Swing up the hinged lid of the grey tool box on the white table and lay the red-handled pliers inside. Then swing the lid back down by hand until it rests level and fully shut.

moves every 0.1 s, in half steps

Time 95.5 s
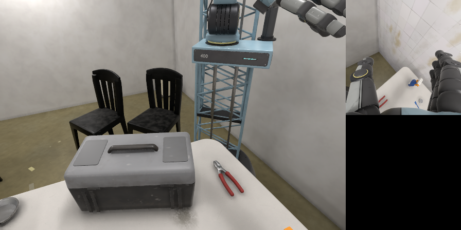C531 R581513361569554452460472413152t500408676i530590678m500590678r470590678e551404483

hold
R488508506498502503500t500503500i500497500m500497500r500497500
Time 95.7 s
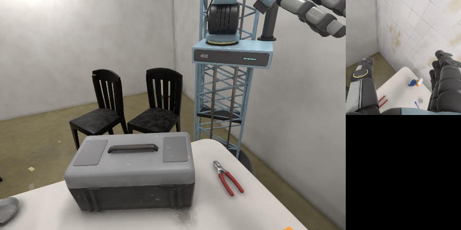C531 R581514361569554451460472413152t500408676i530590678m500590678r470590678e551404483

R471522516494504508500t500507500i500493500m500493500r500493500
R449540529491506516500t500510500i500490500m500490500r500490500
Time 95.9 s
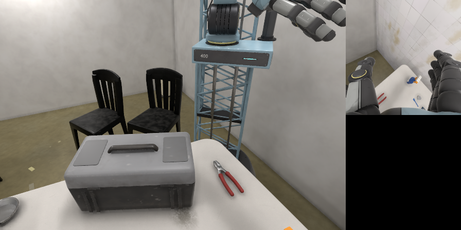C531 R576517363565555449460468414148t500413677i530584679m500584679r470584679e551404484

R430556541489508522500t500510499i500490499m500490499r500490499
R417566548487510525500t500509499i500490499m500490499r500490499
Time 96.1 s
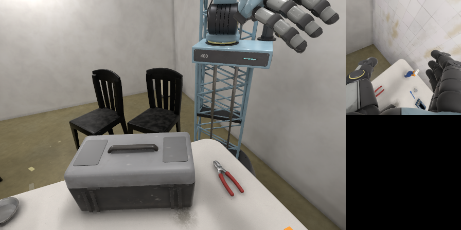C531 R570522366561557445460462416138t500418676i530579678m500579678r470579678e551403486

R408570551488510526500t500507500i500490500m500490500r500490500
R406572550492508521500t500506500i500490500m500490500r500490500
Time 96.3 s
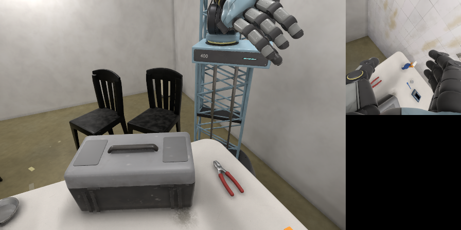C531 R558531373551560439462453421124t500423676i530571678m500571678r470571678e550403488

R404574549494506518500t500507500i500490500m500489500r500489500
R406576547495504514500t500507500i500489500m500489500r500489500
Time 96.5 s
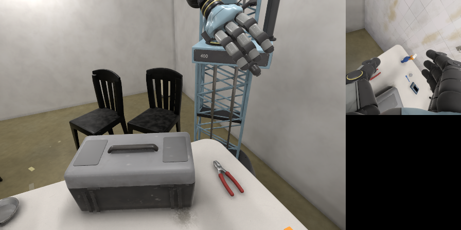C531 R547539378547561436463448423114t500427676i530565678m500564678r470564678e547404485

R406576547497504510500t500508499i500495500m500495500r500495500
R404574546498504509500t500508499i500495500m500496500r500496500
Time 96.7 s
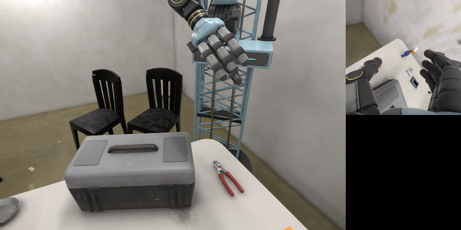C531 R537547383544562435464446424105t500432676i530561678m500561678r470561678e542406480

R404574546500502507500t500509499
R404574546500502507500t500502500i500495500m500495500r500495500
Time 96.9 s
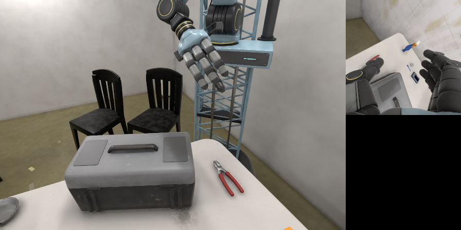C531 R526555389542562434465445425099t500436676i530559678m500559678r470559678e535409474

R404576546500502507500t500499500i500499500m500499500r500499500
R404576546498504509500t500501500
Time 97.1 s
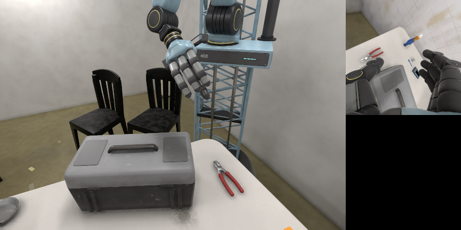C531 R516564393540563433466443425099t500435676i530557678m500558678r470558678e526413468

R405576545497504510500t500504500
R407578546497504515500t500504500i500501500
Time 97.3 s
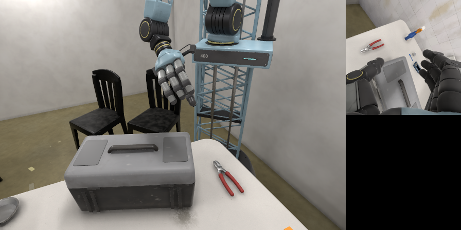C531 R508570397537563432466441427098t500437676i530558678m500558678r470558678e517418463

R407578546494506518500
R408578544493508522500e424556464
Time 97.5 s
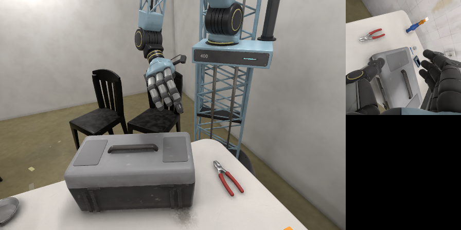C531 R495581403530564429470436429096t500439676i530558678m500558678r470558678e508424459

R408580544493510530500e429560465
R414578543493512537500e445566447
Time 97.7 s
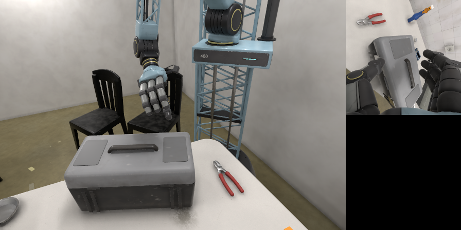C531 R485589408521565426475431432096t500439676i530558678m500558678r470558678e499431455

R419576542492514541500e454574434
R435564534494512538500e461568444
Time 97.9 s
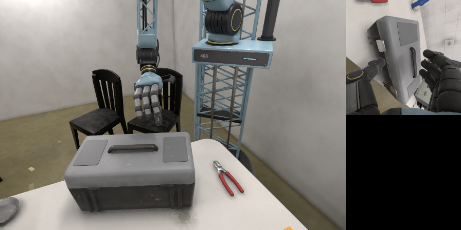C531 R476597412508564424483426435096t500439676i530558678m500558678r470558678e494439448

R457542521497510528500e473546465
R475524514499508519500e488530476
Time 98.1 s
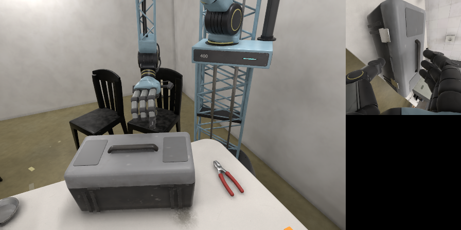C531 R472601414500564423488424437096t500439676i530558678m500558678r470558678e490445445

R484518508498506516500e497528470
R485520507499506514500e515540442
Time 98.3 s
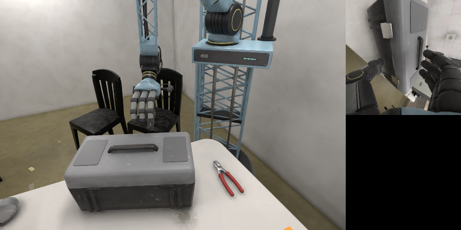C531 R470603415495563423491423437096t500439676i530558678m500558678r470558678e489448442

R481520509499506514500e536558410
R482520507499506514500e544566403
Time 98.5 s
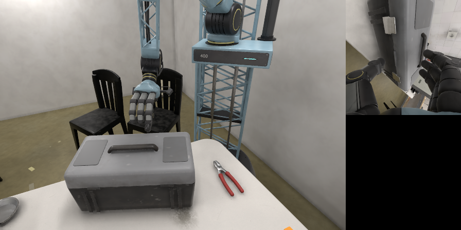C531 R468606416491563423494422438096t500439676i530558678m500558678r470558678e493453433

R482520507498506516500e542572409
R477522511497506518500e543586408
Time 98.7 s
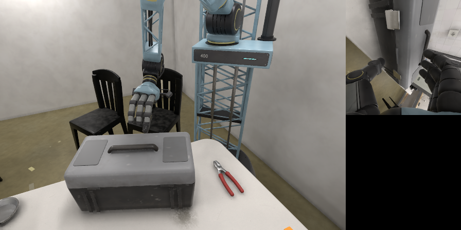C531 R466607417487562423496422438096t500439676i530558678m500558678r470558678e497461423

R477522511500506517500e541588421
R488514503499504512500e526554452
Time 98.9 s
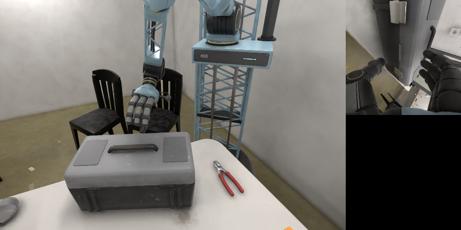C531 R463610418482561423500422438096t500439676i530558678m500558678r470558678e501470415

hold
R500500503
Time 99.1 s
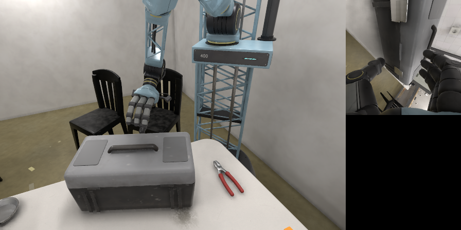C531 R463610418480560423501421438096t500439676i530558678m500558678r470558678e502473413

hold
hold
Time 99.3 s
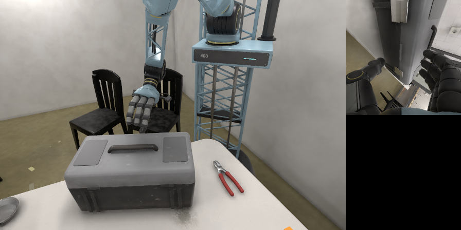C531 R463610418480560423501421439096t500439676i530558678m500558678r470558678e502473413

hold
R499506477e528514479
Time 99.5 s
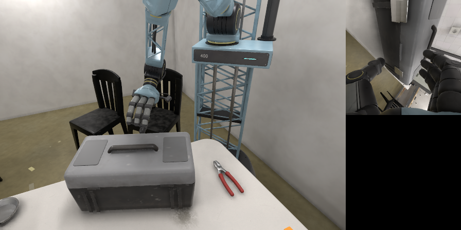C531 R463610418480560423501421439096t500439676i530558678m500558678r470558678e502473413

R496512455e558530455
R496516438e577542442
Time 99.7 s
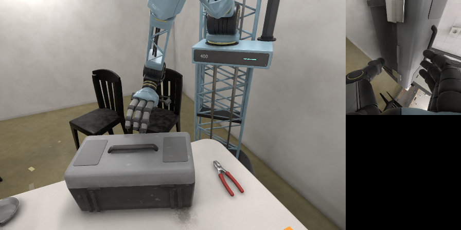C531 R462612412481560423501421438096t500439676i530558678m500558678r470558678e508476408

R497516436e573532452
R499512447
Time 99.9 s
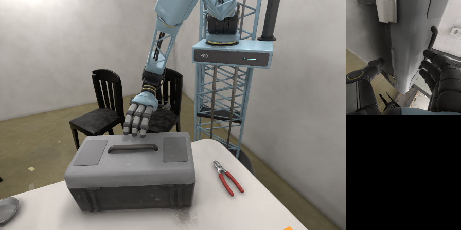C531 R462614405481560423501421438096t500439676i530558678m500558678r470558678e516480403

R498504462
R500498473
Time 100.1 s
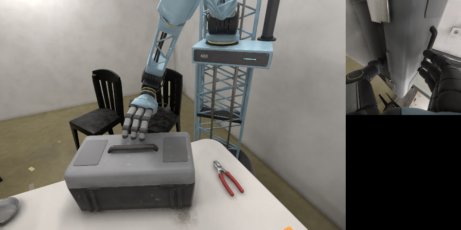C531 R462614402480560423501421439096t500439676i530558678m500558678r470558678e518480402

R500498480
R501494488
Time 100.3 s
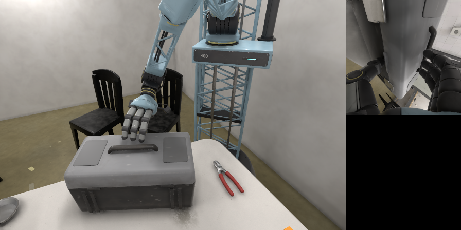C531 R462613400480560423501421438098t500437675i530558678m500558678r470558678e520479402

R500488493
R502482497500500500500
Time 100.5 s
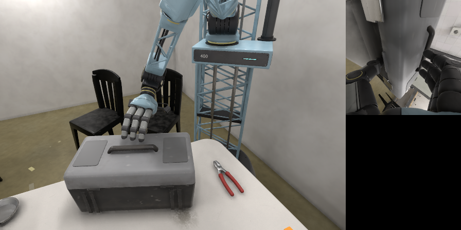C531 R462612400480561423501422438099t500436675i530558678m500558678r470558678e521478402

R501478498t500505501
R501472496500500500500
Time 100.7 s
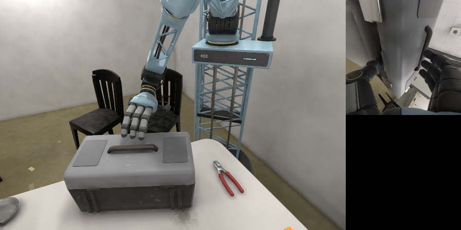C531 R462611400480561423501422438100t500435676i530558678m500558678r470558678e522475403

R499464494t500507501
R499454492503500500500t500509500
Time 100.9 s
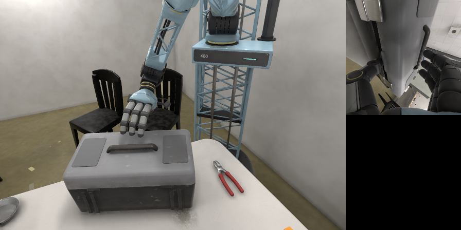C531 R462606399480561424501422437099t500436676i530558678m500558678r470558678e523472404

R499446487506500499500t500508500
R500438480507500500500t500508500
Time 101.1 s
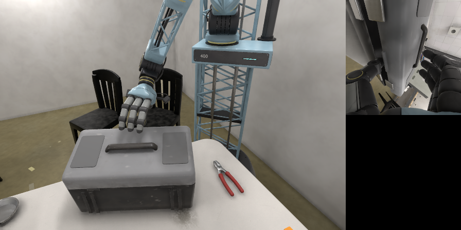C531 R462600398480563425500424435097t500438676i530558678m500558678r470558678e527465406

R501434476509500502500
R500442473507500500500
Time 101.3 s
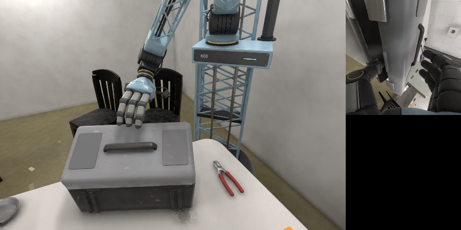C531 R462595396480565427501425434095t500440676i530558678m500558678r470558678e533457410

R501454476507500500500
R501474486
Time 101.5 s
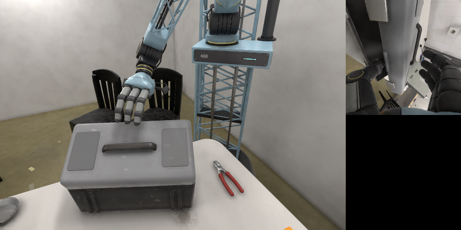C531 R462589393480567429501427431094t500441676i530558678m500558678r470558678e538451413

hold
R500500497
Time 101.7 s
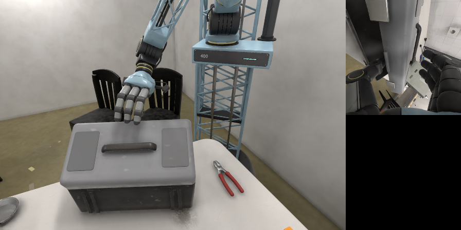C531 R462589393480567429501428431093t500441676i530558678m500558678r470558678e539450414

Rt500502500
R501496498t500500501i500498500m500498500r500498500
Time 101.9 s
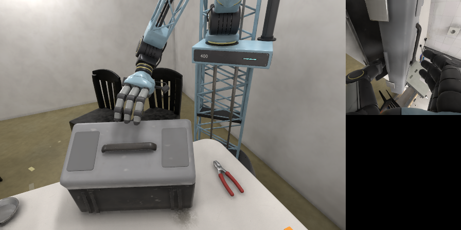C531 R462589393480567429501428431094t500441676i530558678m500558678r470558678e539450414

R502486491503500500500t500499500i500494500m500494500r500494500
R500476480508500499500t500499500i500491500m500491500r500491500
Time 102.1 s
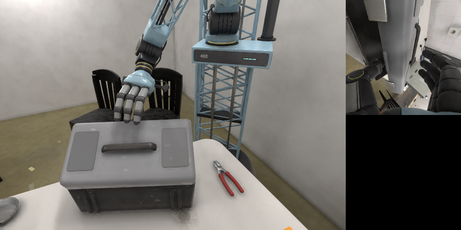C531 R462587392480569430500429430092t500439676i530555678m500555678r470555678e540448415

R501460461517500500500i500490500m500489500r500489500
R501448444524500501500t500501500i500489500m500489500r500489500
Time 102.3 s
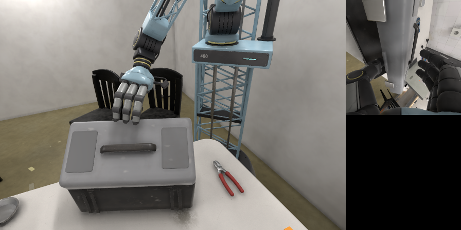C531 R462583387480574435501434425087t500438676i530548678m500548678r470548678e545443418

R501450434527500500500t500504500i500501500m500501500r500501500
R498460432526500502500t500512500i500500499m500501500r500501500
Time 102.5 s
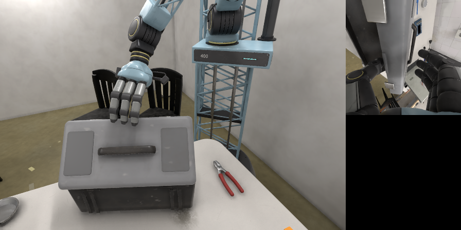C531 R462578381481580443501442419085t500439676i530547678m500547678r470547678e551437423

R499470434522500501500t500519500i500497500m500497500r500497500
R499476440514502501500t500523498i500492499m500492499r500492499
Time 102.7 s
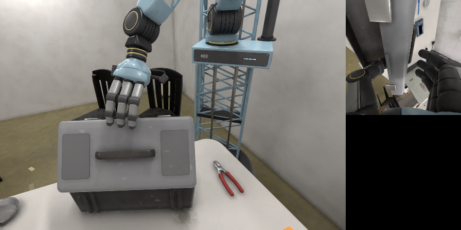C531 R462575374481584449501448415073t500449676i530545678m500545678r470545678e554435425

R500486443509502502500
R499494440506500502500t500520496i500486498m500486498r500486498
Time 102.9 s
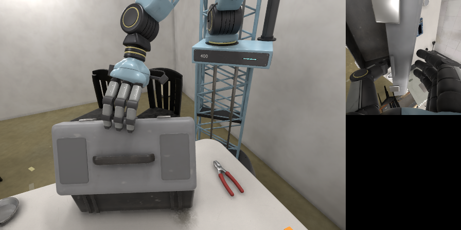C531 R462574368480585451501451413056t500460674i530540677m500540677r470540677e555435425

R501502438506500502500t500513498i500490499m500490499r500490499
R501504438504500501500t500494502i500503501m500503501r500503501e513526472
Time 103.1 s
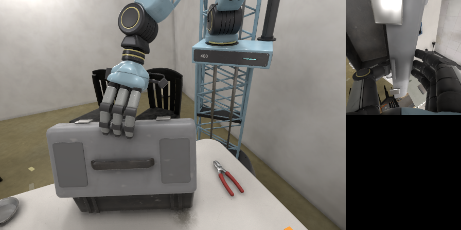C531 R462575361480586453501453412041t500468673i530533676m500533676r470534676e557437423

R502506437504500501500t500488503m500508502r500508502e513532469
R500508433t500488503e511534468
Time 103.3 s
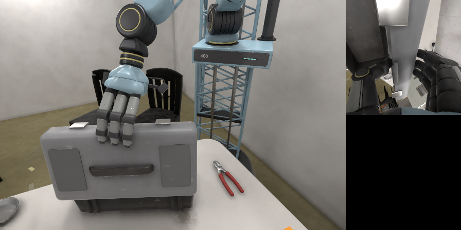C531 R463576354480587455501454411057t500460676i530539677m500540678r470541678e558440420

R500512433503500500500t500495501r500503501e509536467
R501516438m500501500e506538468
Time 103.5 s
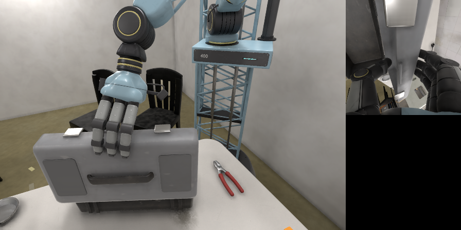C531 R462577347480588456501455410061t500457676i530541678m500541678r470543679e559444416

R501518444
R501518451500500500500r500498499
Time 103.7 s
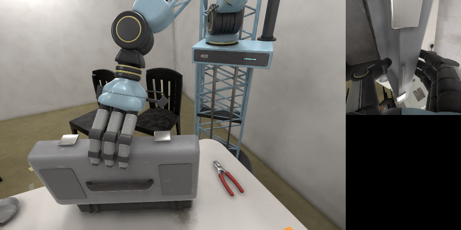C531 R463579341480588457501456410061t500457676i530541678m500541678r470543679e559449413

R500516463r500497499
R500514470
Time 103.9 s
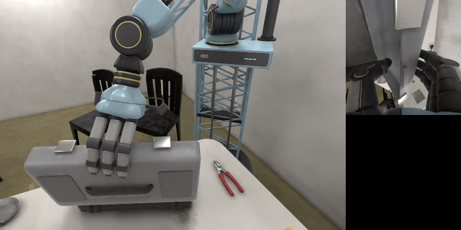C531 R463581337480588457501456410061t500457676i530541678m500541678r470543678e559452410

R500510473499500502500r500496499
R499508477
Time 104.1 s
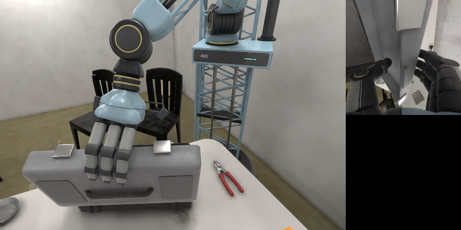C531 R463582334480588457501456410061t500457676i530541678m500541678r470541678e559454409

R499504487
R500502497r500500501
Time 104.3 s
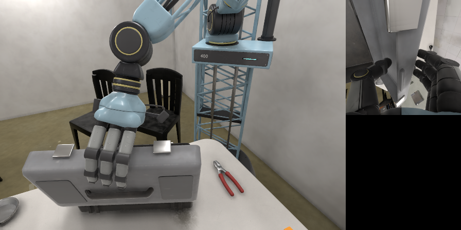C531 R463583333480588457501456410061t500457676i530541678m500541678r470540677e559455408

Rr500501501
hold
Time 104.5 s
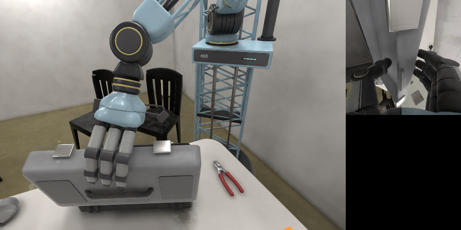C531 R463583333480588457501456410061t500457676i530541678m500541678r470540678e559455408

R500496500
R500476497e510496503
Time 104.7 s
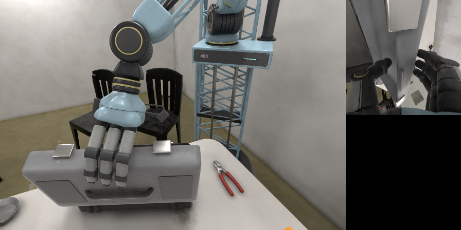C531 R463582333480588457501456410061t500457676i530541678m500541678r470541678e559455408

R499454494
R501438508
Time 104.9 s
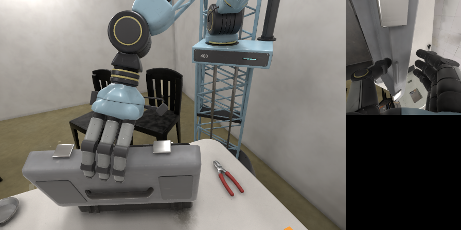C531 R463578332480588457501456410061t500457676i530541678m500541678r470541678e561453409

R502434524
R509440529500498503500e524460532
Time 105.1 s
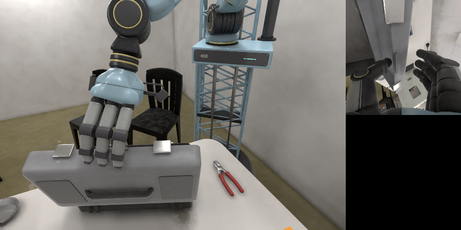C531 R463569335479588456501456410061t500457676i530541678m500541678r470541678e562448413

R523450522502496507500e536468529
R551454512504492515500e563466536
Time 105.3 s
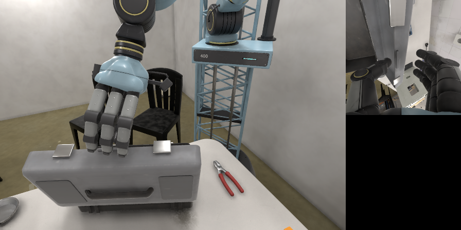C531 R466564337477587457505456410061t500457676i530541678m500541678r470541678e566445416

R573452512503488522500e574452554
R595456515507484530500e567436574
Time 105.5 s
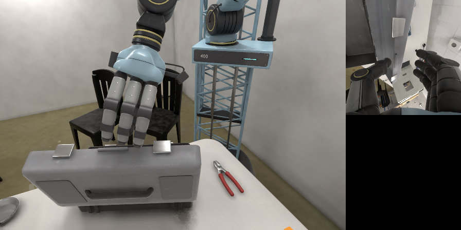C531 R472560338473586456511458410061t500457676i530541678m500541678r470541678e573439422

R604464517510480537500e562434585
R603478516511476535500e562454571
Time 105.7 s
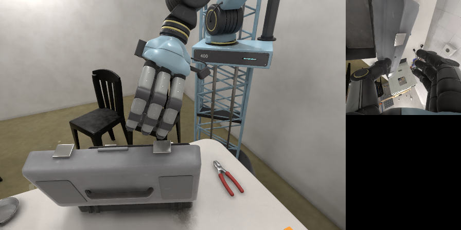C531 R486555341463582456526464410061t500457676i530541678m500541678r470541678e579431431

R593492516512476534500e569480548
R584502514515478531500e579498531
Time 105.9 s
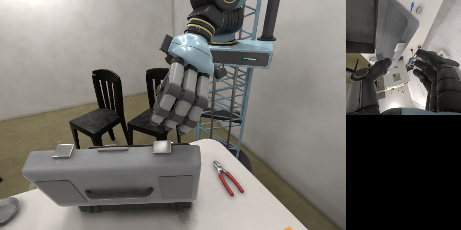C531 R495554343458580457538472412061t500457676i530541678m500541678r470541678e585428438

R586514518516474529500e588512522
R594528524519468531500e596522521
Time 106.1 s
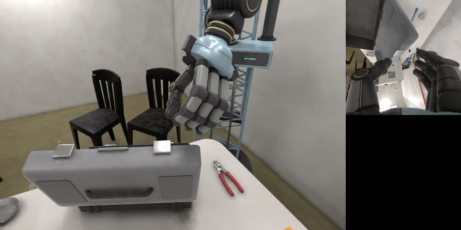C531 R502555344455578457547479414061t500457676i530541678m500541678r470541678e594429440

R597542529524464532500e595528520
R596556535527462527500e584530514
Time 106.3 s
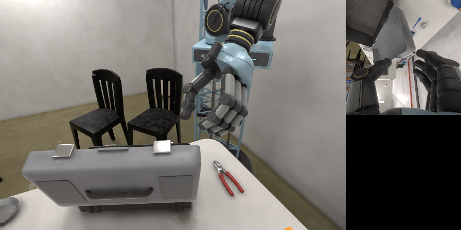C531 R515561348451576457563496423061t500457676i530541678m500541678r470541678e604431443

R591572542527460520500
R581584545528458513500
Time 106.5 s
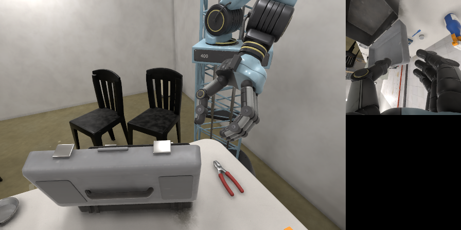C531 R525569353452577457574509433061t500457676i530541678m500541678r470541678e610433444

R573590546527460507500
R564594547524462501500
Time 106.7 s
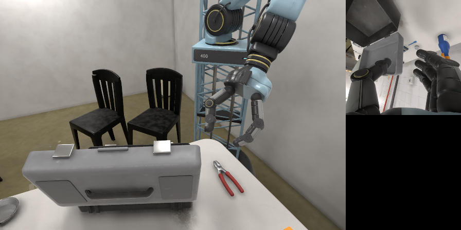C531 R533580358457580458583517447061t500457676i530541678m500541678r470541678e610434443

R559594548522462497500
R552594548518464493500
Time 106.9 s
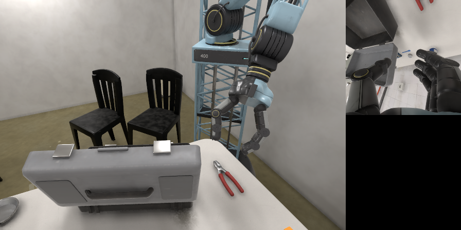C531 R539590364463583459590520460061t500457676i530541678m500541678r470541678e606434440

R548596550514466491500
R546598552513468489500
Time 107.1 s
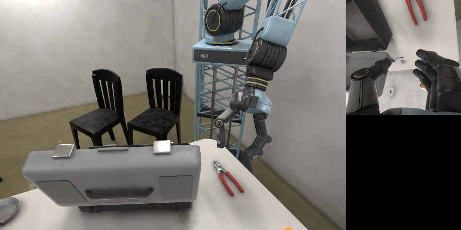C531 R544601369470586459594519472061t500457676i530541678m500541678r470541678e599436435

R546600552511470488500
R546602556510472490500
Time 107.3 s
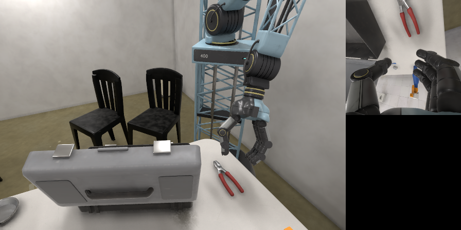C531 R550612375477589459597517484061t500457676i530541678m500541678r470541678e594439428

R544600555507476490500
R539592551505480494500
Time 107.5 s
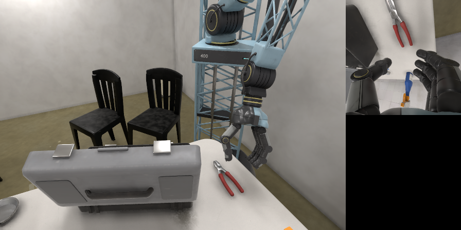C531 R554620379482590460598516491061t500457676i530541678m500541678r470541678e592446421

R532578544505484496500
R525556533504490498500
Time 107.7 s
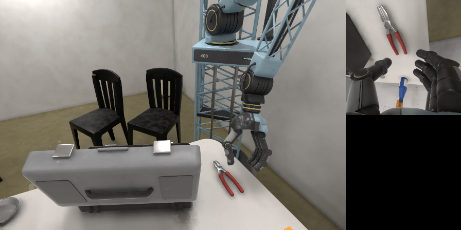C531 R558630385485591461599515498061t500457676i530541678m500541678r470541678e594454415

R516534522501494498500
R507516510
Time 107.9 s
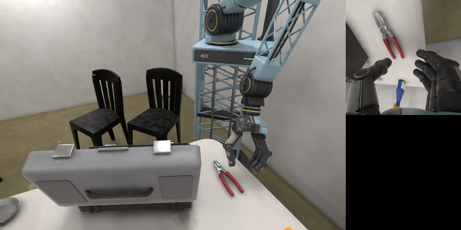C531 R559633387486591460599515499061t500457676i530541678m500541678r470541678e596458413

hold
hold
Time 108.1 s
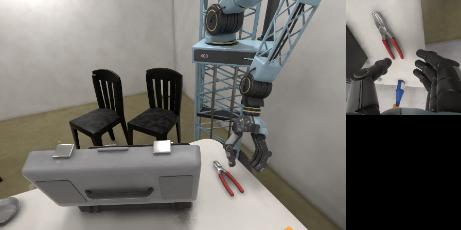C531 R560633387486591460599515500061t500457676i530541678m500541678r470541678e596458413

hold
hold
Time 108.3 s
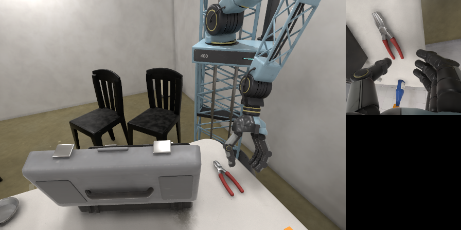C531 R560633387486591460599515500061t500457676i530541678m500541678r470541678e596458413

Rt500483500i500493501m500492500r500492500
Ri500490499m500490499r500493501
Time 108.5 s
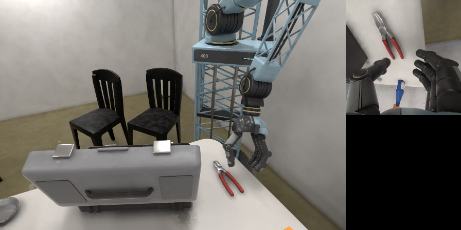C531 R560633387487591460599515500063t500454676i530540678m500540678r470539678e596458412

Rt500495502i500488498m500488498r500493501
Rt500500502i500488497m500488497r500493500
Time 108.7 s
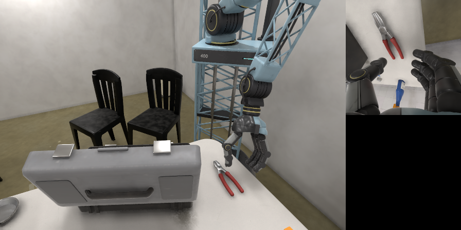C531 R560633387487591460599515500062t500445677i530530676m500530677r470533679e596458413

Rt500501503i500488497m500488497r500492500
Rt500498502i500489497m500489497r500491500
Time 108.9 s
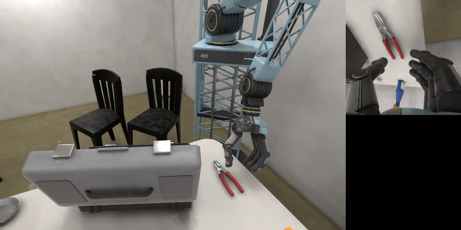C531 R560633387487591460599515500054t500445679i530523675m500523675r470528679e596458413

Rt500496501i500489496m500490497r500492499
Rt500494501i500489496m500491498r500491499
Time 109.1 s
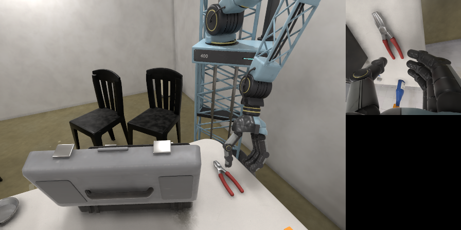C531 R560633387487591460599515500050t500443679i530516672m500517673r470523679e596458413

Rt500494501i500489495m500491498r500491498
Rt500494501i500489495m500492498r500491499
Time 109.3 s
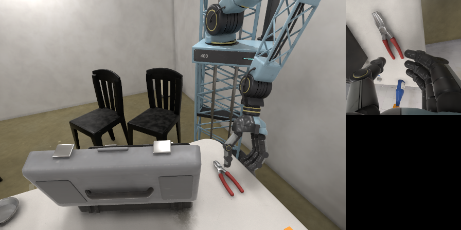C531 R560633387487591460599515500050t500440680i530511670m500513672r470519678e596458413

Rt500494500i500490494m500492497r500491498
Rt500494500i500490494m500492497r500491498
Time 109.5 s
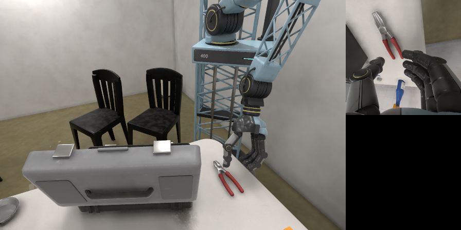C531 R560633387487591460599515500048t500436680i530503666m500507670r470512677e596458413

R498502499t500494500i500490494m500492498r500492498
R495520496t500495500i500491494m500493498r500495499
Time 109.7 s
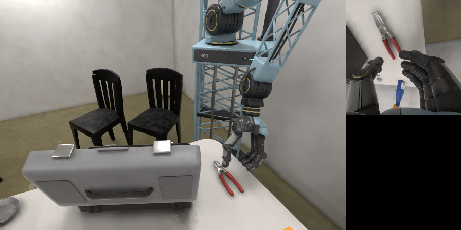C531 R559634387487591460599514500046t500432680i530497662m500502669r470507676e596458412

R493540492t500495500i500491495m500493498
R493556490t500495500i500492495
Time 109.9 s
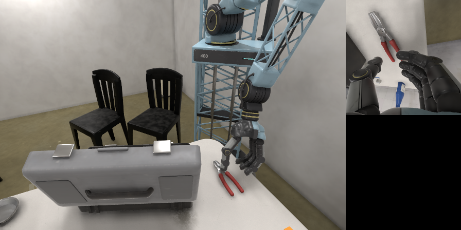C531 R559639386486591461599515500045t500430680i530492659m500498668r470506676e596463409

R492562487500498500500t500495500i500493496
R494556491t500495500
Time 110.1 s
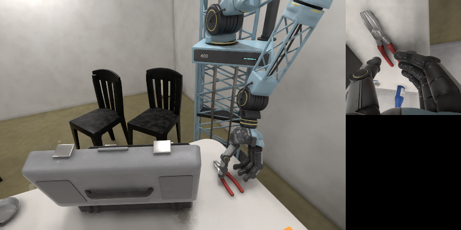C531 R558645385487591461599515500046t500427680i530488657m500497667r470506676e596470405

R498546496t500495500
R500534500t500494500
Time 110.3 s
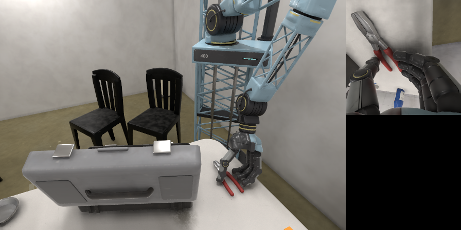C531 R557651384486591460599515500051t500422680i530486656m500496667r470506676e596475403

R500524500t500494499
R502514501t500493498
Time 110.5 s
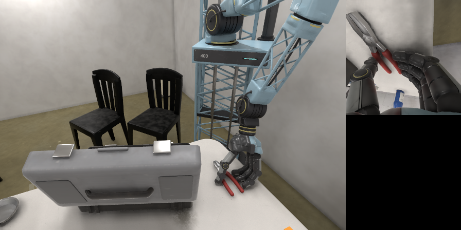C531 R558652384486591461599515500056t500417679i530485654m500496667r470506676e597478402

R499508502t500491497i500502502
Rt500492497i500504504
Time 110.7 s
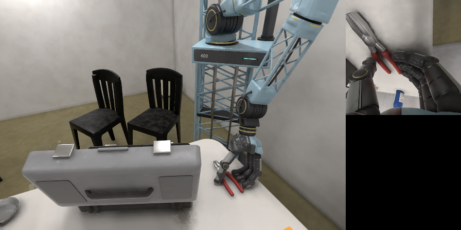C531 R558652384487591461599515500060t500412677i530484654m500495667r470506676e597478402

Rt500494498i500506506
Rt500496499i500507506
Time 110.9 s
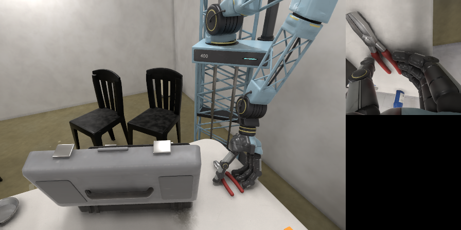C531 R558652384487591461599514500064t500409676i530485655m500496667r470506676e596478402

R499502502i500508507m500502502
R499500502t500496499i500509507
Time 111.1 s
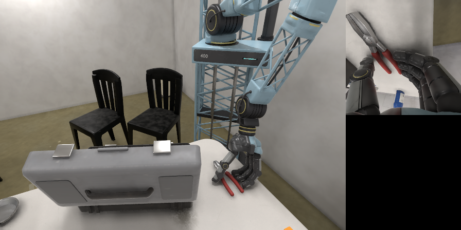C531 R558652384487591461599514500066t500407676i530486656m500496668r470506676e596477402

R499500502t500494498
Rt500496498m500501500
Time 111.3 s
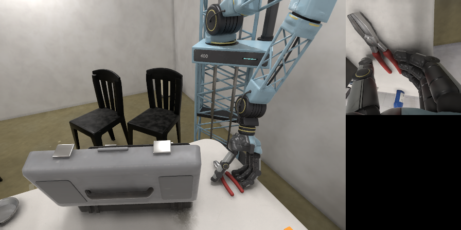C531 R557652384487591461599514501071t500403674i530488657m500497668r470506676e596477402

Rt500499499i500506503m500500499
Ri500504502m500499499
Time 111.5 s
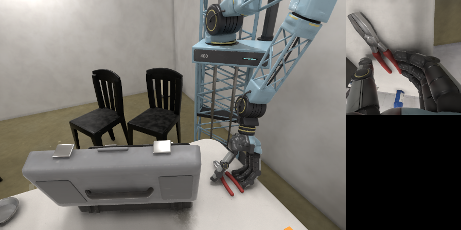C531 R557652384487591461599515501071t500403674i530488657m500497668r470506676e596477402

Ri500503502
Rt500496497i500501502
Rt500501500i500498500
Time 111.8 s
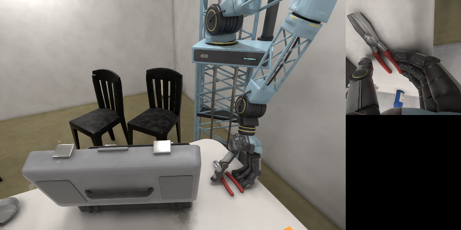C531 R557652384487591461599514501070t500403674i530487656m500496667r470506676e596477402

Rt500503501i500498499
Rt500506502i500497498
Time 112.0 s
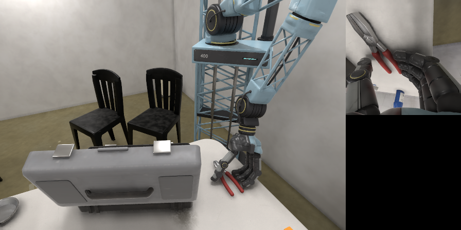C531 R558652384487591461599514501070t500403674i530486656m500496667r470506676e596477402

Rt500506502i500498498
R500500500t500506502
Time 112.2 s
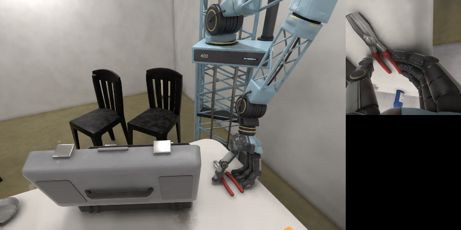C531 R558652384487591461599514500066t500407675i530485655m500496667r470506676e596478402

R500500500t500507502i500501500
Rt500507502i500503502
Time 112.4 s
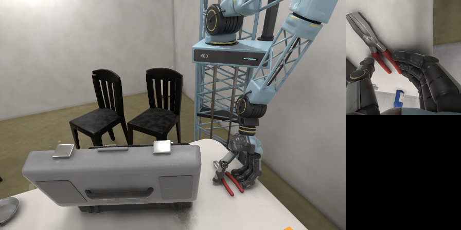C531 R558652384487591461599514500062t500411676i530484654m500496667r470506676e596478402

Rt500507501i500504502
Rt500507501i500505503
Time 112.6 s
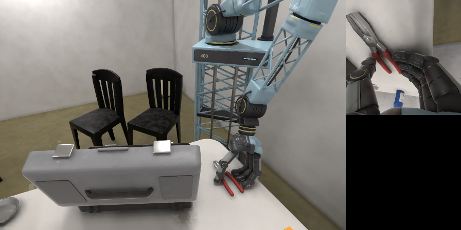C531 R558652384487591461599515500058t500415677i530485655m500496667r470506676e596478402

Rt500507501i500506504
Rt500508501i500505505
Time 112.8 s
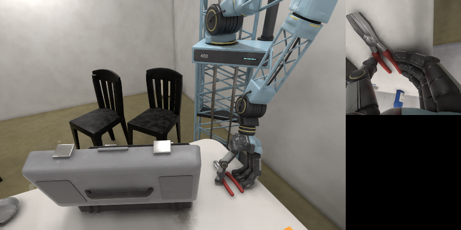C531 R557652384487591461599515500054t500419678i530487655m500496667r470506676e596478402

Rt500508501
R502500501t500508501i500503504
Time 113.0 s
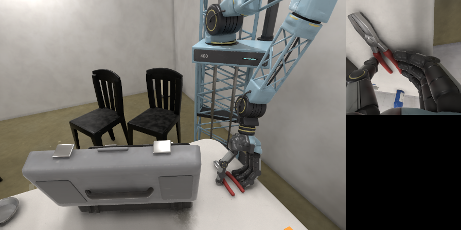C531 R557652384487591461599514500051t500422678i530488657m500496667r470506676e596477402

R502498501t500508500i500501502
Rt500508500i500500501m500497498
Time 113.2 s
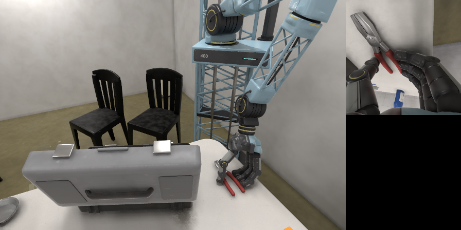C531 R557651384487591461599514501050t500425678i530488658m500498669r470506676e596477402

Rt500509500i500498499m500495497
Rt500512500i500496496m500492495
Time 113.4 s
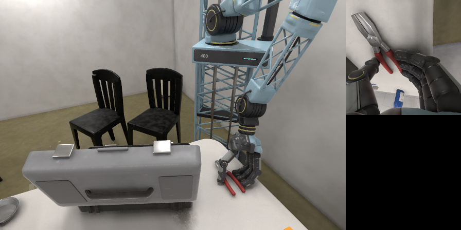C531 R558651384487591461599514501049t500426677i530488658m500499669r470506676e596477402

Rt500515501i500495495m500491494
Rt500517501i500494494m500490494
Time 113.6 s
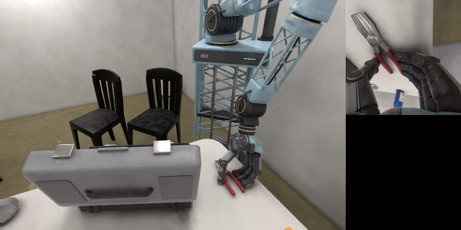C531 R558651384487591460599514501049t500427677i530488658m500499669r470506676e596477402

Rt500522502i500493493
Ri500492493
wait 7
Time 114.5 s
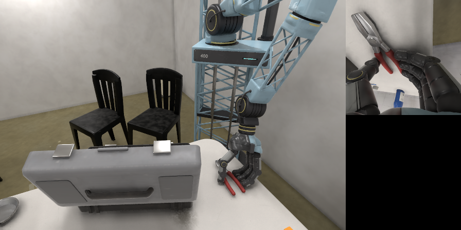C531 R558651384487591460599514500048t500427677i530489658m500499669r470506676e596477402

R500484500
R500468500
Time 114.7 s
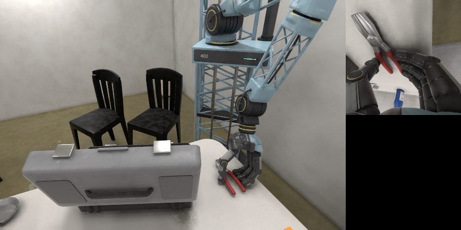C531 R558649384487591460599514500048t500427677i530489658m500499669r470506676e596476402

R500452500
R500440497
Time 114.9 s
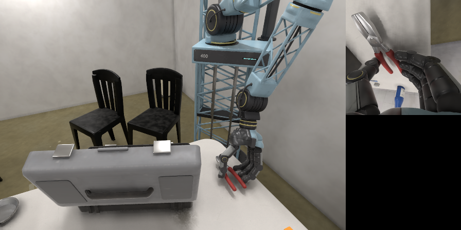C531 R558644384487591460599514500048t500428677i530489658m500499669r470506676e595471405

R500430500
R499428502
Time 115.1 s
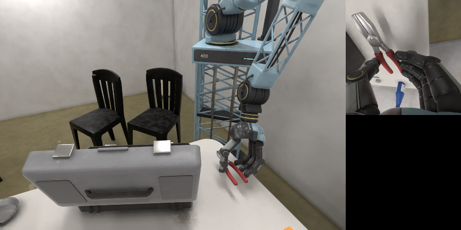C531 R558636384487591460599514500048t500428677i530489658m500499669r470506676e595463409

R499440502
R500458497
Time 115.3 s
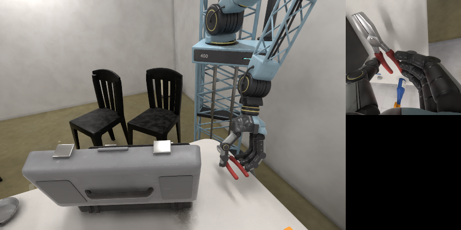C531 R558630384487591460599514500048t500428677i530489658m500499669r470506676e593456413

R498480499
R500494500
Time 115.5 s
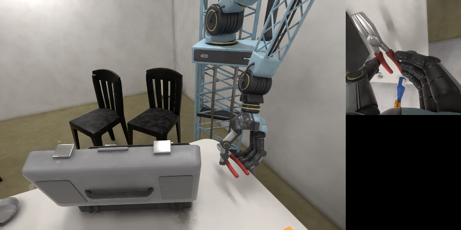C531 R557629384487591460599514500048t500428677i530489658m500499669r470506676e593453415

hold
hold
R482482497502504501500
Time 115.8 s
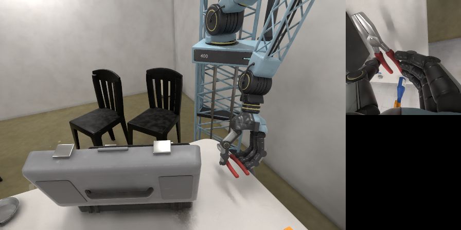C531 R558629384487591460599514500048t500428677i530489658m500499669r470506676e593454415

R460466493503510500500
R436448490502520497500
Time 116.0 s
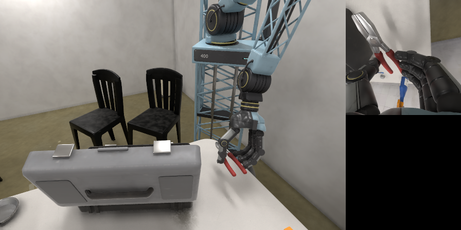C531 R554625383486591462599514497048t500428677i530489658m500499669r470506676e589450416

R418436487505530496500
R404432489506540495500
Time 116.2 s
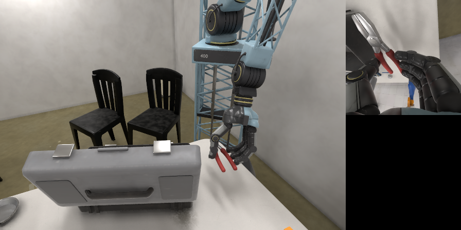C531 R545619382483592465598513487048t500428677i530489658m500499669r470506676e581443420

R393438493506550495500
R383452494508556496500
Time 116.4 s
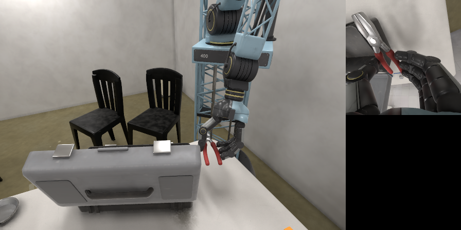C531 R534612381479593470594511469048t500428677i530489658m500499669r470506676e573437424

R380466494507558498500
R378478494506560499500
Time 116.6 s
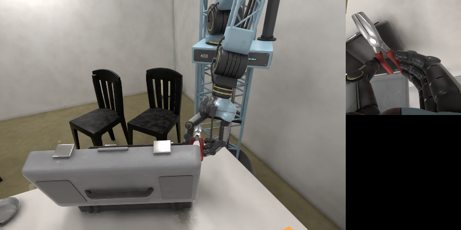C531 R521608381475594478586511450048t500428677i530489658m500499669r470506676e566435425

R375490495504558501500
R376500493502554504500
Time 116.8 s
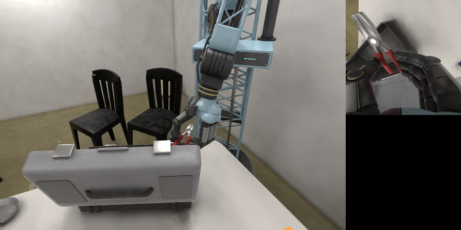C531 R510607381472595483576511436048t500428677i530489658m500499669r470506676e562437423

R377506492502552507500
R378514490501552508500e496562445
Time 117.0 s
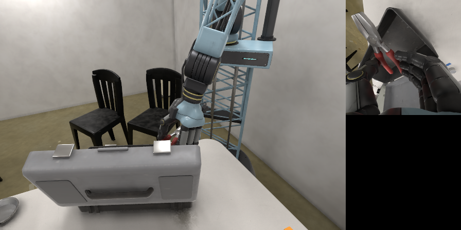C531 R493608380468594492557513419048t500428677i530489658m500499669r470506676e559441419

R379520488500550510500e495572439
R389528488500546510500e496580438
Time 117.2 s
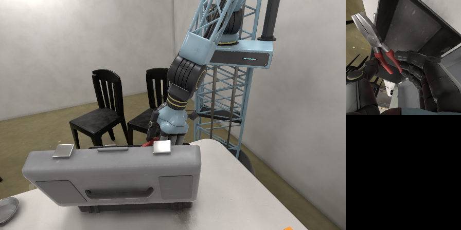C531 R480610379464593499540514410048t500428677i530489658m500499669r470506676e558448413

R407532488497542510500e501584441
R437532491497534510500
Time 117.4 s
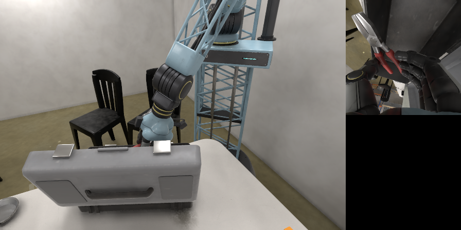C531 R469614378462592505524515404048t500428677i530489658m500499669r470506676e557457406

R466532495498524509500
R488546496499512504500
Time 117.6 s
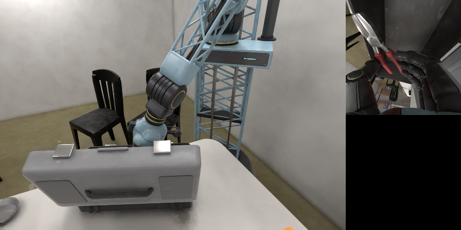C531 R465617377460591508514515402048t500428677i530489658m500499669r470506676e558464402

R497566500500504503500
R499582502
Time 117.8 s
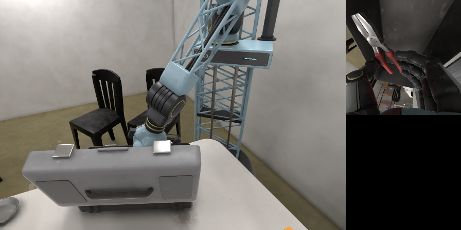C531 R464624377459591509512515402048t500428677i530489658m500499669r470506676e557470399

R502588501
R503580500
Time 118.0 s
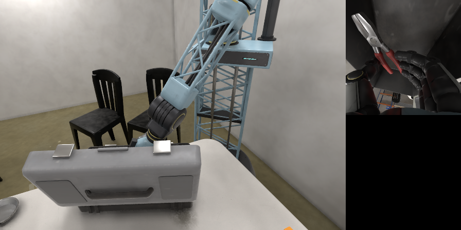C531 R465634377459591509512515402048t500428677i530489658m500499669r470506676e556478396

R502568501
R502550501
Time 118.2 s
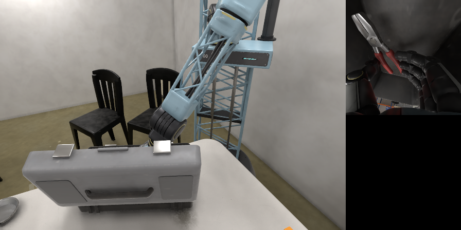C531 R465642377459591509512515402048t500428677i530489658m500499669r470506676e554484393

R502536501
R500526500
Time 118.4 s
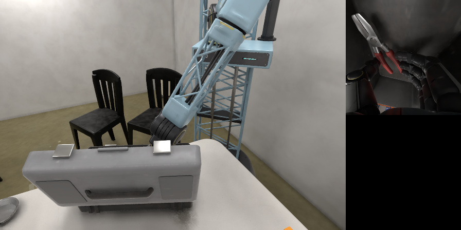C531 R465646377459591509512515402048t500428677i530489658m500499669r470506676e553487392

R502522501
R501512498
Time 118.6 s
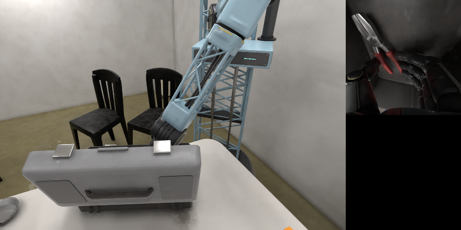C531 R465649377459591509512515402048t500428677i530489658m500499669r470506676e553489391

hold
hold
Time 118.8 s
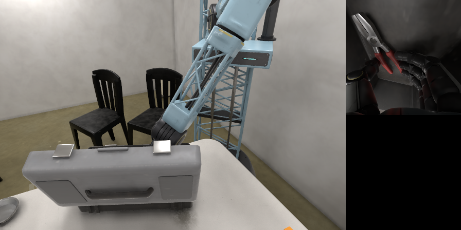C531 R465649377459591509512515402048t500428677i530489658m500499669r470506676e553490391

hold
Rt500496501i500495496m500494496
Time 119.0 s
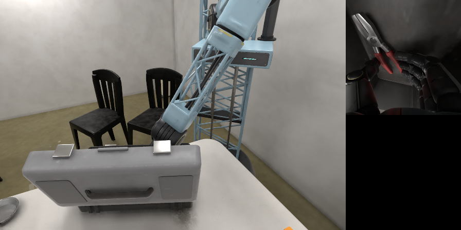C531 R465649377459591509512515402048t500428677i530489658m500499669r470506676e553490391

Rt500498502i500493494m500492495
Ri500492493m500490494
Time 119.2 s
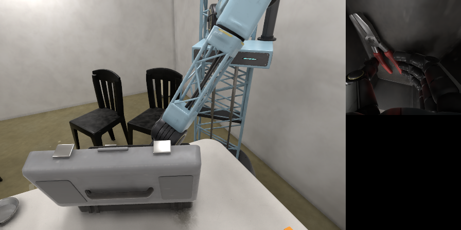C531 R465649377459591509512515402050t500423678i530485654m500496667r470506676e553490391

Rt500498501i500493494m500491494
Rt500495499i500500501m500496497
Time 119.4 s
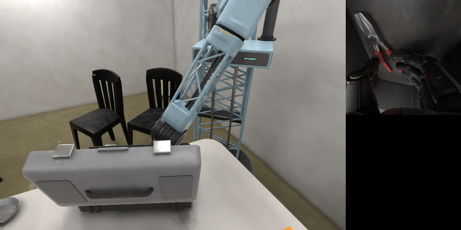C531 R465649377459591509512515402044t500423678i530481651m500490663r470506676e553489391

R499502502t500492499i500504504m500503502
Rt500492498i500505504m500506504
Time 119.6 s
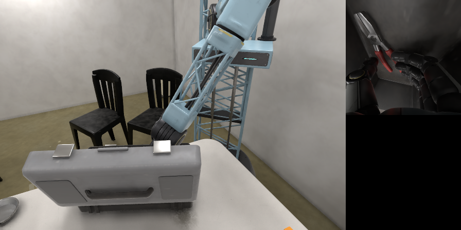C531 R465649377459591509512515402047t500420678i530483653m500490663r470506676e553490391

Rt500492498m500507505
Rt500492498i500502501m500510506
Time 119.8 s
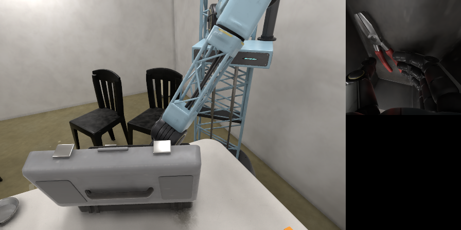C531 R465649377459591509512515402058t500414676i530486655m500495667r470506676e553490391

Rt500493498m500508505
Rm500501501
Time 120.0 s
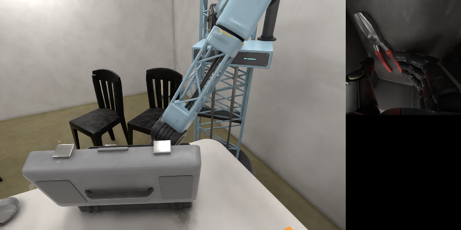C531 R465649377459591509512515402067t500409675i530486655m500500670r470506676e552490391

Rm500497498
R500494500t500512501i500527516m500522506r500523503
R500466500t500519501i500555523m500542510r500535503
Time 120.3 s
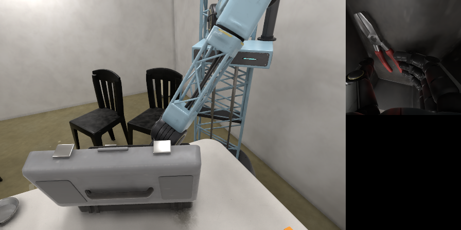C531 R465649377459591509512515402068t500411675i530492660m500502670r470511677e553489391

R500432500t500520500m500539508
R501402498t500516500
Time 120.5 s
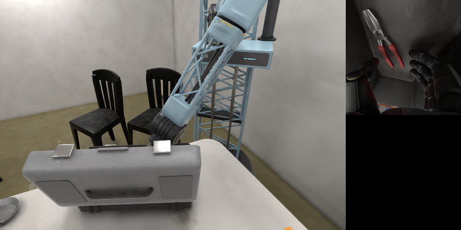C531 R465642377459591508512515402084t500425676i530530677m500533678r470535679e554483393

R500386500498500499500t500513499i500511501r500506499e527414535
R498380499493502500500t500512500
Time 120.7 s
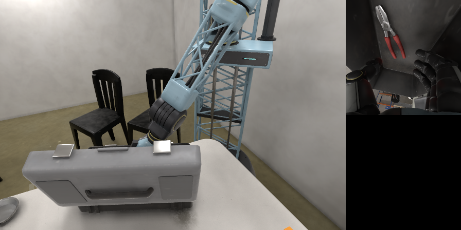C531 R465633377459591508513514402085t500431676i530539678m500540678r470540679e556474397

R497384500486504499500t500512500
R495384496481504499500t500512500
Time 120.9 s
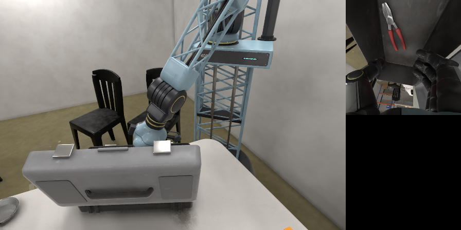C531 R465617377459591503512508401078t500440676i530541678m500541678r470541678e556462403

R493382492481504499500t500512500
R496380485481504499500t500512500
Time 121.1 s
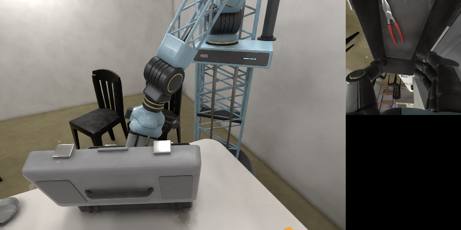C531 R464608376460592498511503401073t500445676i530541678m500541678r470541678e555450411

R495378479481504499500t500501500i500499500m500499500r500499500
R494380471482504497500t500505500i500496500m500496500r500496500e507424572
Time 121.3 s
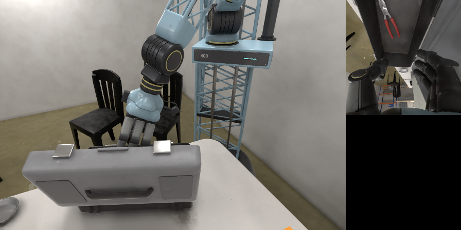C531 R464591373460591490509493401066t500452676i530541678m500541678r470541678e555440420

R497382463482502497500t500502500i500501500m500500501r500500501e509436569
R499394447481502496500t500505500i500501500m500501500r500501500e505448558
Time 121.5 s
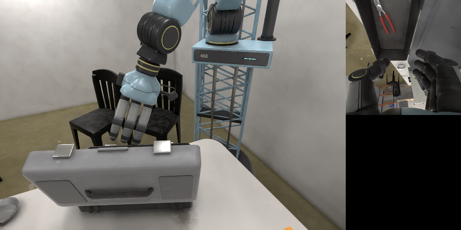C531 R463578369461591484508486401063t500453676i530539678m500539678r470539678e556433428

R499406434478504496500t500503500i500500499m500500499r500501500e498462543
R498434419478504496500t500503500i500501500m500501500r500501500
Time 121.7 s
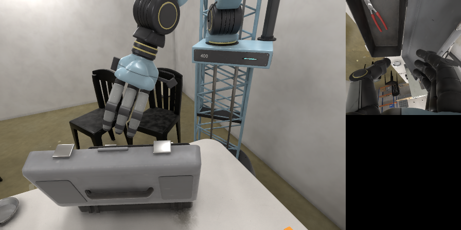C531 R463567362462590478506478403062t500455676i530540678m500540678r470540678e556428432

R500464406479504495500m500501500
R498494402478504493500
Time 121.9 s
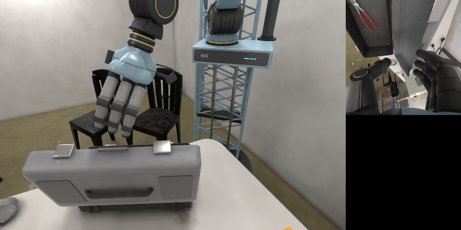C531 R463563352464589471504471404061t500456676i530540678m500540678r470540678e554428433

R495518405475502494500
R497536423478502496500
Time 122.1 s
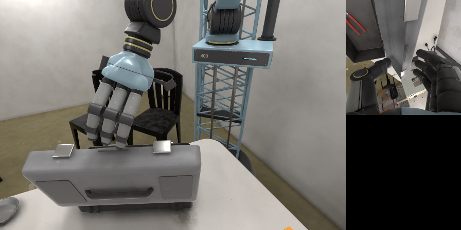C531 R463564341465587465502463407061t500456676i530541678m500541678r470541678e549431430

R499546444485502497500
R502558464491500498500
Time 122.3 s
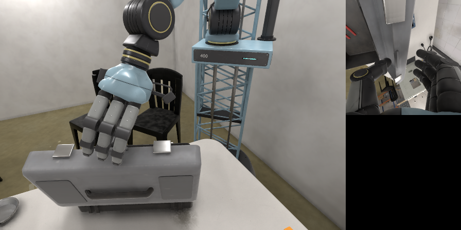C531 R463569335466585460500458409061t500456676i530541678m500541678r470541678e544434427

R499564474
R498562489
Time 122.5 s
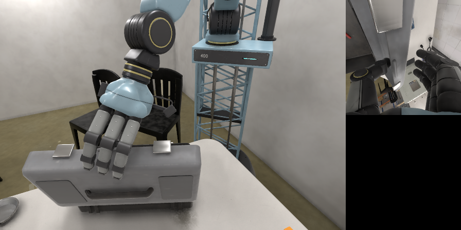C531 R463576332466585459501457410061t500456676i530541678m500541678r470541678e541438424

R502548501
R501528508
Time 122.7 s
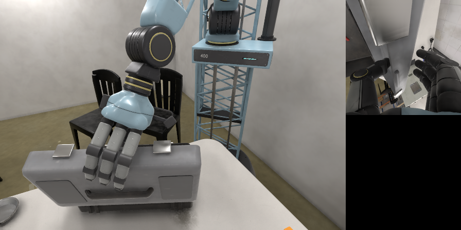C531 R463581331466584459501456410061t500456676i530541678m500541678r470541678e538440422

hold
hold
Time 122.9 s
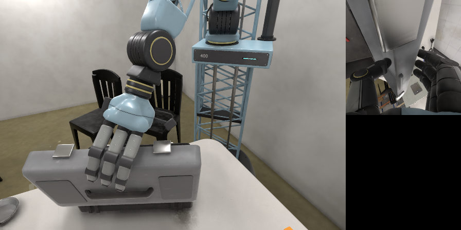C531 R463583332466584459501456410061t500456676i530541678m500541678r470541678e537440422

hold
R498496513
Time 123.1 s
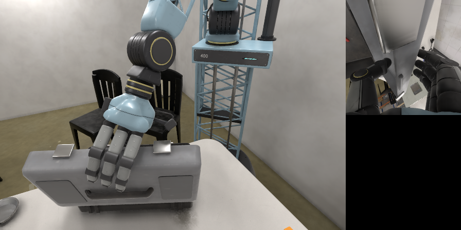C531 R463583332466584458501456410061t500456676i530541678m500541678r470541678e536440422

R498490526
R500484534
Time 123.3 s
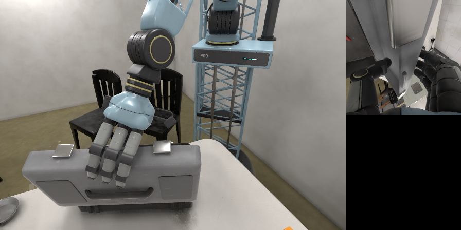C531 R463582335466584458501456410061t500456676i530541678m500541678r470542679e536438424

R500480540498500499500
R501478553r500497499
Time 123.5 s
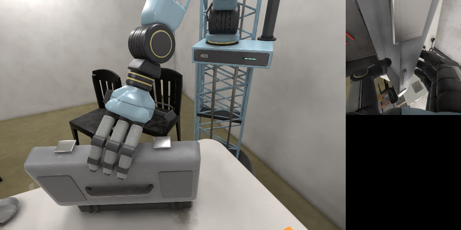C531 R463580339466584458501456410061t500456676i530541678m500541678r470544679e534435428

R498478563498500499500r500496499
R499480566498500499500r500495499
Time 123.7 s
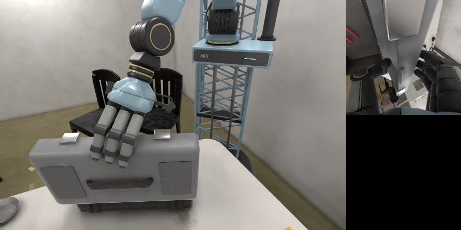C531 R463578343466584458501455411062t500456676i530541678m500541678r470544678e532431434

R499486566497500500500r500495499
R499492562497500500500r500495499
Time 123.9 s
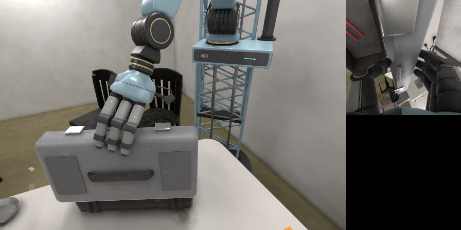C531 R463575352466583456501454411062t500456676i530541678m500541678r470542678e528427440

R499496559497500498500
R500496554497500498500
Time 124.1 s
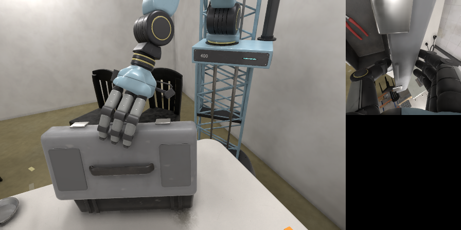C531 R463575359466583455501453412062t500456676i530541678m500541678r470540678e524424446

R498494553496500499500
R498496553496500499500r500499500
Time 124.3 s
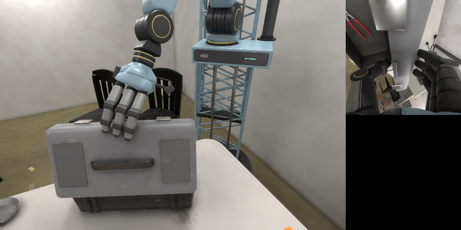C531 R463574364466582454501451413062t500456676i530541678m500541678r470539677e520422452

R500502554496500499500r500501501
R498510550493500500500r500502501
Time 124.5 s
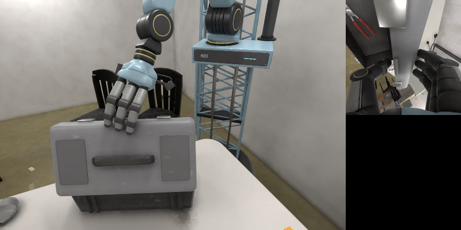C531 R462574370466581452501450413062t500456676i530541678m500541678r470539678e516421458

R498518546491500498500
R500522544490500497500e445508541
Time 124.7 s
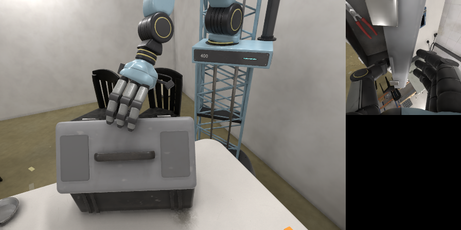C531 R462576375466580450501447415062t500456676i530541678m500541678r470540678e510421463

R499520542488500499500t500501500e447512538
R501516533488500499500
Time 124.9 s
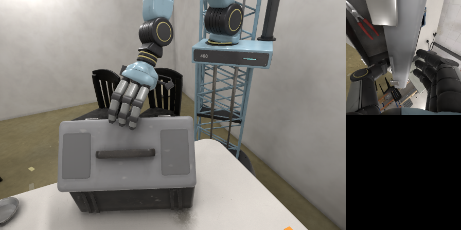C531 R462578380466578447501444417062t500456676i530541678m500541678r470541678e505422467

R500510517
hold
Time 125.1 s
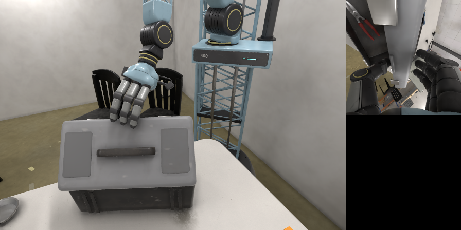C531 R462580382466576445500441419062t500456676i530541678m500541678r470541678e501423469

hold
Rt500502500
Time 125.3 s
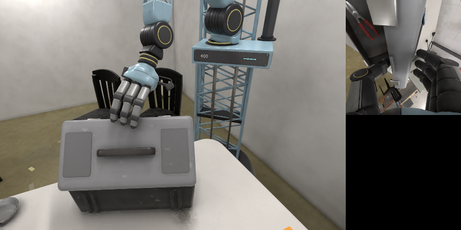C531 R462580382466576445500441419062t500456676i530541678m500541678r470541678e501423469

R499502504497500500500t500499500i500503500m500503500r500503500
R499510514492500501500t500495499i500506500m500506500r500507500
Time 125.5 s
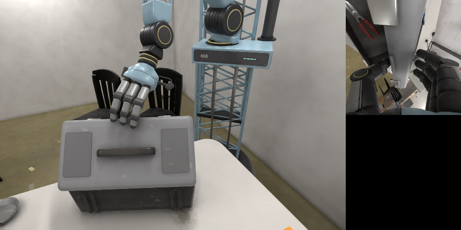C531 R462580382466576444501441420062t500456676i530541678m500542678r470541678e500423470

R500522527484500501500t500490499i500509500m500509500r500509500
R498540540478500499500t500486499i500511500m500511500r500511500
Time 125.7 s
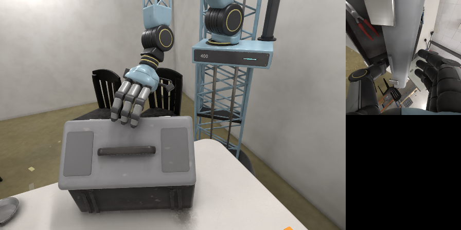C531 R462581384466574442501438421069t500453676i530545678m500545678r470545678e495426472

R497554548477500498500t500484499i500511500m500511500r500511500
R500558544480498500500t500485499i500509500m500509500r500509500
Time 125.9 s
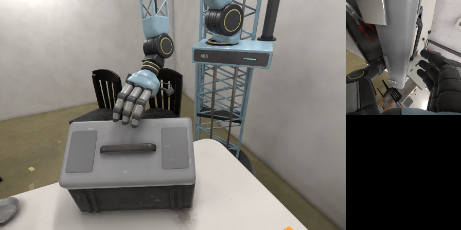C531 R462587390466568435500430428089t500441675i530553678m500553678r470553678e484432475

R503558537484498501500
R501554528488500499500t500495500e423570513
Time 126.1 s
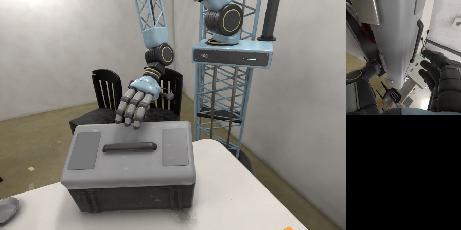C531 R462594394467564430501426432102t500433675i530558678m500558678r470558678e474440477

R501548523490500500500t500500501e436562510
R500540520t500503501e451554506
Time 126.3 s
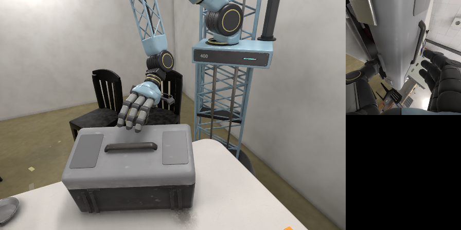C531 R462599396467561428500424435105t500430675i530558678m500558678r470558678e467447478

R501536516496500499500t500506501e462544504
R501530513t500507501e470538503
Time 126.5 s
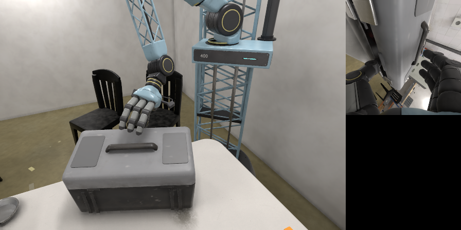C531 R462603398467560427500423437104t500431675i530558678m500558678r470558678e463452478

R500526510497500500500t500508501e476534502
R500524507t500508501
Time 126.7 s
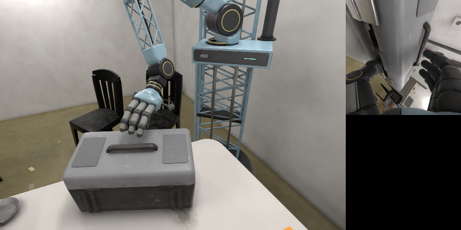C531 R462606399467559426500422437101t500434676i530558678m500558678r470558678e460456479

R499522504t500508500
R500520503500500500500t500507500
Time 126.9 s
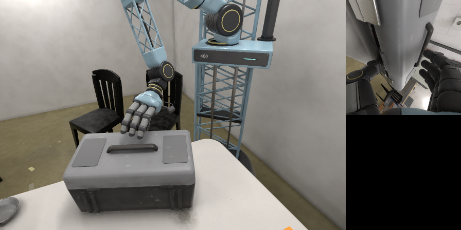C531 R462608400467559426500422438098t500437676i530558678m500558678r470558678e458459478

R502518501t500506500
R501520498497500500500t500504500
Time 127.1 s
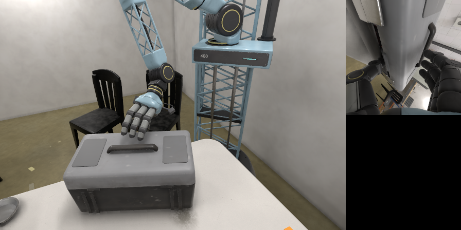C531 R462610400467559426500422438094t500441676i530558678m500558678r470558678e457461478

R500520497t500501500
R500522497t500498501
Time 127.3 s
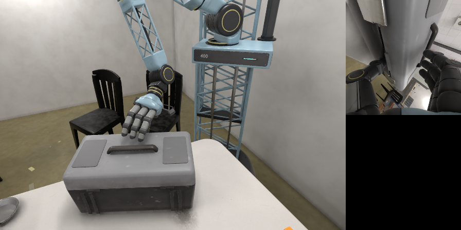C531 R462612400466558426501422438092t500443676i530558678m500558678r470558678e456463477

R500516500t500499501
Rt500499501
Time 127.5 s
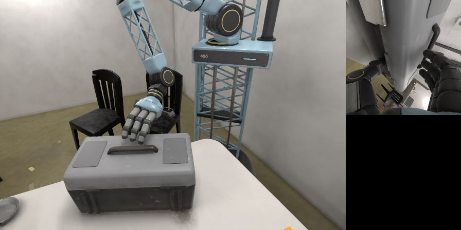C531 R462614400467558426501421438093t500442676i530558678m500558678r470558678e455465477

R500500500500500500500
Rt500498500
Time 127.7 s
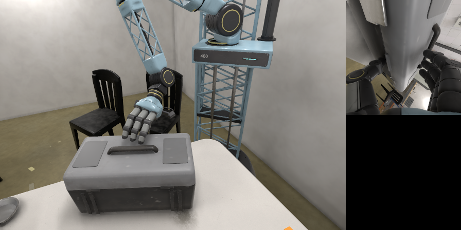C531 R462614400467558426501421438094t500441676i530558678m500558678r470558678e454465477

hold
R501500506t500496500i500503500m500503500r500503500
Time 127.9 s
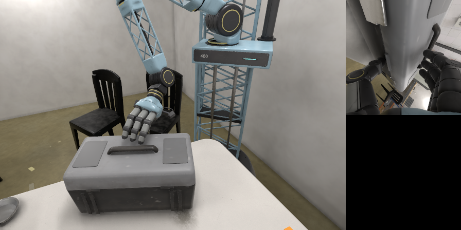C531 R462614400467558426501421438095t500440676i530558678m500558678r470558678e455465477

R501498523t500493500i500506500m500506500r500506500
R496492542500498497500t500490500i500509500m500509500r500509500
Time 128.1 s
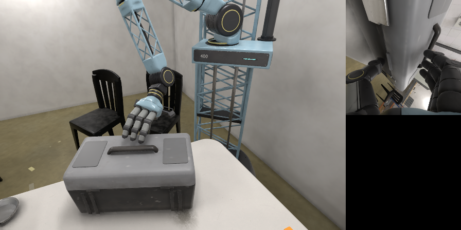C531 R462614401467558426501421438098t500439676i530560678m500560678r470560678e454465478

R485478558499492494500t500490500i500510500m500509500r500510500
R476464567500486490500e505452611
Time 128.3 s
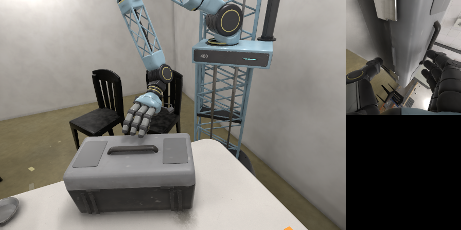C531 R461612408469558425501421438112t500431677i530567678m500567678r470567679e454462485

R473460567499484487500
R473464560499486487500m500502500
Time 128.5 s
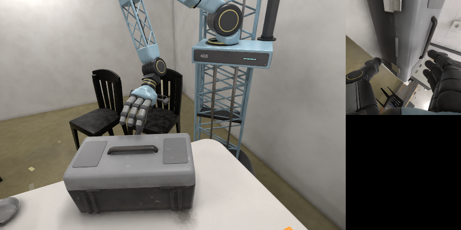C531 R458607415476560423501421439118t500429677i530570678m500569678r470570679e455456498

R480474545502488491500
R487484528501492496500
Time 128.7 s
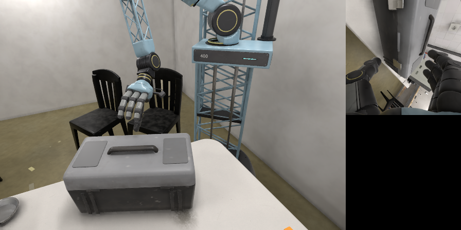C531 R456605420481561423501421438119t500428677i530571678m500570678r470570679e457452507

R493492512500496497500
hold
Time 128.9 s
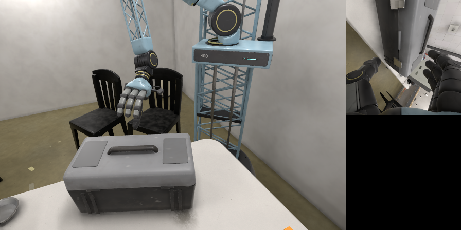C531 R455604422483561422501421438119t500428677i530571678m500570678r470570679e458452510

hold
hold
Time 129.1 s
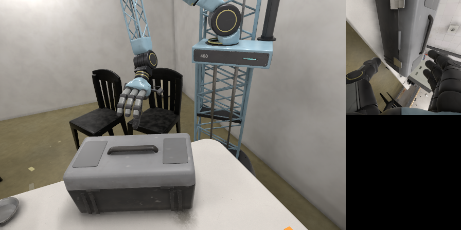C531 R455604422483561422501421438119t500428677i530571678m500570678r470570679e458452511

hold
hold
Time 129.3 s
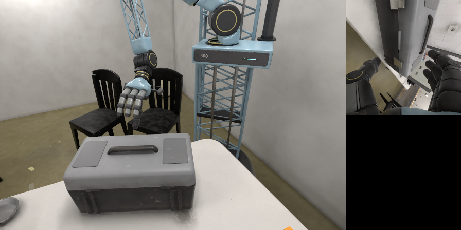C531 R455604422483561422501421438119t500428677i530571678m500570678r470570679e458452511

hold
hold
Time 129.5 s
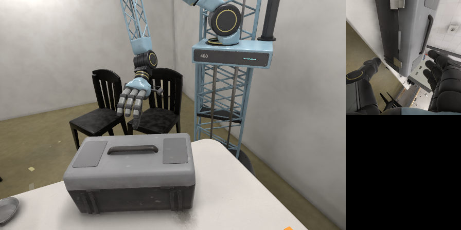C531 R455604422483561422501421438119t500428677i530571678m500570678r470570679e458452511

hold
hold
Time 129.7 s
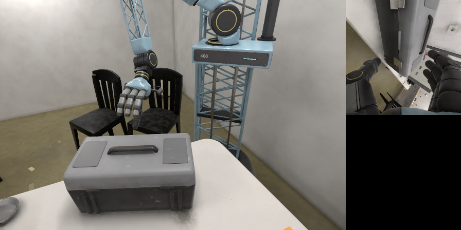C531 R455604422483561422501421438119t500428677i530571678m500570678r470570679e458452511

done
